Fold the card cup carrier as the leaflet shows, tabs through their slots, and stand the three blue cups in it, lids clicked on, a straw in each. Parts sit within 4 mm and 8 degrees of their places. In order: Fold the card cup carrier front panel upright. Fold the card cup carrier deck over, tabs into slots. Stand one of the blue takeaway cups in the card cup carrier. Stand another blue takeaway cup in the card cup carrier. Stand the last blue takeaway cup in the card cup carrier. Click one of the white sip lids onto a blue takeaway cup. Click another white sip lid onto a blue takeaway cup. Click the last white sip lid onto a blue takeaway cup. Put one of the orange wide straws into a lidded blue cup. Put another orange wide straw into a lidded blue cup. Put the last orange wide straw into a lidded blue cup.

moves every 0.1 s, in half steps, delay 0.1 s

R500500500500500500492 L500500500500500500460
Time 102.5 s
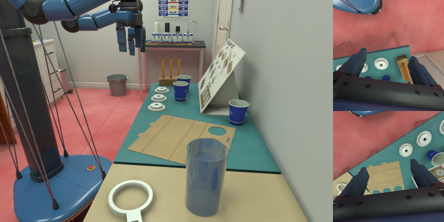C525 R467539472500600500545500589094e392503458 L461560564500600500545500589094e386518544

R488510497506508502500 L487502475500498500460
R468524491516520507500 L469506436500496500460
R457534484520526511500 L458508414500496500500
R455534484522526511500 L454506408500496500460
R455532486522526509500 L454508408498494500465
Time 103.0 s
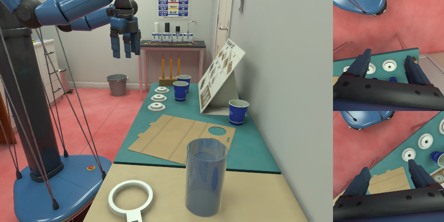C525 R459545469494599514560492580086e386508453 L454561547500600501543499590061e375517545

R457528488522528511500 L456510410498494500500
R459526488522528511500 L456510412498496500500
R459522488522528511500 L456508412498496500500
R459520486522526511500 L452508412498494500500
R459520486522526511500 L450510412498494500500
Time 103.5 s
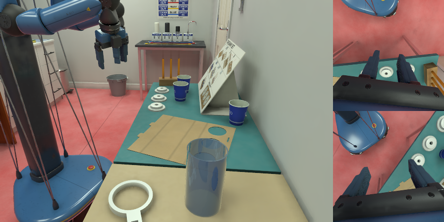C525 R448552465491593536580486558086e375513448 L442564522500600501538499593040e370515556

R459518486522528511500 L448510413498496500500
R459516486522528511500 L446508413498496502500
R459516486522528511500 L444508415498494502500
R461516486522528511500 L444508417498494502500
R461516486522526511500 L440510417498494502500
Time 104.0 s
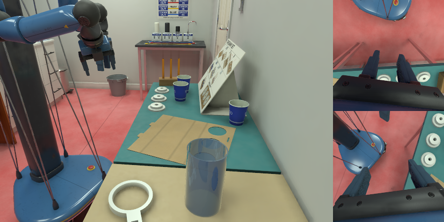C525 R436557461494582557594486531086e362516445 L427567498500600501533499594040e380516561

R461514486522526511500 L440510419
R461514484522528511500 L438508419498496500500
R461514484522528509500 L438508419498494500500
R461514486522526509500 L438508419498494502500
R461514486520526511500 L438508419498494502500
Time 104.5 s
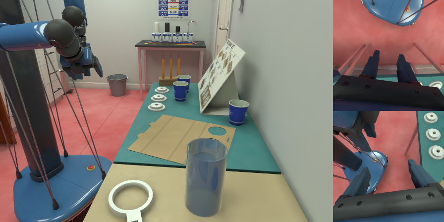C525 R426561456503568573600492503086e351518446 L411569476501600501529499596040e390518552

R463514484520526511500 L453506440
R463514484522528511500 L479502473
R463514484522528511500
R465512484522526511500
R474508489516520509500
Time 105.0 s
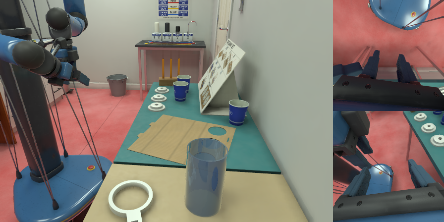C525 R415565451517553583597506476086e342519450 L405570468500600500527500596040e391519546

R488504495
hold
hold
hold
B501500500
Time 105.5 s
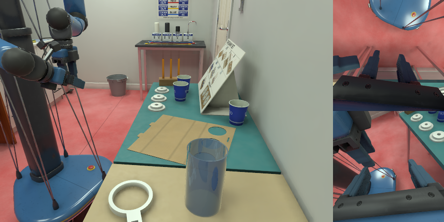C525 R414566451519551584596508473086e341519450 L405570468500600500527500596040e391519546

B505501499
B510501498
B514502497
B518502495
B523503494
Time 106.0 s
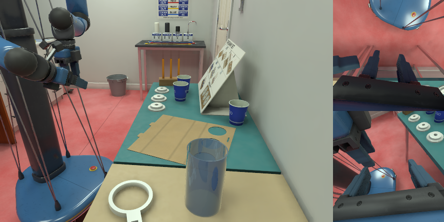C525 R418565449520551583596508472086e345519449 L409570466500600500528500596040e395519545

B527503494
B530504493
B533504492
B535504492
B538504492
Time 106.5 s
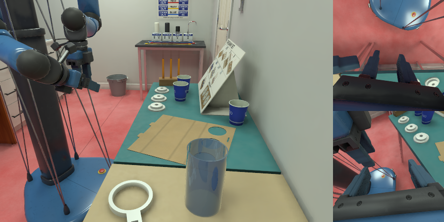C525 R433565440522552583595508469086e361519442 L425570458500600500531500595040e415519536

B540505491
B541505490
B541505490
B541505490
B541505491
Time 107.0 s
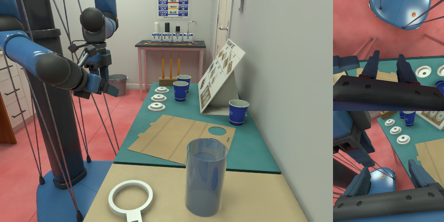C525 R453566429525551582594508466086e380519434 L445570447500600500534500594040e437519526

B540505491
B538504491
B536504491
B534504492
B531504493
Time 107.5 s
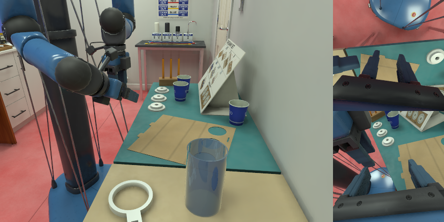C525 R470566418528551581592508463086e398519425 L463570436500600500538500593040e458519515

B527503494
B523503495
B519503495
B516502496
B511501498
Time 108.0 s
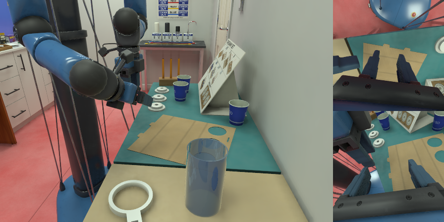C525 R480566411530551580592508461086e408519420 L473570429500600500539500592040e470519509

B506501499
hold
hold
hold
hold
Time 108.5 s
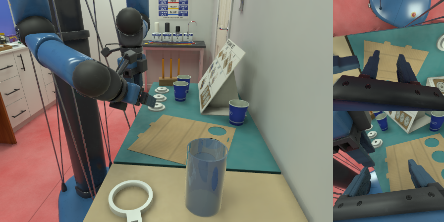C525 R481566410530551580592508461086e409519420 L474570429500600500540500592040e471519508

hold
hold
R500504500 L500502500
R500514500e500514500 L500514500e500514500
R500530500e500532500 L500532502e500532500
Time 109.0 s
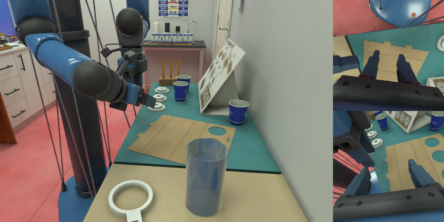C525 R481566410530551580592508461086e409519420 L474571429500600500540500592040e471519508

R500540500e500542500 L500542500e500542500
R500544500e500542500 L500544500e500542500
R500538500e500540500 L500536500e500540500
R500522500e498530502 L500522500e500530500
hold
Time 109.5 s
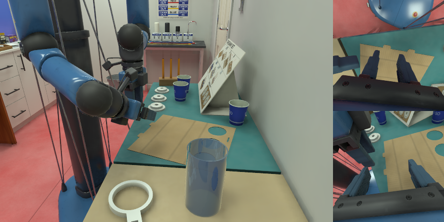C525 R481577410530551580592508461086e409529420 L474582429500600500540500592040e471529508

hold
hold
hold
hold
R502534498 L502534498
R504568496 L502570496
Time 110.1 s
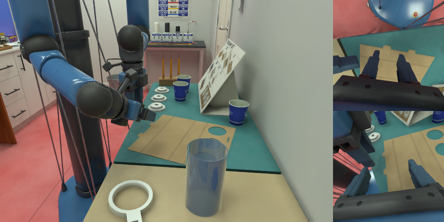C525 R481578410530551580592508461086e409530419 L474583429500600500540500592040e471530508

R504580496 L504580496
R504574496 L504572496
R502544496 L502542498
L500512500
L500500502
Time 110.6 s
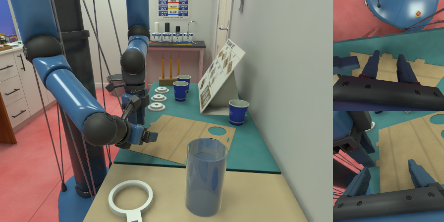C525 R482595409530551581592508461086e414530414 L475600428500600500540500592040e471530507

hold
R500500502
hold
R500514500 L500514500
R500536500 L500536500
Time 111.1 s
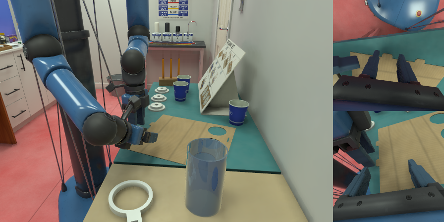C525 R482595410530551580592508461086e414530414 L475600428500600500540500592040e471530507

R500544500 L500542498500498500500
R500540500 L500530500
R500526500 L500514500
R498516500 L500506500
L500506500502500500478
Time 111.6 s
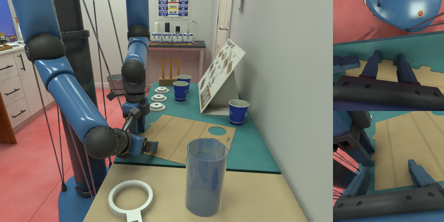C525 R482603410531550581592505461086e418529410 L475607428500600500539500592041e471530505

hold
hold
hold
hold
hold
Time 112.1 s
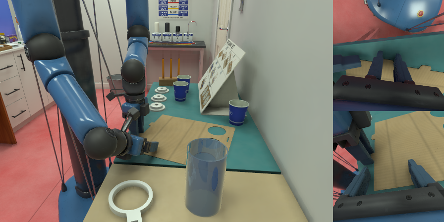C525 R482603409532550580592504461086e418530410 L475607427500600500539500592027e471530505

L502500504504500508491
L502486502511500523500
L504476502516500533500
L506476500516500535500
L506476500516500533500
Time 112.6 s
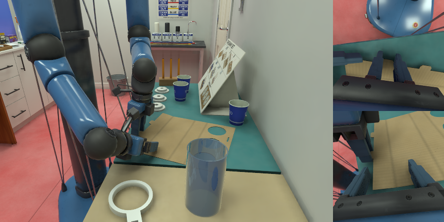C525 R482603409532550580592504461086e418530410 L475603427478597509539500592026e473530499

L508478498516500533500
L506482498513500525514
L504490498506498510500
L502494500
L502496500
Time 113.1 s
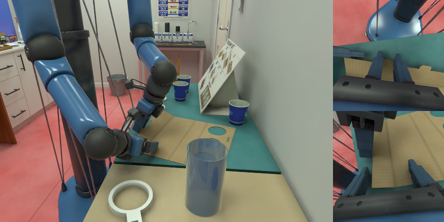C525 R482603409532550580592504461086e418530410 L476600427460590517539500592033e476529492

hold
L502500498500500500500
R498506504 L508502494498508498500
R498492504 L521504489492518492500
R496488500500498506500 L529506483488526489500
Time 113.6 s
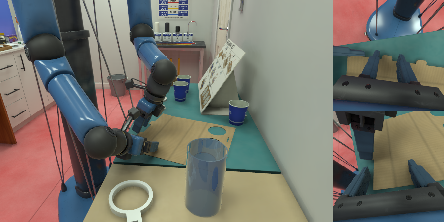C525 R482603409532551580592505461086e417530411 L477600427463591517543501590040e476529491

R492492492498498498500 L531506483488530489500
R489500487496500492500 L531504485489530487500
R491506486494500490500 L529504485487528487500
R491506484495500488500 L529504483486528489500
R493504484495500488500 L529506483488528489500
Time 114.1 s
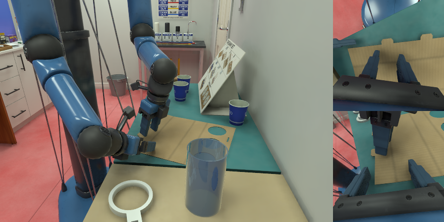C525 R480602406535551579592497461086e416530412 L487601422479597514568505573040e477528489

R495504488496500492500 L531506483489528487500
L531504483487530487500
L529504483486530489500
L529504483488528489500
L529504483489528487500
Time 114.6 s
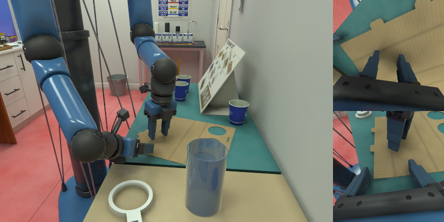C525 R479603404536551578592493461086e416530411 L495603418492599506586503550040e477528489

L529504481487528487500
L523508487490522492500
L510516494496510496500
L502520498
L500520500
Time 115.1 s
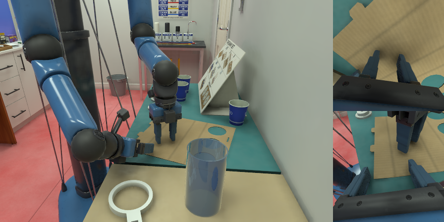C525 R479603404536551578592493461086e416530411 L500606415500600501593500536040e477528489

L500516500
hold
hold
hold
hold
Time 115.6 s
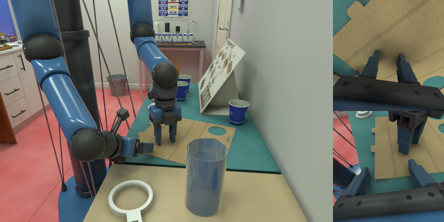C525 R479603405536551578592493461086e416530411 L500607415500600500593500536040e477528488

hold
R500500498
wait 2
R510502490
R519500487498502496500
R515486489493502486500
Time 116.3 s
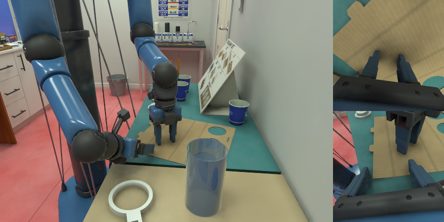C525 R480603403537551578592493461086e416530410 L500607415500600500593500536040e477528488

R508470494487500475500
R510466494491500480500
R514468493496500490500
R523472489502500504500
R529478487507502514500
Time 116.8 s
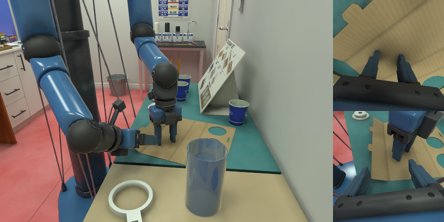C525 R482596402543551575590479462087e413530414 L500607414500600500593500537040e477528488

R533484484509502518500
R535492484509502518500
R537500482509502518500
R533512484509500518500
R519534489509500520500
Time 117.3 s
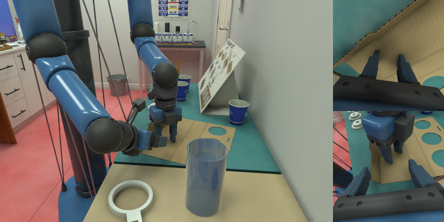C525 R490594399534551579592500461087e421529406 L500607414500600500593500537040e477528488

R506550496507502520500
R500538498503502514500
R498522500
R500516498500500500500
R502516498 L498510506500500500505
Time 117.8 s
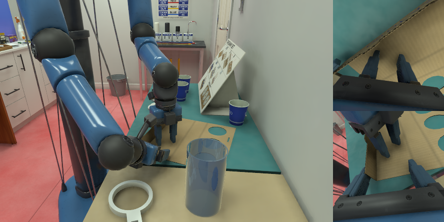C525 R491602399528550582591512461086e430525397 L500607414500600500593500536040e477528488

R502516498 L500490504500502502500
L508472502502506502500
L536472492502516500500
R500514500 L561488489502526500500
L573498487500530500500
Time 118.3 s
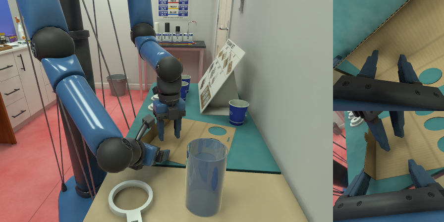C525 R491602398529550582592510462086e431525396 L505602414500600500596500528045e478528488

L573502487500532500500
L573502487500532500500
L575500488500532500500
L575500488500532500500
L575500488500532500500
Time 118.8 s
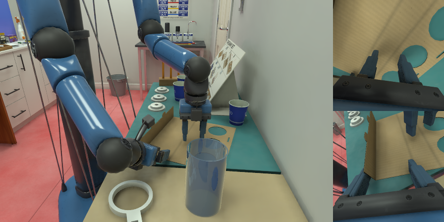C525 R491602398529550582592510462086e431525396 L525602412499600500600501497045e486525480

L575500488500532500500
L575500488500534498500
L573502487500534498500
L569502487502530500500
L542500492500518500500
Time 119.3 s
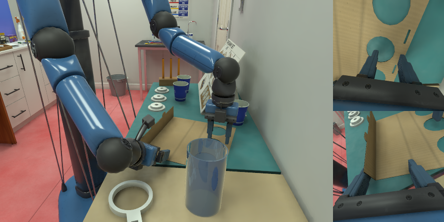C525 R491603398529550582592510462086e431525396 L545602410500600500594500466045e499518470

L514500497
hold
hold
hold
hold
L502504494
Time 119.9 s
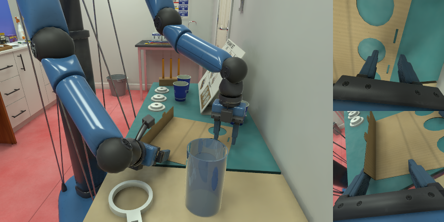C525 R491603398529550582592510462086e431525396 L549602409500600500592500461045e503515467

hold
L502502496
hold
hold
L506518498502500500500
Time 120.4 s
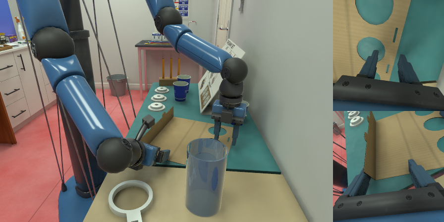C525 R491603398529550582592510462086e431525396 L549602409500600500592500461045e503514467

L508532496
L506528496
L504518498
hold
L502508498500498500476
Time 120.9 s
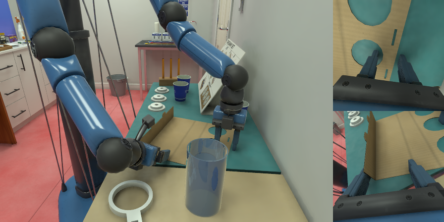C525 R491603398529550582592509461086e431525396 L550607408500600500592500461045e507510463

hold
hold
hold
hold
hold
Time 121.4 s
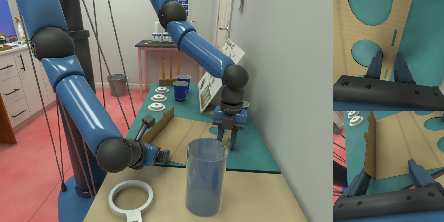C525 R491603398529550582592509461086e431525396 L550607408500600500592500462029e507510462

L500506500500500498500
L500496500496500490500
L500482500493500482500
L498472500489500473500
L496466500487502469500
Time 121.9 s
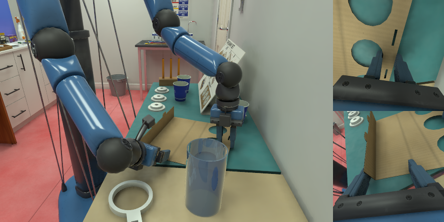C525 R491603398529550582592509461086e431525396 L550603408513599495592486462029e498519472

L494464502488502467500
L492462504486502465500
L488462503486502465500
L486462505486502465500
L484464505486502465500
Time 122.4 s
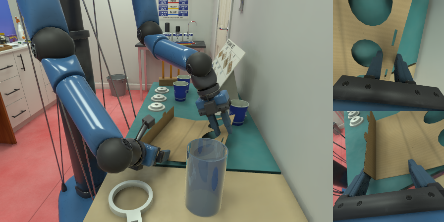C525 R491603398529550582592509462086e431525396 L548593409542589483583455466029e485527485

L482466505486502465500
L482470505487502469517
L488482503493502484500
L496494500
hold
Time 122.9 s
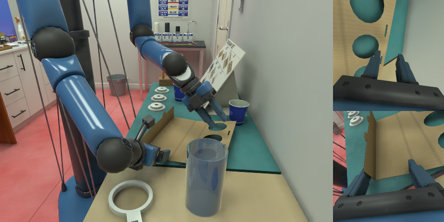C525 R491603398529550582592509461086e431525396 L543586411562574474569433472046e475530498

L504504496502500502500
L512518495507500516500
L520532491515500531500
L523536489516500535500
L518536491516500535500
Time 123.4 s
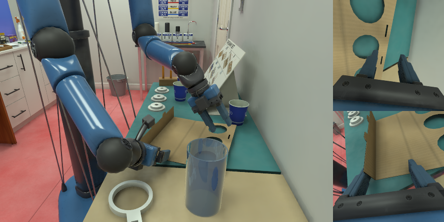C525 R491603398529550582592509461086e431525396 L546591410550584480578446468046e479529492

L514536493516500535500
L512536493516500535500
L510538494516500535500
L506538496514500535500
L504534498512500533500
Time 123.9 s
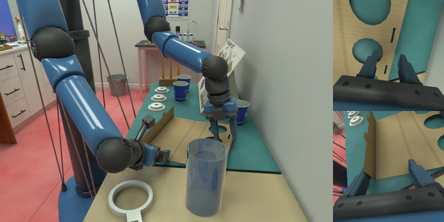C525 R491603398529550582592509461086e431525396 L549601408519598493590480462046e493522476

L504530498513500529500
L502522498511500521500
L502510500506500510500
L500502500
hold
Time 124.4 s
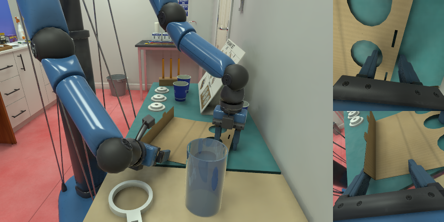C525 R491603398529550582592509461086e431525396 L550606408500600501592500461046e506511463

hold
hold
hold
L502502500
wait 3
R500510502501500516500 L494504502
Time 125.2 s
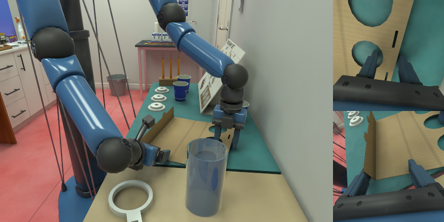C525 R491603398529550582592509461086e431525396 L550606409500600501592500461046e506511463

R502508500505500520500 L488502503498498500500
R500512502503502514500 L490484502
R498514502500502508500 L492462500
L486440503
L476426509
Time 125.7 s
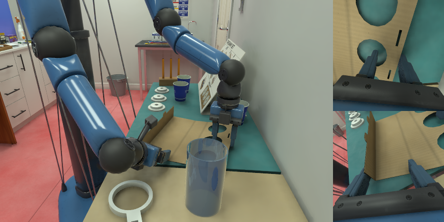C525 R492602398527549582591513462086e432525395 L548602409501600500593499462047e501516468

L465426514
L455430520
L445438523
L439446525
L431456529
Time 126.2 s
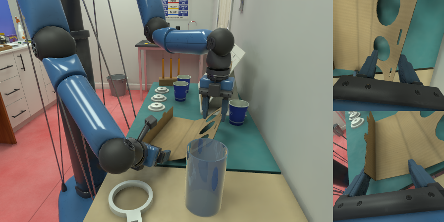C525 R492602398527549583592513462086e432525395 L538581413501600499593498462047e491524479

L426466533
L422476534
L420484534
L422494534
L426504533
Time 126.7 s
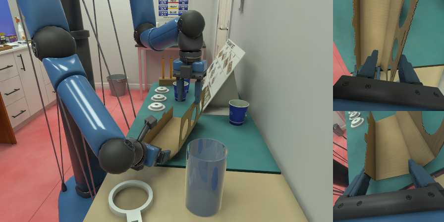C525 R492602398527549583592513462086e432525395 L515571423501600499593499462047e478529494

L428518531
L432532531
L439546527
L447556526
L457564520
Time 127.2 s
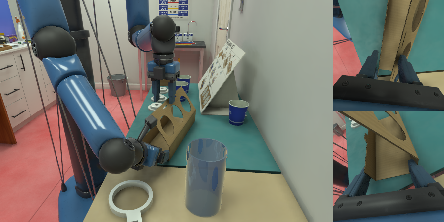C525 R492602398527549582592513462086e432525395 L496578430501600499593499462046e471530507

L465566514
L482544507
hold
hold
hold
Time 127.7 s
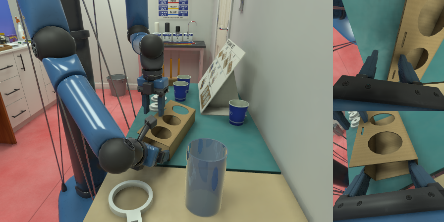C525 R492602398527550582592513462086e432525395 L490589433501600500593499462046e470530511

L500508496
L498516496500498502500
L498518496
L500518498500498500500
L500520498
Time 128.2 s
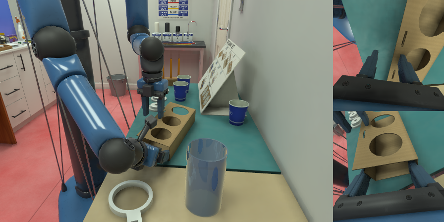C525 R492602398527550582592513462086e432525395 L489591433500600500593500463046e470530510

L500522500
L500514498
hold
hold
R498506502500502506500 L502486500
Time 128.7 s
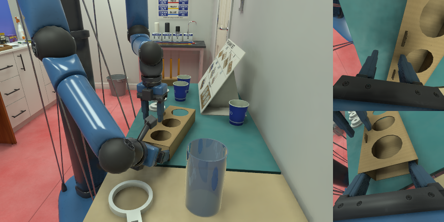C525 R492602398527550582592513462086e432524395 L489594433501600499593499464046e470530510

R494498496500500500500 L504466502
R479492469500500500500 L514456507
R467482444500504502500 L521458515
R457470444496514498500 L527462521
R450458456492522492500 L533466526
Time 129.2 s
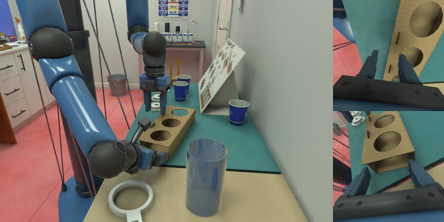C525 R488600391529549582591511461086e430525394 L492586435500600499593500464046e470530512

R448450463490528490500 L537466530
R450448466491532488500 L537468530
R467466480494522492500 L523480519
R488488495 L508494506
R500500500500500500500
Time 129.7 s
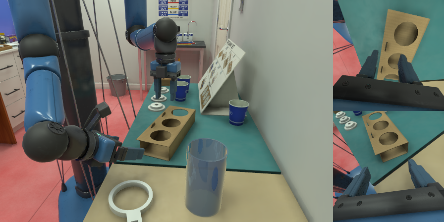C525 R475588381552552568580500440086e415530408 L500577442500600499593500464046e468530514

hold
hold
hold
R498498502 L498498502
R498500502 L498498502
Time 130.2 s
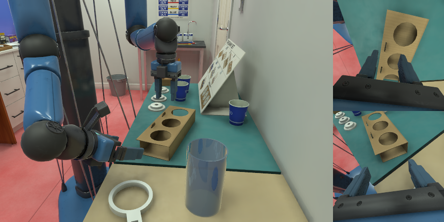C525 R475588380552551568580500440086e414530409 L500577442500600500593500464046e468530514

R498500502
hold
hold
hold
R500500500 B498497500
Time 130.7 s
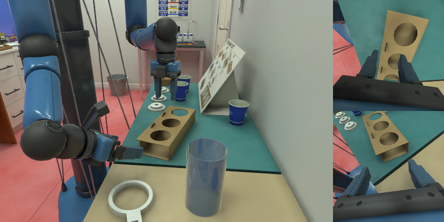C525 R475588381552551568580500440086e414530409 L500577442500600500593500464046e468530514

B494491500
L498498500 B489484500
B485477500
B481471500
B478466500
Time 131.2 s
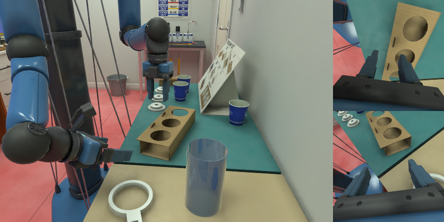C525 R466588377551552568580500440086e407530406 L492577438500600499593500464046e461530511

B476464500
B476463500
B476463501
B477465501
B479468500
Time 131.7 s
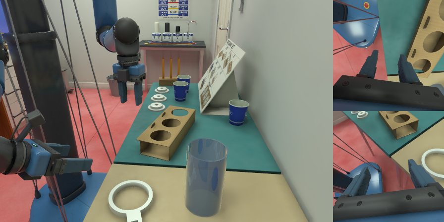C525 R442588367552551569580500440086e381530395 L467577428500600500593500464046e434530501

B482473500
B486478500
B490485500
B495493500
hold
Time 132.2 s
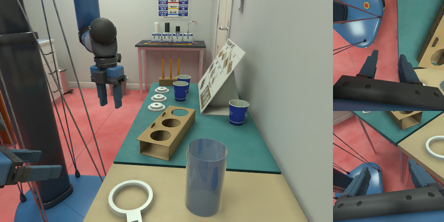C525 R430588362552551569580500440086e370530390 L455577423500600500593500464046e423530496

hold
hold
hold
hold
L524500537500500500540
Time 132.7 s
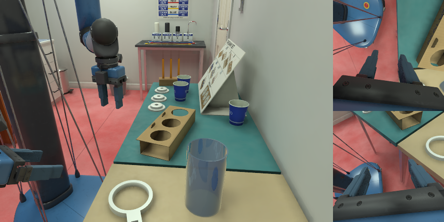C525 R430588362551552568580500440086e369530390 L456577424500600500593500464046e423530496

L554502577500500500540
L566502589500500500540
L566502589500500500537
L564502589
L564502587
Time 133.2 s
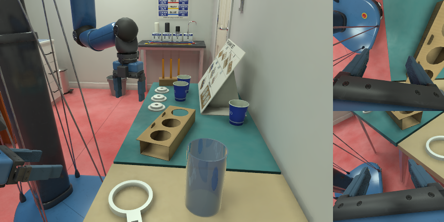C525 R430588363552552568580500440086e369530390 L471578447499600499593501464092e413529501

L564502587
L564502589
L566502589502502498500
L566502589
L566502589
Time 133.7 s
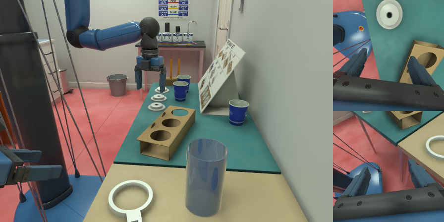C525 R430588362552551568580500440086e369530390 L488578472499600499593500463092e412529493

L566500589
L566500589
L566502589
L566502589
L566500589
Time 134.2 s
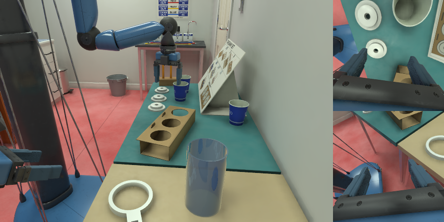C525 R430588362552551568580500440086e369530390 L505579496499600499593500463092e427530489

L566500589
L560500583
L538500552502500498500
hold
hold
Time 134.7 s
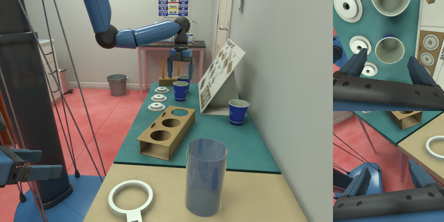C525 R430588363552552568580500440086e369530390 L517579513500600499593500463092e440529493

hold
L500498500
hold
L504500502
L504500500
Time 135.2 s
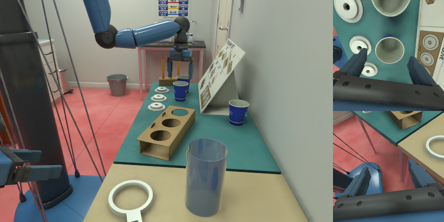C525 R430588362552551568580500440086e369530390 L517579513500600500593500463092e440529493

hold
hold
hold
L502532500
L502562500500502500497
L500552500
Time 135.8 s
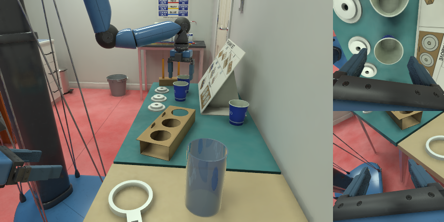C525 R430588362552551568580500440086e369530390 L518584513500600500593500463092e440529493

L502524500
L500508500500500500496
hold
L500498500500500500497
hold
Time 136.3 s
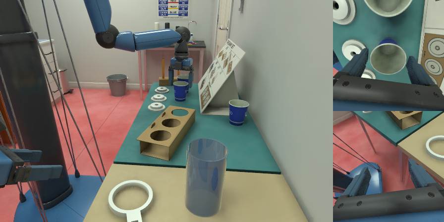C525 R430588362552552568580500440086e369530390 L518589513500600500593500462087e441529493

L500500500500500500497
hold
L498500500500500500497
hold
L500500500500500500497
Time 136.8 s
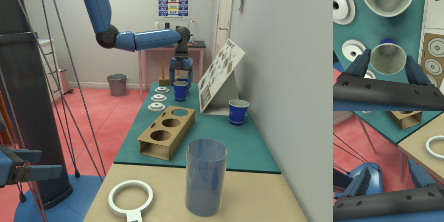C525 R430588362552552568580500440086e369530390 L518589513500600500593500462078e441529493

hold
L500498500500500500497
hold
L500500500
L498488492
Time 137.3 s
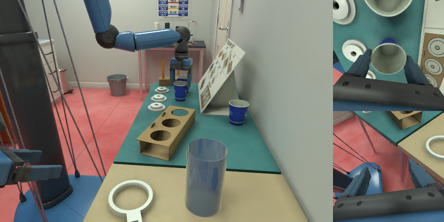C525 R430588362552552568580500440086e369530390 L518589513500600500593500462073e441529493

L497464476500500500497
L494454448500500500496
L492460418
L489468401
L487470397
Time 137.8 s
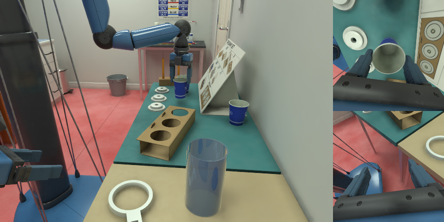C525 R430588362552552568580500440086e369530390 L517580499500600500593500462069e437530490

L489472397
L489472395500500500497
L485474395500500500496
L483478397
L481484397
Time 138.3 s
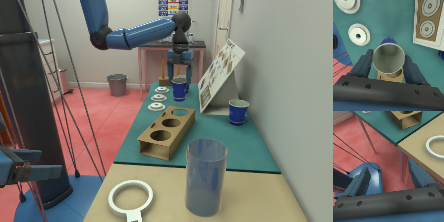C525 R430588362552552568580500440086e369530390 L514573473500600501593500462067e437530487

L479488395
L477492397
L475494399
L471498397
L467504396
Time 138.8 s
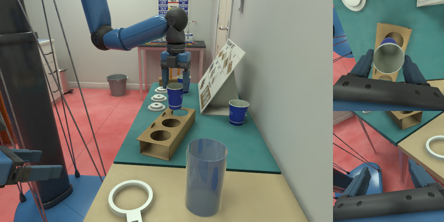C525 R430588362552552568580500440086e369530390 L508570444500600501593500462066e440529481

L467506396
L465506396
L465506396
L465508396
L474506421
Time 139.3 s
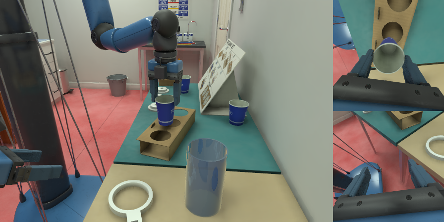C525 R430588362552552568580500440086e369530390 L499572413500600501593500462066e445526468

L488502463
hold
hold
hold
hold
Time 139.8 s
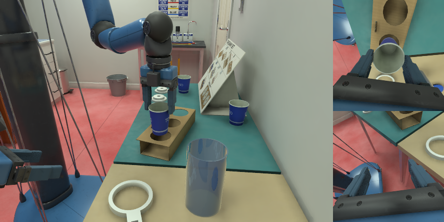C525 R430588362552552568580500440086e369530390 L496572405500600501593500462066e445525466

L502528498498498500500
L502554498
L500562500
L500558500
L500542500
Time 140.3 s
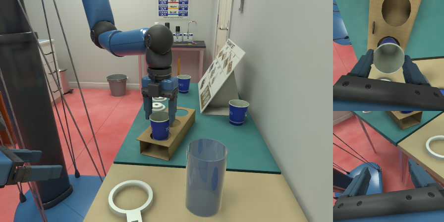C525 R430588362552552568580500440086e369530390 L496584405500600500593500463066e445525466

L500524500498500500520
L500510500
hold
hold
hold
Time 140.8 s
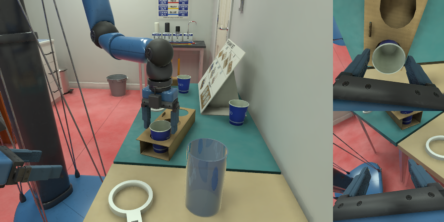C525 R430588362552551568580500440086e369530390 L496589405500600499593500463086e445525466

hold
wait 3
L502474506500500500506
L503454516
L510466549
L518486585
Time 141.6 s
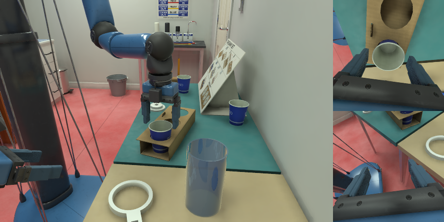C525 R430589362552551569580500440086e369530390 L497583406500600499593500463086e444526468

L521496601
L523498601502500500500
L523498601
L521498601
L521498601
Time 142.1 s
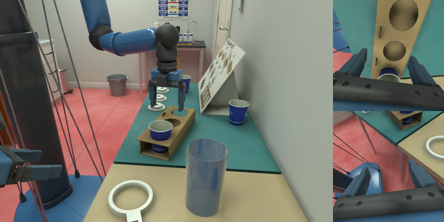C525 R430588362552551568580500440086e369530390 L502581433500600499593500463092e438529480

L521498601
L521498601
L523498601
L525498601
L523498601
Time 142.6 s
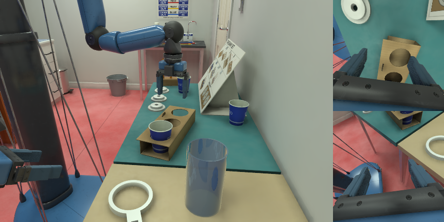C525 R430588362552551568580500440086e369530390 L508581463500600499593500463092e432530487

L521498601
L521498603
L523496603
L525496601
L523498601
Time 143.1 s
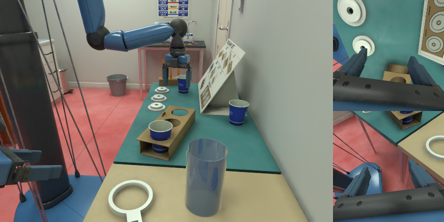C525 R430588362552551569580500440086e369530390 L513580489500600499593500463092e433530489

L523498601
L523498603
L525496603
L523496601
L523496601
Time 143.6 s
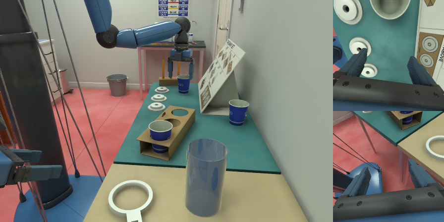C525 R430588362552551568580500440086e369530390 L519579520500600499593500463092e444528496

L525496603
L522496595
L513498559
hold
hold
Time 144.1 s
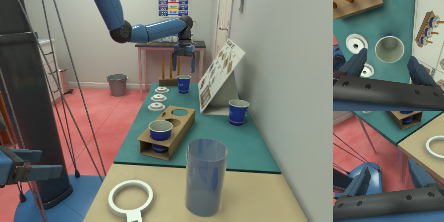C525 R430588363552552568580500440086e369530390 L523579541500600499593500463092e453525504

hold
L500498500502500500500
L500506500
L502536500
L502560498500500500497
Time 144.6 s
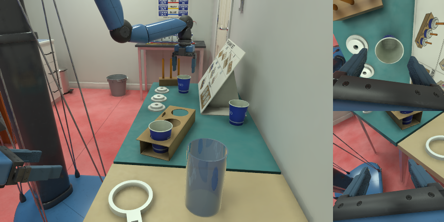C525 R430588362552551568580500440086e369530390 L523580541500600500593500463092e453525503

L502548498
L502524500
L500508500500500498496
hold
L498500500500500500497
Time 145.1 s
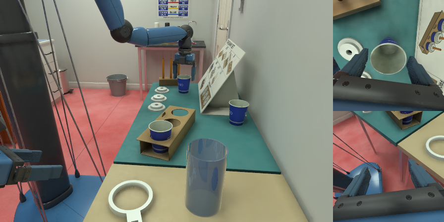C525 R430588362552552568580500440086e369530390 L523589541500600500593500463088e453525503

hold
L502500500500500500497
hold
L500500500500500500497
hold
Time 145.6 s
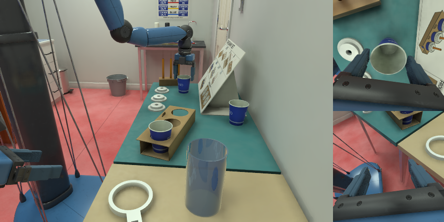C525 R430588362552552568580500440086e369530390 L524589541500600500593500463079e453525504

L498498500500500500497
hold
L500500500500500500497
hold
hold
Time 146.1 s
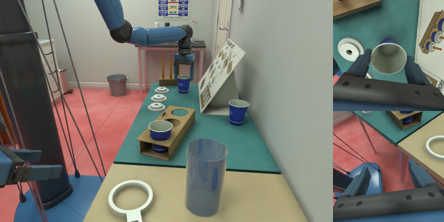C525 R430588362552551568580500440086e369530390 L523589541500600500593500463074e453525503

L500496498
L497478486500500500497
L494460466500500500496
L489462437
L482472411
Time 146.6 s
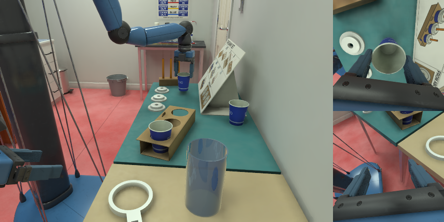C525 R430588362552552568580500440086e369530390 L522583534500600501593500463070e449527500

L481478401
L483480401
L483480401500500500497
L481480401500500500496
L481480401498500500509
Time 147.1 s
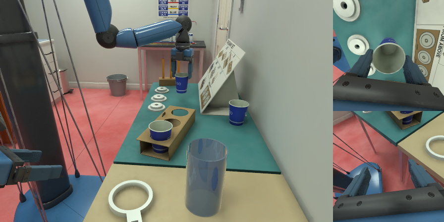C525 R430588362552552568580500440086e369530390 L518577509501600502593500463068e441529493

L483480399498500502497
L483480399
L483480399
L481482401
L483484401
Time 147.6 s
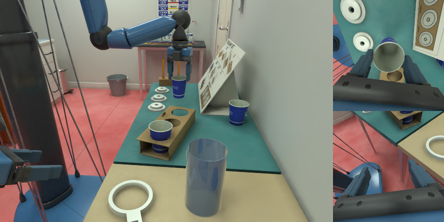C525 R430588362552552568580500440086e369530390 L514572481500600501593501463067e436530488

L483486399
L483488399
L483492399
L483498399
L483506401
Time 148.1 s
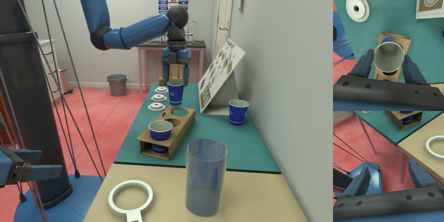C525 R430588362552552568580500440086e369530390 L509569450500600501593501463066e439529483

L483514399
L483520399
L484520407
L491512441
L497504480
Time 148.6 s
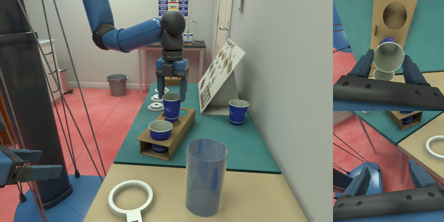C525 R430589362552552569580500440086e369530390 L505573426500600501593501463066e444528475

hold
L500500502
hold
hold
L500524500
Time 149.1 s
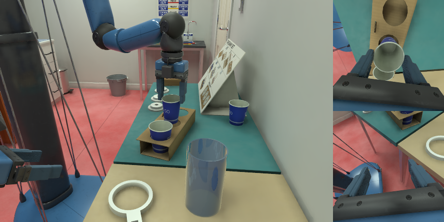C525 R430588362552552568580500440086e369530390 L505573426500600501593501463066e444528475

L500548500
L498556500498500500500
L498550500
L498536502
L498522500500500498520
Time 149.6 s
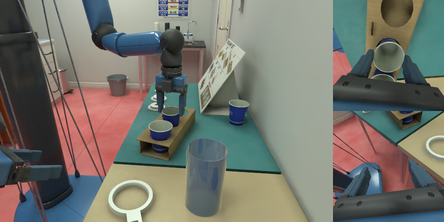C525 R430588362552552568580500440086e369530390 L505586426500600500593500463066e442528476

L500510500
hold
hold
hold
L500500500
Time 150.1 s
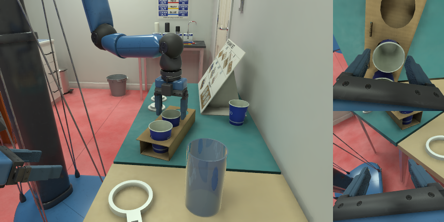C525 R430588362552551568580500440086e369530390 L505587426500600500593500463086e442528476

hold
hold
L504474502500500500506
L516454507502502498500
L547466518510510492500
L581488530517518487500
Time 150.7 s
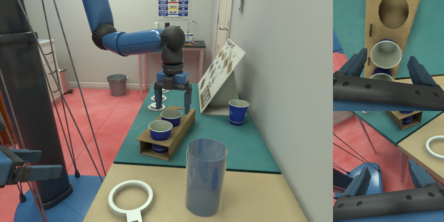C525 R430588362552551569580500440086e369530390 L508582428502600502592499461092e443528476

L596496537521520485500
L600496539521522483500
L600496537521522483500
L598496537521522483500
L598494539521522483500
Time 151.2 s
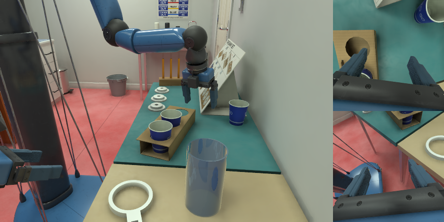C525 R430588362552552568580500440086e369530390 L537580439520596520581496441092e457522469

L598494539521522483500
L600496537521522481500
L600496535521522481500
L600494535521522483500
L595494532519520483500
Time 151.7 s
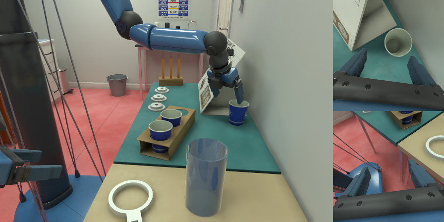C525 R430588362552552568580500440086e369530390 L564579450539586533566499425092e471515466

L557496521513512489500
L518498507
hold
hold
hold
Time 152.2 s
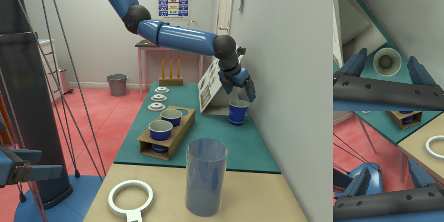C525 R430588362552551568580500440086e369530390 L572579453545582536562500422092e475512466

hold
L500532498
L500560496500502500497
L500548496
L500524498
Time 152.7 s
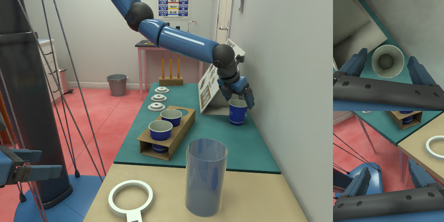C525 R430588362552552568580500440086e369530390 L572587453545582536562500421090e478510464

L500508500498500500497
hold
L498498500500500500497
hold
L500500500500500500497
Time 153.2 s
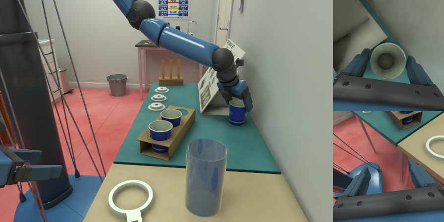C525 R430588362552552568580500440086e369530390 L572589452545582535562500421083e479509464

hold
L500500500500500500497
hold
L500498500500500500497
hold
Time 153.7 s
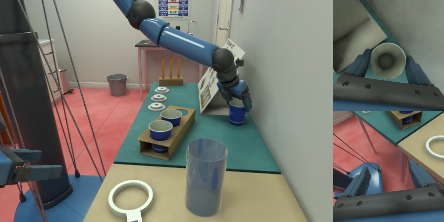C525 R430588362552552568580500440086e369530390 L572589452545582535562500421074e479509463

L500500500500500500497
hold
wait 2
L500498500500500500497
L498496500500500500496
L486476497500498500500
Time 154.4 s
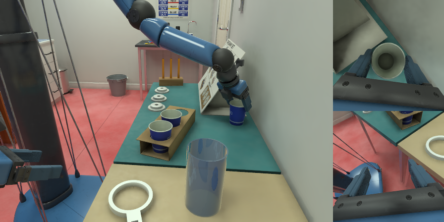C525 R430588362552552568580500440086e369530390 L572589452545582535562500421070e479509464

L468456494500496500500
L438454491500492500500
L413462486500488500500
L403468483500486500497
L405470485500486500496
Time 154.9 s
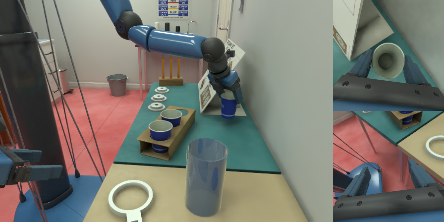C525 R430588362552551569580500440086e369530390 L556578449543582538567499426068e461520468

L404472487502486500509
L402474489502486500497
L402478493500486500496
L404484503500486500509
L403496517502488502500
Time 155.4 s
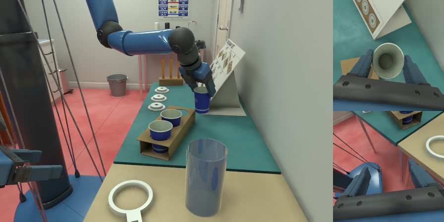C525 R430588362551551569580500440086e369530390 L530571446538582543576499435066e444527473

L411506526502488502497
L445506519
hold
L498500502500498500509
hold
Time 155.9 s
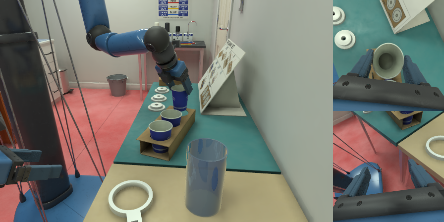C525 R430588362552551568580500440086e369530390 L515572449535582546580500440066e437529478

L500500500500500500497
L500500500500500500496
L500500500500500500509
hold
hold
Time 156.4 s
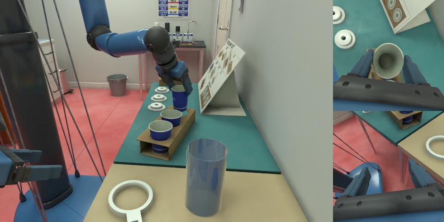C525 R430588362552551568580500440086e369530390 L515572449535582546580500440066e437529478

hold
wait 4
L498500500
hold
hold
hold
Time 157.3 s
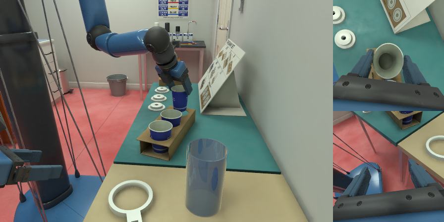C525 R430588362552552568580500440086e369530390 L515572449535582546580500440065e437529478

L498526500
L498552500
L500560500
L500558500500500502500
L498542500
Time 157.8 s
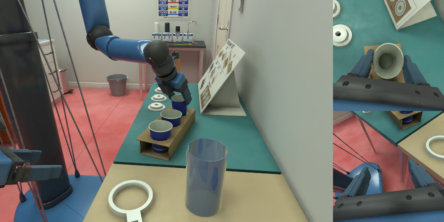C525 R430588362552552568580500440086e369530390 L514584449534582546580500440065e437529478

L498522500500500500521
L500508500
hold
hold
hold
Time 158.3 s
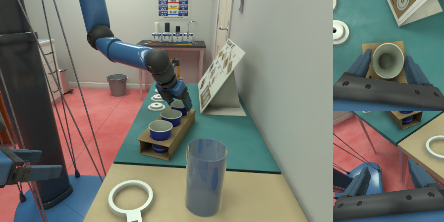C525 R430588362552551568580500440086e369530390 L514588449534582546580500440086e438529478

hold
hold
hold
L500474500
L498448500498500500484
L496444506498498500500
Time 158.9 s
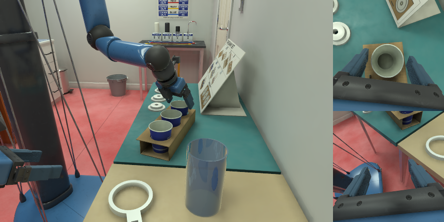C525 R430588362552551569580500440086e369530390 L514582449534582545580500440086e437529478

L491456516496496504500
L478484537488494509500
L465512556479490513500
L457524566473488515500
L457526568473486515500
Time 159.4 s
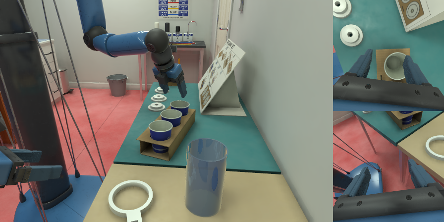C525 R430589362552551569580500440086e369530390 L507579460524591534584498446070e428530487

L457532568473486515500
L457540564475488515500
L459546564475488515500
L459548564473488515500
L459552564473488515500
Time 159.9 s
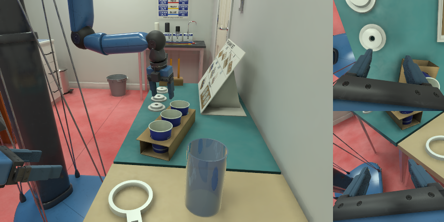C525 R430588362552551569580500440086e369530390 L495591478507599511591498458070e413529492

L461550560477488515500
L476530537488492509500
hold
hold
hold
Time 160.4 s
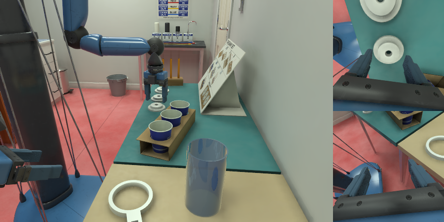C525 R430588362552552568580500440086e369530390 L489598487500600499593500463070e410529490

L500520500
L500540502500502500494
L500534502
L500520500
hold
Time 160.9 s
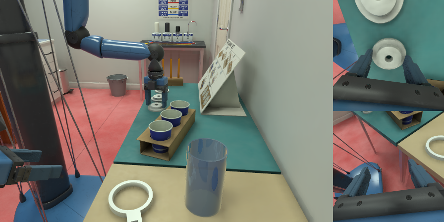C525 R430588362552552568580500440086e369530390 L489605487500600500593500462064e411529490

hold
hold
L500500500500500500488
hold
hold
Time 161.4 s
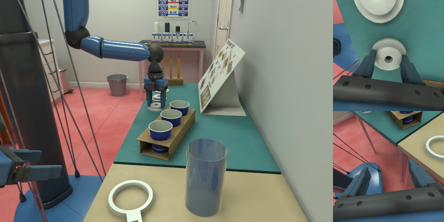C525 R430588362552551568580500440086e369530390 L489605487500600500593500462055e411529490

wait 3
L500472492
L501446482
L502440456
L503444432
L504446420
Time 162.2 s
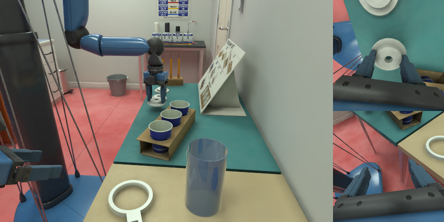C525 R430588362552552568580500440086e369530390 L490596481500600500593500462055e410529491

L506446416
L506448416
L504452414
L504460412
L506468412
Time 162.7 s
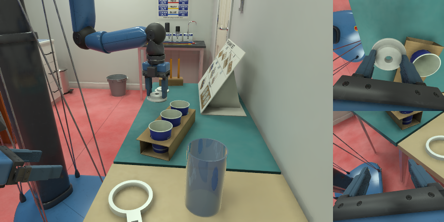C525 R430588362552552568580500440086e369530390 L492580456501600500593500462055e422530491

L506476410
L506484408
L504494406
L504502406
L507512404
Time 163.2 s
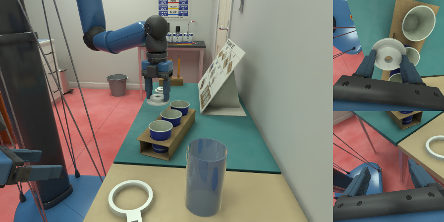C525 R430588362552552568580500440086e369530390 L494576431500600500593500462055e435530481

L507518404
L505518404
L504516410
L503510444
hold
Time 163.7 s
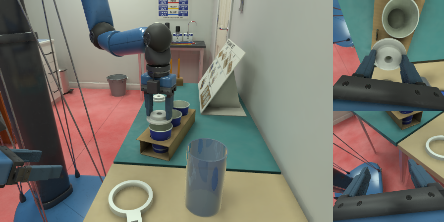C525 R430588362552552568580500440086e369530390 L496580407500600500593500462055e444526468

L500500500
hold
hold
L502506502500498500500
L504512502
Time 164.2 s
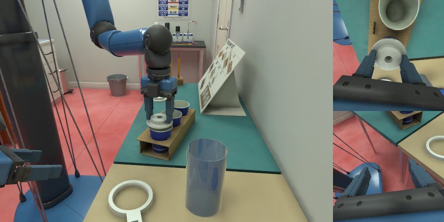C525 R430588362552552568580500440086e369530390 L496580405500600500593500462055e445525466

L504514502
L502514502
L500514500
L498516502
L498522502
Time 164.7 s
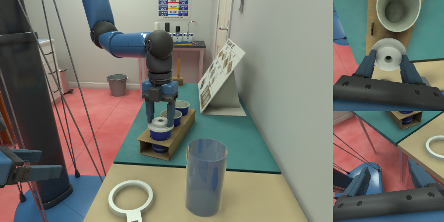C525 R430588362552551568580500440086e369530390 L497584405500600500593500463055e445525466

L500524502
L500524504
hold
hold
L498510504502500500510
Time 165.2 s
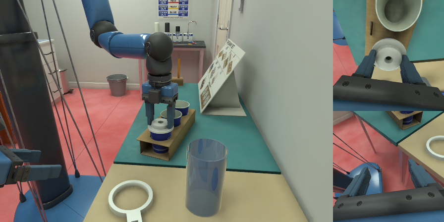C525 R430588363552551568580500440086e369530390 L497585405500600499593499463055e445525466

L498500506502500500512
L500498504
L500498502
hold
hold
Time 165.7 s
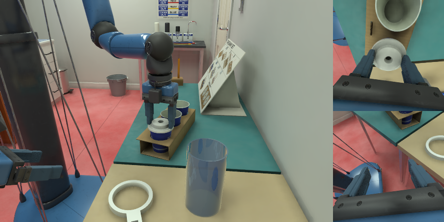C525 R430588362551552569580500440086e369530390 L497585405500600500593500463067e445526466

hold
L500500500
hold
hold
hold
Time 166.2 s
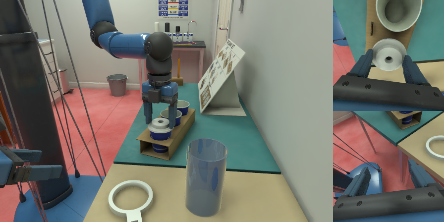C525 R430588362552552569580500440086e369530390 L497585405500600500593500463067e445525466

L500474504500500500503
L501454516
L504468548
L506490582
L507498598
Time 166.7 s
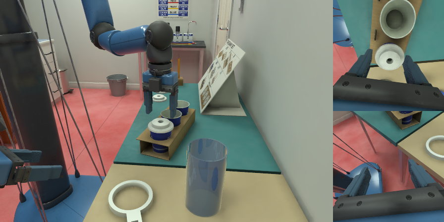C525 R430589362552551569580500440086e369530390 L497578415500600500593500463070e442528473

L509500603
L507500600
L505502598
L505504598
L503508598
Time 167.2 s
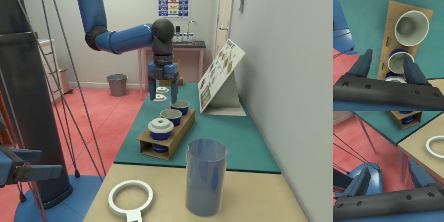C525 R430588362552551569580500440086e369530390 L498578444500600500593500463070e431530486

L501512598
L499516598
L497518598500500500500
L495522596
L494524594
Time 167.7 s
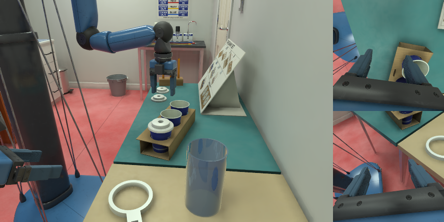C525 R430588362552551568580500440086e369530390 L497583471500600499593500463070e420530490

L489528596
L487532596
L488534594
L488534594
L487534596
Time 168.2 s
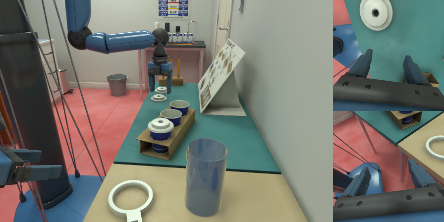C525 R430588362552551568580500440086e369530390 L493591497500600499593500463070e414530488

L487534596
L488532588502498500500
L493520554
L499508520
hold
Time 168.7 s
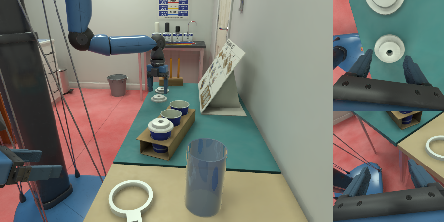C525 R430588362552552568580500440086e369530390 L490598514500600499593500464070e416530485

hold
hold
hold
L502506498502502500500
L504516498
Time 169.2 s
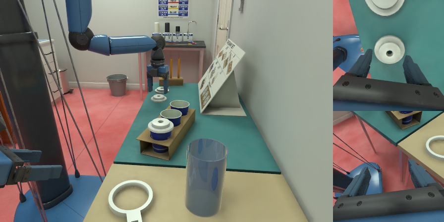C525 R430588362552551568580500440086e369530390 L490598514500600500593500464070e416530485

L504524498
L502528500500500500494
L500524500
L500516500
L500508500
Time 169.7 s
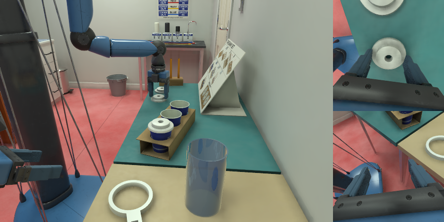C525 R430588362552552568580500440086e369530390 L491604514500600500593500463066e418530486

hold
hold
L500500500500500500488
hold
hold
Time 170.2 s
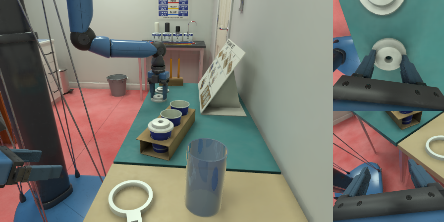C525 R430588362552551568580500440086e369530390 L491605514500600500593500463055e418530486

hold
L502472492
L503448478
L506450448
L510460420
L512466408
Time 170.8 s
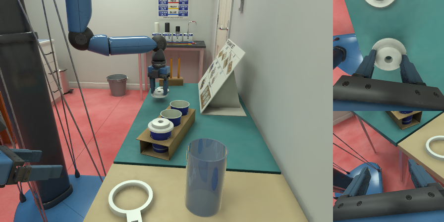C525 R430588362552552568580500440086e369530390 L492597508500600501593500463055e415530486

L512466406
L513466404
L513468404
L513468404
L515468405
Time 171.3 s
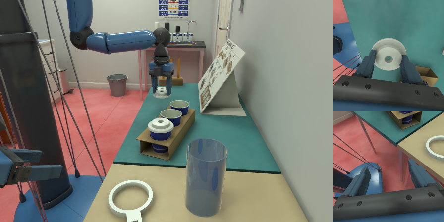C525 R430588362552552568580500440086e369530390 L496586479500600501593501463055e418530490

L515470403
L513472402
L513476404
L515480405
L515488403
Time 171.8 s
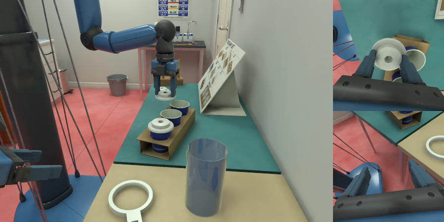C525 R430588362552552568580500440086e369530390 L501579453500600501593500463055e431530486

L513498402
L513510402
L512518408
L509514444
L503504482
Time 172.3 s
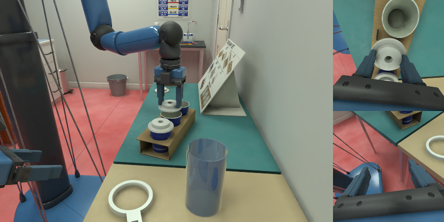C525 R430588362552552568580500440086e369530390 L504580429500600501593501463055e441528477

L500500500
hold
hold
hold
L500510498
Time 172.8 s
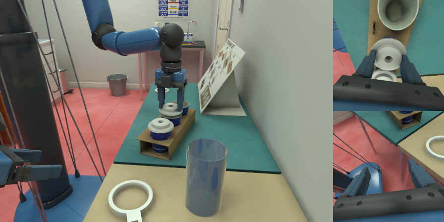C525 R430588362552552568580500440086e369530390 L505581427500600500593500463055e442528476

L500520498
L500522500498500498500
L500518500
L500518500500500500500
L500522502
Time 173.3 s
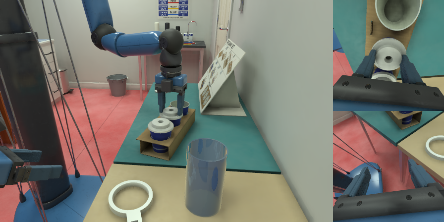C525 R430588362552551568580500440086e369530390 L505584426501600499593499463055e442528476

L500522502
hold
hold
L500510502500500502510
L498500502500500500512
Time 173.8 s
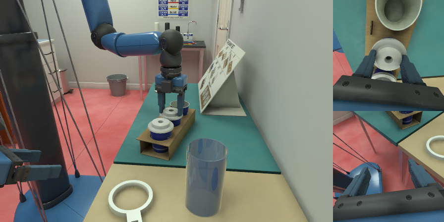C525 R430588362552551568580500440086e369530390 L505585426501600500593499463055e443528476

L498498502
hold
hold
hold
hold
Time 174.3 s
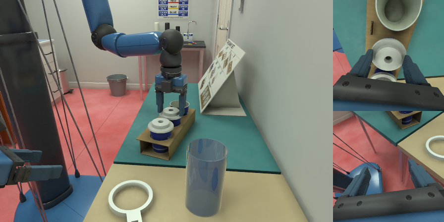C525 R430588362552552569580500440086e369530390 L505585426500600500593499463067e442528476

hold
hold
hold
L500474506500500500503
L499454518500498500500
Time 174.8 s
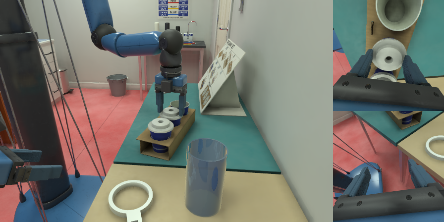C525 R430588362552552568580500440086e369530390 L505585426500600500593499463067e442528476

L497470554500494500500
L494496588500488502500
L493508604500486502500
L493510608500486500500
L493510606502488500500
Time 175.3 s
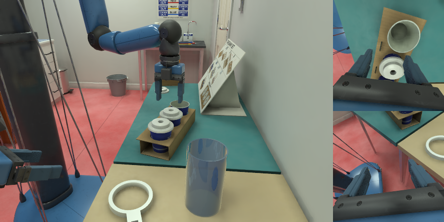C525 R430588362552551569580500440086e369530390 L503580447500600499596500471070e432530486

L493510604502488500500
L493510606502486500500
L493512606502486498500
L493514606502486498500
L493516606502486500500
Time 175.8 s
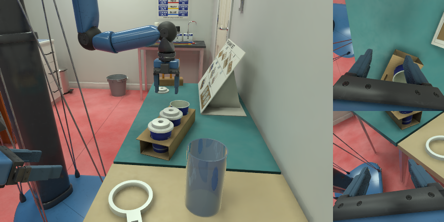C525 R430588362552551569580500440086e369530390 L500583476500600499599500484070e421530490

L495518604502488500500
L493520604502488500500
L493520604502486500500
L495522604502486500500
L495524606502488500500
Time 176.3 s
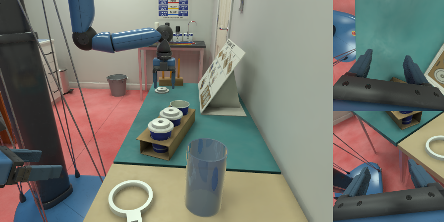C525 R430588362552551568580500440086e369530390 L498588505500600499600500497070e420530488

L495524606502488500500
L493526604502486500500
L495526604502486500500
L495526606502486500500
L495522598502488500500
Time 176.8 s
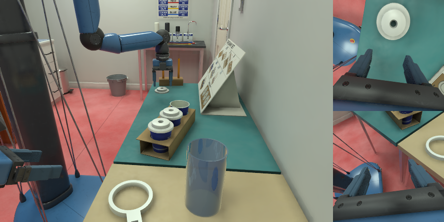C525 R430588362552551568580500440086e369530390 L495595533500600499600500509070e429530491

L497512560
L499504522502498500500
hold
hold
hold
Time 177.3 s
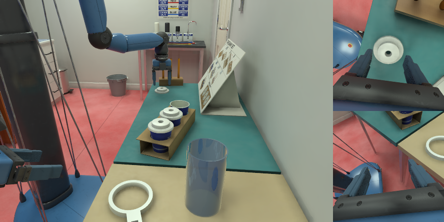C525 R430588362552552568580500440086e369530390 L494597544500600500599500514070e432530494

hold
L502500500
L502500500
L502500500
hold
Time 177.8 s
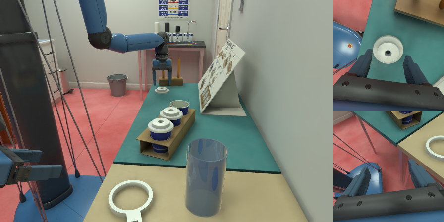C525 R430588362552552568580500440086e369530390 L494597544500600500599500514070e432530494

hold
L498522500
L498542500500500500494
L498536500
L498520500
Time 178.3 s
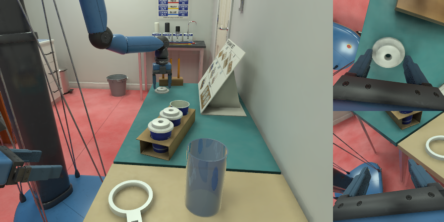C525 R430588362552552568580500440086e369530390 L494603544500600500599501514070e433530495

hold
L500502498
L500500500502500498488
hold
L500500500500500500500
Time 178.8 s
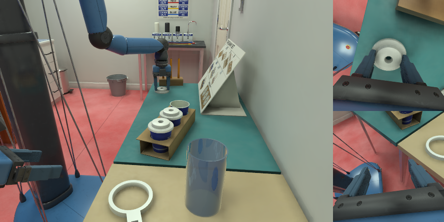C525 R430588362552551568580500440086e369530390 L494605544500600501599500514056e433530494

hold
hold
L500474492
L503452478
L508456450
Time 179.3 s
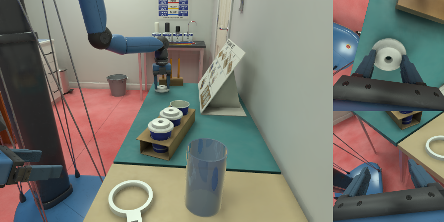C525 R430588362552552568580500440086e369530390 L495600542500600501599500514056e431530493

L514468423
L516476409
L516478407
L516478407
L517478405
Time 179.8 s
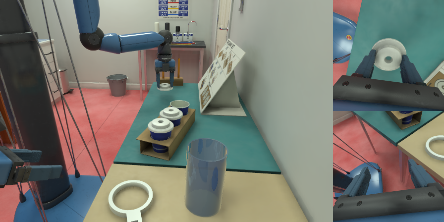C525 R430588362552552569580500440086e369530390 L499593520500600501599500514056e426530489

L517476405
L517478405
L517478405
L517478405
L517478405
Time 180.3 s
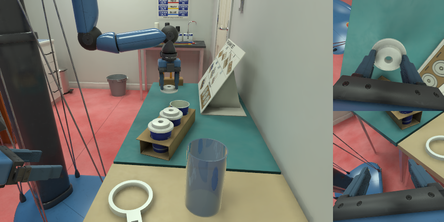C525 R430588362552552568580500440086e369530390 L505586492500600501599500514056e425530489

L519478405
L519478405
L516480407
L516482407
L519486405
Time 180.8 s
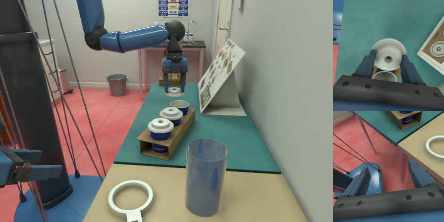C525 R430588362552552568580500440086e369530390 L510580466500600501599500514056e433530487

L519498405
L516506413
L509506446
hold
L500500500
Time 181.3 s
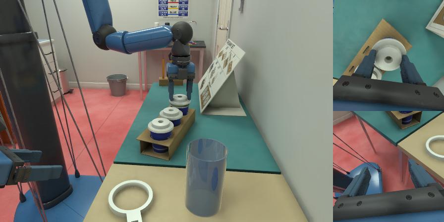C525 R430589362551552569580500440086e369530390 L514581448500600501599500514056e441529482

hold
hold
hold
L500506496
L500512496
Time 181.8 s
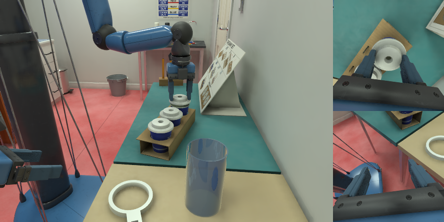C525 R430588362552551568580500440086e369530390 L514581448500600500599500514056e441529482

L500512498498500500500
L500512500
L500514500
L500516500
L500518500
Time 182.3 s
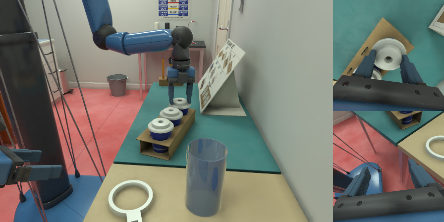C525 R430588362552551568580500440086e369530390 L514584448500600500599500514056e441529482

L498524500
hold
L500522498
hold
hold
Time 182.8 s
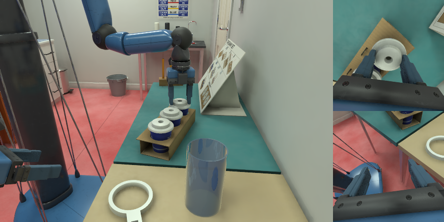C525 R430588363552551568580500440086e369530390 L514585448500600500599500514056e442529482

L498510500500500502510
L498500500500500502511
L500498498
hold
L498498500
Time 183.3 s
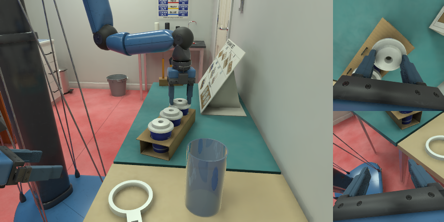C525 R430589362551552568580500440086e369530390 L514585448499600500599501514056e442529481

hold
hold
hold
hold
L500474506500498498463
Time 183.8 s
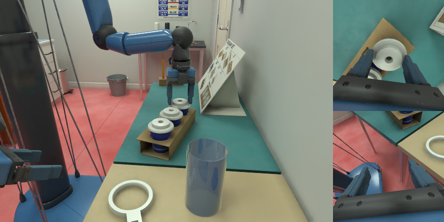C525 R430588362552552568580500440086e369530390 L514585448499600500599501514067e442529482

L499450518498494498500
L496456552496488498500
L494474586496480498500
L491482604496476498500
L493482606496474496500
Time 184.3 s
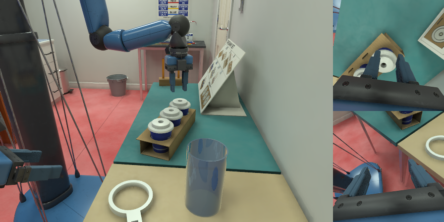C525 R430588362552551569580500440086e369530390 L512575461502600497597499525030e437530485

L493482604496474496500
L493480604496476496500
L493480604496476496500
L493482604496474496500
L495482606496474496500
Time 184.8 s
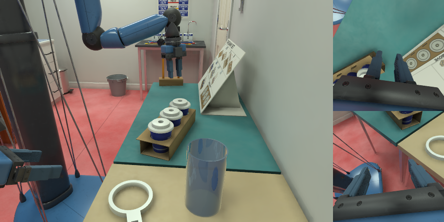C525 R430588362552551569580500440086e369530390 L509569493508599492586497550030e428530489

L495482606496474498500
L495480604496476498500
L493480604498476496500
L493482604496474496500
L493484606496474498500
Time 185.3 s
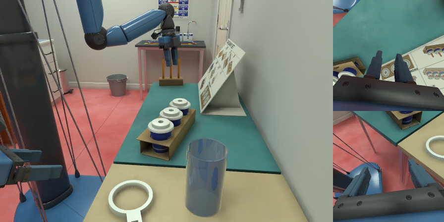C525 R430588362552551569580500440086e369530390 L507564522514599490572497569030e431530492

L493484606496474498500
L491486604496476496500
L489488604496476496500
L489490602496476498500
L487494600496476498500
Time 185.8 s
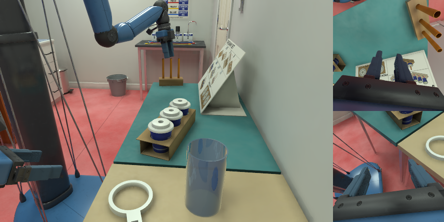C525 R430588362552551569580500440086e369530390 L504561548519598489556498583030e438529500

L481502597498476496500
L470520589498478496500
L464534574498480498500
L476526545498488498500
hold
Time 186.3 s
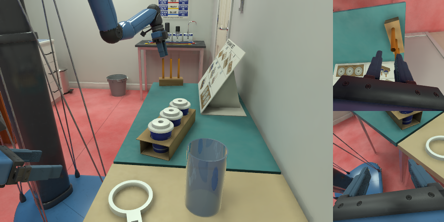C525 R430588362552551568580500440086e369530390 L496565571524596490538500593030e440527511

hold
L500500498
L500502500
L502506502502500502500
L504514504
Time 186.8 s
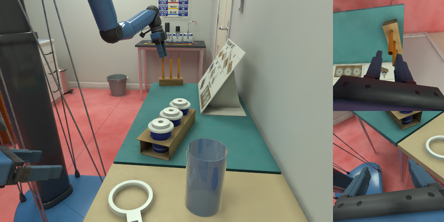C525 R430589362552551569580500440086e369530390 L496566571525596490537500593030e440526511

L502528502
L500538500
L500544500500500502500
L500542500500500502492
L500530500
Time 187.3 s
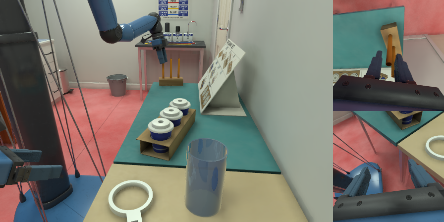C525 R430588362552552568580500440086e369530390 L497576572523597490537500593030e440527511

L500518500
L500508500
hold
hold
L500500500500500500486
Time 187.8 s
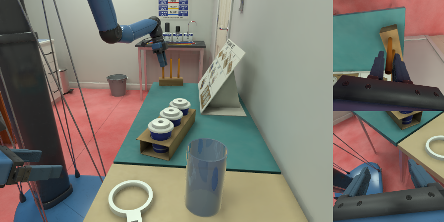C525 R430588362552552568580500440086e369530390 L497579572523597491537500593022e440527510

hold
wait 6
L498500500
hold
hold
hold
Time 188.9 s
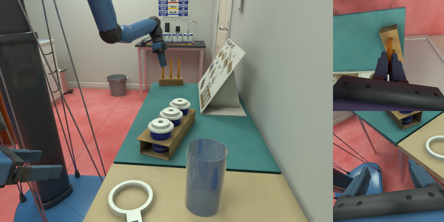C525 R430588362552552568580500440086e369530390 L497579572523597491537500593011e440527510

L500460500
L500422498
L501424482
L502446458
L505466428
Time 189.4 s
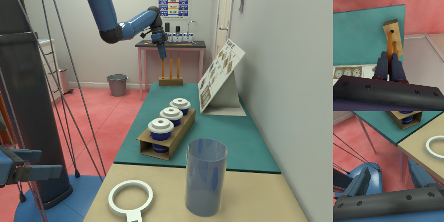C525 R430588362552552568580500440086e369530390 L497566569523597491537500593011e440527510

L506480406
L507486396
L505488394
L505488394
L507486396
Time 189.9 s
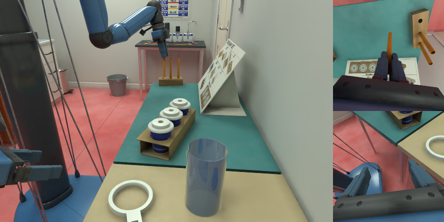C525 R430588362552552568580500440086e369530390 L499560540523597491537500593011e431530494

L507486396
L505488396
L505488396
L505490394
L503490394500500500500
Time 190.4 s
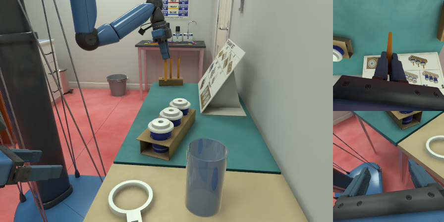C525 R430588362552552568580500440086e369530390 L501557511523597491537499593011e420530487

L501490396
L501492396
L499492394
L499492394
L497494394
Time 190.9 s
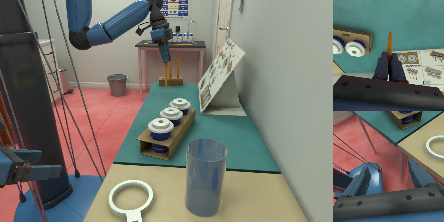C525 R430588362552552568580500440086e369530390 L502554482523597492537499593011e416530489

L497496394
L495496396
L495496394
L493498394
L493498394
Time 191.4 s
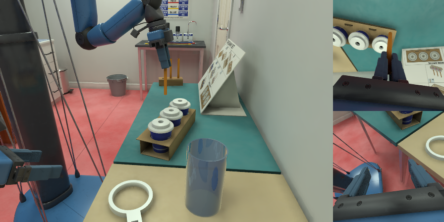C525 R430588362552552568580500440086e369530390 L501553453523597492537499593011e423530490

L493498394
L491498393
L491498393
L491498393
L491498393
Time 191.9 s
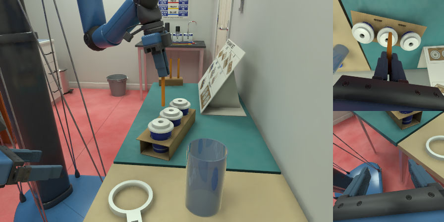C525 R430588362552552568580500440086e369530390 L499553424523597492537499593011e435530480

L491498393
L491498399
L493498438
hold
L500500498498500502500
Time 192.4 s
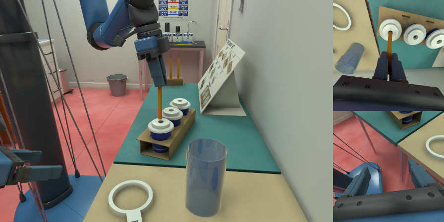C525 R430589362552551569580500440086e369530390 L498552404523597492537499593011e441527469

L502500502
hold
hold
hold
hold
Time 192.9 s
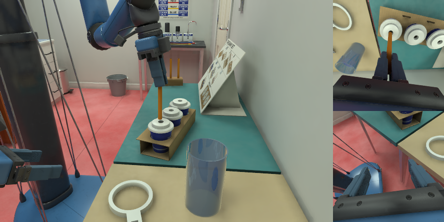C525 R430588362552552568580500440086e369530390 L498553404522597491537500593011e441527469

hold
L500500500
hold
hold
L502500502
L502504504500500498500
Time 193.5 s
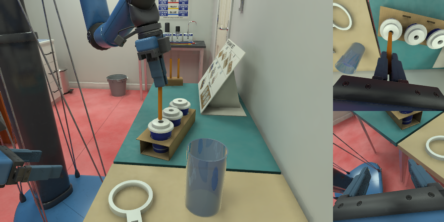C525 R430588362552552568580500440086e369530390 L498553404522597491537500593011e441527469

L502516502
L500532502
L500556502
L500576500
L500582500
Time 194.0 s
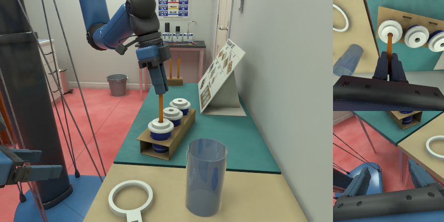C525 R430588362552552568580500440086e369530390 L498560405523597492537499593011e439527471

L500578500
L498554502
L498526502498500500519
L500510500
hold
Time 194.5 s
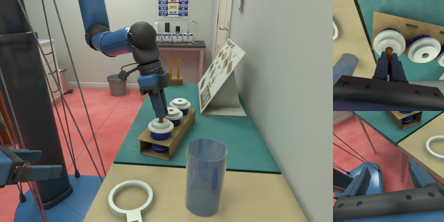C525 R430588362552552568580500440086e369530390 L498577405523597491537500593011e437528474

hold
hold
hold
hold
hold
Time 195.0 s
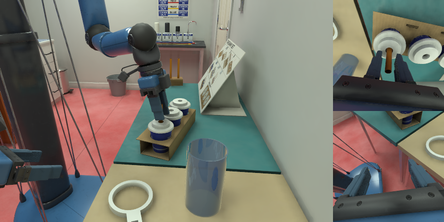C525 R430588362552551569580500440086e369530390 L498578405523597491537500593030e437528474

hold
hold
hold
L500498502
hold
hold
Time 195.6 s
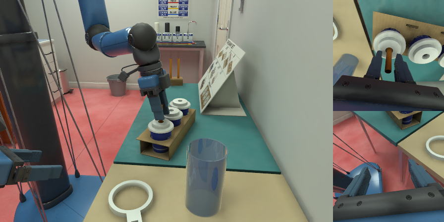C525 R430588362552551568580500440086e369530390 L498577405523597491537500593030e437528474

hold
L473486511
L451472526
L465472552
L492476576
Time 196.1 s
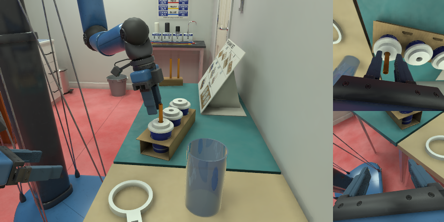C525 R430589362552551569580500440086e369530390 L492574409523597491537500593030e434529478

L512478591
L521480597
L525482599
L525482601502500498500
L523480599
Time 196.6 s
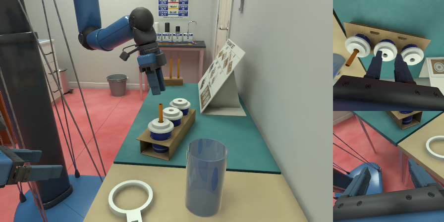C525 R430588362552551569580500440086e369530390 L496567438523597490537500593030e422530492

L523480599
L525480599
L525482601
L525482601
L525482601
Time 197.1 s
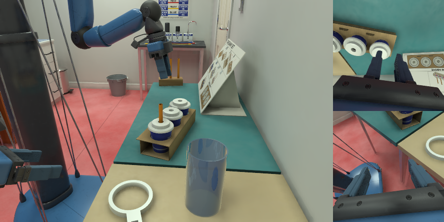C525 R430588362552551568580500440086e369530390 L501562463523597490537500593030e416530493

L523482601
L523480599
L523482599
L523484601
L523486603
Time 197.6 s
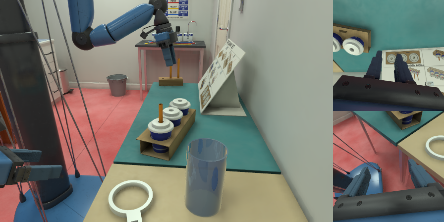C525 R430588362552551569580500440086e369530390 L507557493523597490537500593030e420530488

L521488601
L519490601
L517490601
L515494601
L515496601
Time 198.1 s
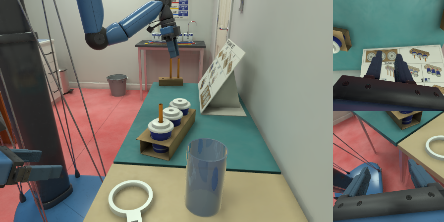C525 R430588362552551569580500440086e369530390 L511554518524597490537500593030e430530491

L511500601500500500500
L507506600
L503512600
L497518600
L491526600502500498500
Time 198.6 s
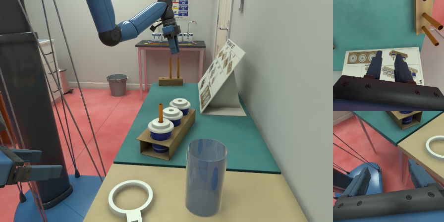C525 R430588362552551568580500440086e369530390 L512557549524597490538501593030e442528504

L487532600
L483534597
L486532591
L491520558
hold
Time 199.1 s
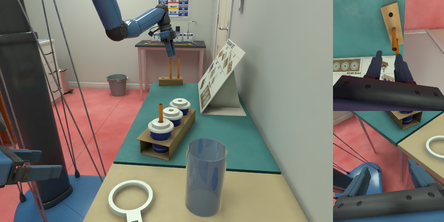C525 R430588363552552568580500440086e369530390 L508565572525596490538500593030e446524515

hold
hold
hold
L500524502
L500550504
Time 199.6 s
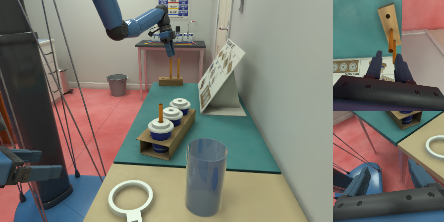C525 R430588362552551569580500440086e369530390 L508567572524597491538500593030e446524515

L500558504500498502500
L500552504500498502492
L500536502
L500520500
hold
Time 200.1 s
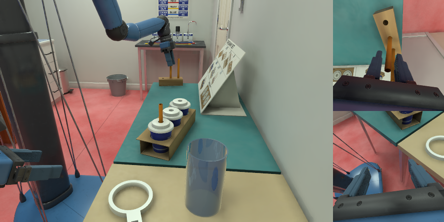C525 R430588362552552568580500440086e369530390 L508578573524597490537500593030e445524515

hold
L500500500500500500486
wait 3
L500500500500500500497
L500500500500500500497
L500500500500500500497
L500500500500500500497
hold
L500500500500500500497
L500500500500500500497
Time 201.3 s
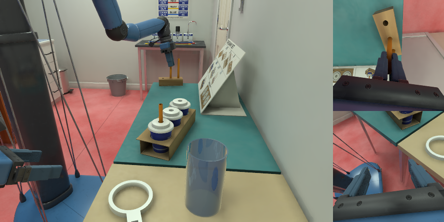C525 R430588362552552568580500440086e369530390 L508579573523597491537500593011e445524515

L500500500500500500497
L500500500500500500497
L500500500500500500497
L500494500500500500497
L500460500500500500497
L500426498500500500497
L499426480
L498444458
L497466430
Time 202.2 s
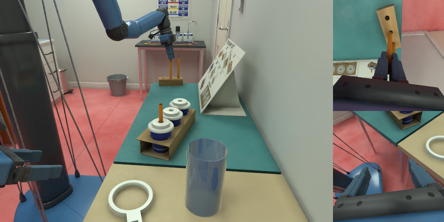C525 R430588362552552568580500440086e369530390 L508565570524597491537500593011e445525513

L498480406
L497484394
L497484394
L497486394
L497486396
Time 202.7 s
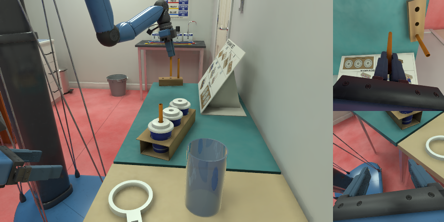C525 R430589362552552568580500440086e369530390 L508559543523597491537499593011e436529497

L497486396
L497486394
L497488394
L497488394
L497490394
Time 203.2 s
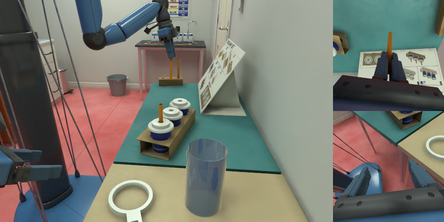C525 R430588362552552568580500440086e369530390 L507556514523597491537499593011e426530489

L497492394
L497492394
L497492396
L497494394
L497496392500502502500
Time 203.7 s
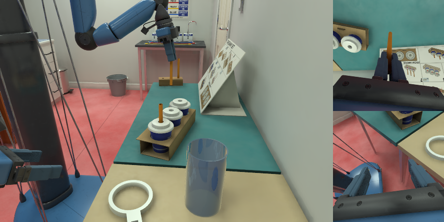C525 R430588362552552568580500440086e369530390 L507553488523597492537499593011e421530489

L499496394
L499498392
L497498392
L497498392
L497498392
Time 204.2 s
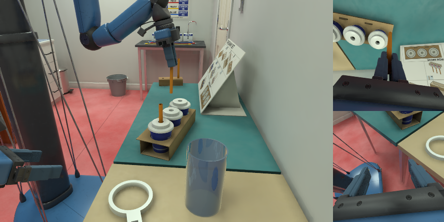C525 R430588362552552568580500440086e369530390 L507552458523597492537499593011e427530489

L497500394
L499500394
L499498400
L499498436
hold
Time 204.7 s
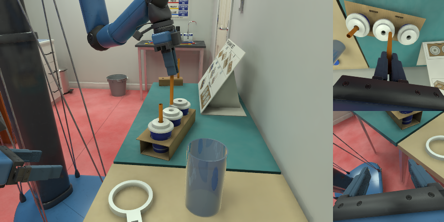C525 R430588362552552568580500440086e369530390 L507552429523597492537499593011e437529480

hold
hold
hold
L500504496
L500510494
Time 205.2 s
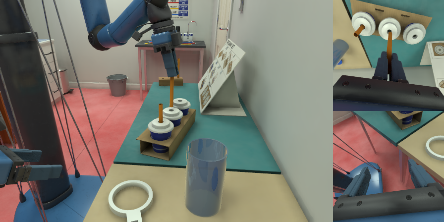C525 R430588363552552568580500440086e369530390 L507552427523597491537500593011e438529478

L500520498
L498534500498500500500
L498556502
L500574502
L500580500
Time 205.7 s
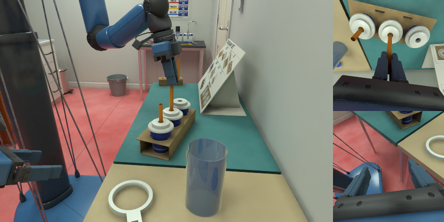C525 R430588362552552568580500440086e369530390 L507563426522597491537500593011e435530481

L500578500
L500554500
L500528500500498500519
L498510500
hold
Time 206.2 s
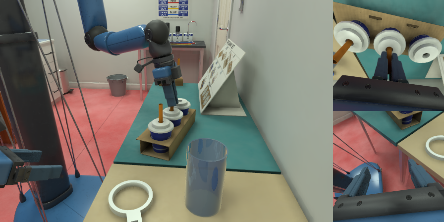C525 R430588362552552568580500440086e369530390 L507577426522597491537500593011e433530483

hold
hold
hold
hold
L500500502
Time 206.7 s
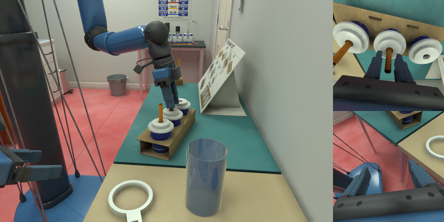C525 R430588362552551568580500440086e369530390 L507578426522597491536500593030e433530483

hold
hold
hold
L473486511
L453472526
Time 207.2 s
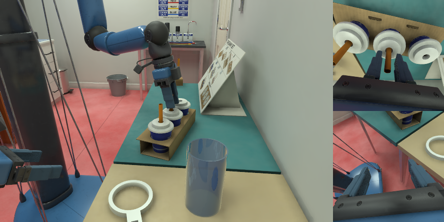C525 R430589362552552569580500440086e369530390 L505576427522597491536500593030e431530484

L461474552
L484482575
L502488592
L511490601
L513490603500502498500
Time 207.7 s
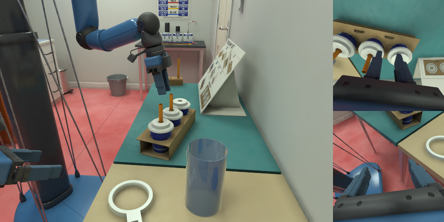C525 R430588362552551569580500440086e369530390 L500571448522597490537501593030e419530493

L513490601
L513490603
L513490603
L511490603
L513492605
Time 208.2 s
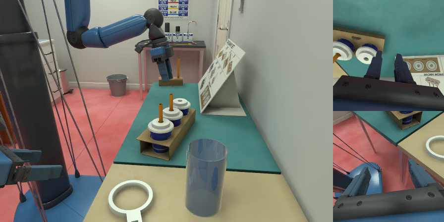C525 R430588362552551569580500440086e369530390 L503569473523597490538501593030e412529492

L515492605
L515490603
L513490603
L513490605
L513492605
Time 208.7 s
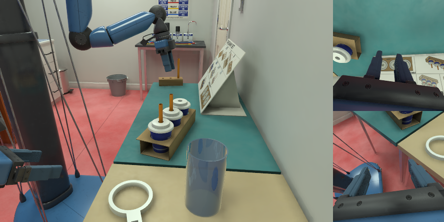C525 R430588362552551569580500440086e369530390 L505566505523597490538501593030e419530487

L515492605
L515492603
L515490603502500498500
L515492603
L517492605
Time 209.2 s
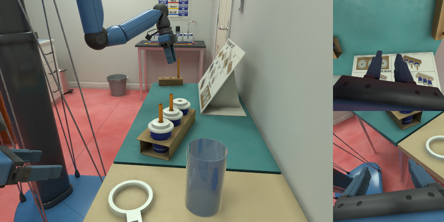C525 R430588362552551569580500440086e369530390 L509564533524596490538500593030e433530494

L519492603
L519494601
L521496601
L525500599
L534508594
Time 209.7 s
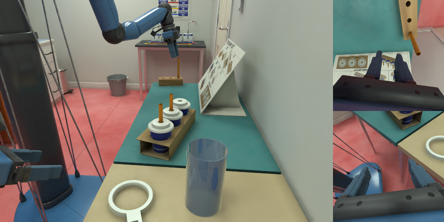C525 R430588362552551569580500440086e369530390 L513563559524596490538500593030e444527507

L540514582
L530510549
hold
hold
hold
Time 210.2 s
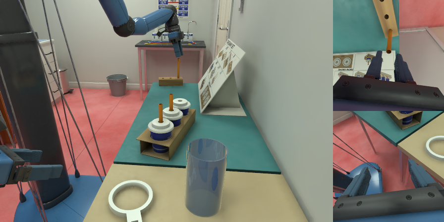C525 R430588362552552568580500440086e369530390 L519565573524597490538500593030e453521520

hold
hold
L500526500
L500550500
L500556500
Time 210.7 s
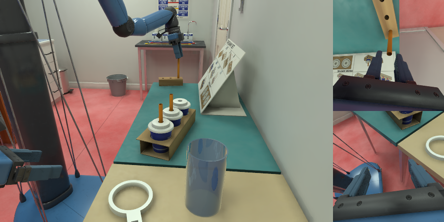C525 R430588362552552568580500440086e369530390 L519569573524597490538500593030e452521519

L498550500500500500492
L498538500
L500522500
L500508500
hold
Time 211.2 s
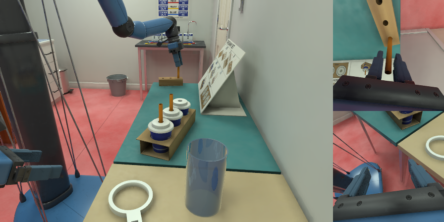C525 R430588362552552568580500440086e369530390 L519579573524597490538500593022e452521519

L500500500500498500486
hold
L500500500500500500500
hold
L500500500500500500497
L500500500500500500497
L500500500500500500497
L500500500500500500497
L500500500500500500497
L500500500500500500497
L500500500500500500497
L500500500500500500497
L500500500500500500497
L500500500500500500497
L500492500500500500497
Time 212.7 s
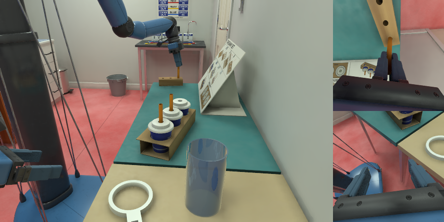C525 R430588362552552568580500440086e369530390 L519579573524597490537500593011e452521519

L500458500500500500497
L498426498500500500497
L499428484500500500504
L498446464
L497464434
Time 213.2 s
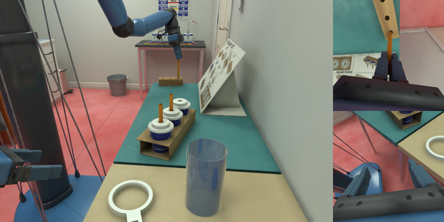C525 R430588362552552568580500440086e369530390 L519566571524597491537499593011e451522517

L496478412
L495484402
L495482402
L495482402
L495484402
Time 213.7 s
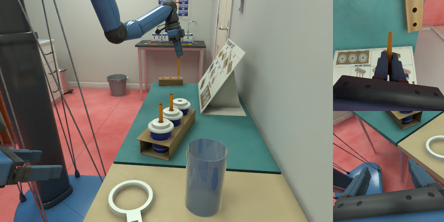C525 R430588362552552568580500440086e369530390 L518560549524597491537499593011e445527505

L495486402
L495486402
L495488400
L495488402
L495490402
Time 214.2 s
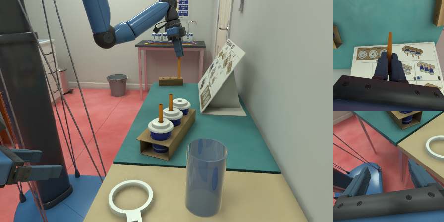C525 R430588362552552568580500440086e369530390 L517555519524597491537499593011e435530493

L495492402
L495492402
L495492400498502502500
L495496400
L497496400
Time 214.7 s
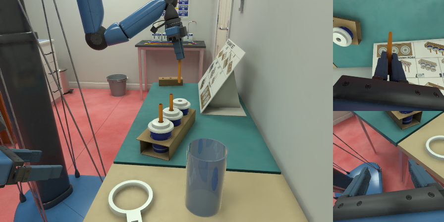C525 R430588362552552568580500440086e369530390 L516553494524597491537499593011e431530490

L497498400500500500500
L497498400
L495498400
L497498400
L497498400
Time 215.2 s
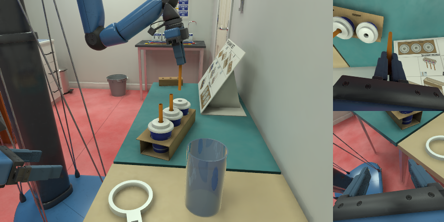C525 R430588362552552568580500440086e369530390 L516552466523597492537499593011e432530488

L496498406
L497498442
hold
L500500498
hold
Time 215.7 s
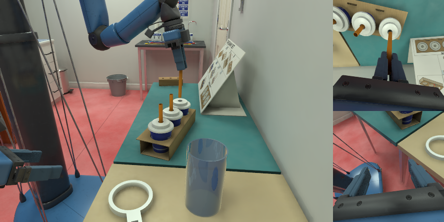C525 R430589362552551569580500440086e369530390 L515552448523597491537499593011e436530484

hold
L502500500
hold
L504500500
hold
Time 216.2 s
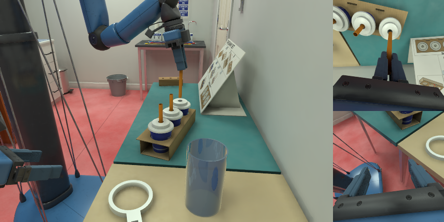C525 R430588362552551568580500440086e369530390 L515552448523597491537500593011e437530484

hold
hold
L498510500
L498520498500500502500
L498524498
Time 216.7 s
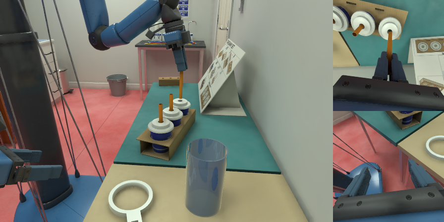C525 R430588362552552568580500440086e369530390 L516554448523597491537500593011e436530484

L498526498
L498548500
L500572500
L500582500
L500578500
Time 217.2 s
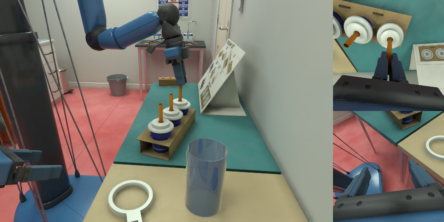C525 R430588362552552568580500440086e369530390 L515570447522597491537500593011e432530486

L498554502
L498528502500500500519
L500508500
hold
hold
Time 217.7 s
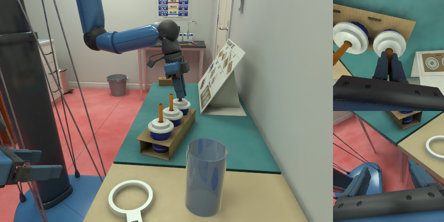C525 R430588362552552568580500440086e369530390 L515578447522597491537500593016e431530487

L500500500
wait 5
L498498500
hold
hold
hold
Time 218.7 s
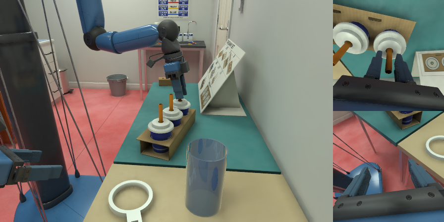C525 R430588362552552568580500440086e369530390 L515578447522597491537500593030e430530487

L475486511
L453474524
L448474544
L453480562500500500540
L460484576500500500540
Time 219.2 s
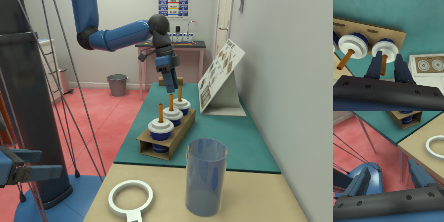C525 R430588362552551569580500440086e369530390 L504573456522597491537500593030e419530492

L466488578500500500540
L480494549500500500540
L495500514500500500540
L502500500500500500534
hold
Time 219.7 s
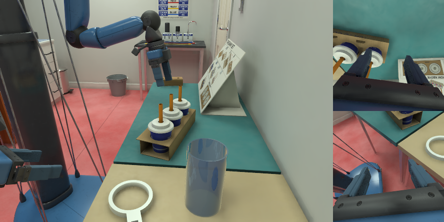C525 R430588362552551568580500440086e369530390 L500571467523597490537501593080e411529493

L500500500
hold
hold
hold
hold
hold
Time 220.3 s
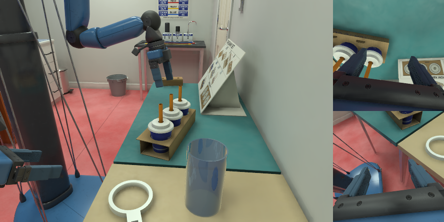C525 R430588362552552568580500440086e369530390 L500571467523597490537501593094e411529493

hold
hold
hold
hold
hold
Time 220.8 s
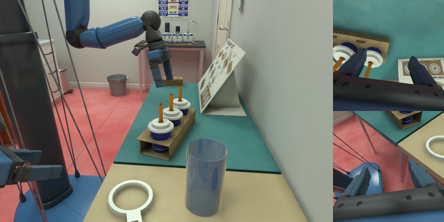C525 R430588362552552568580500440086e369530390 L500571467523597490537501593094e411529493

done
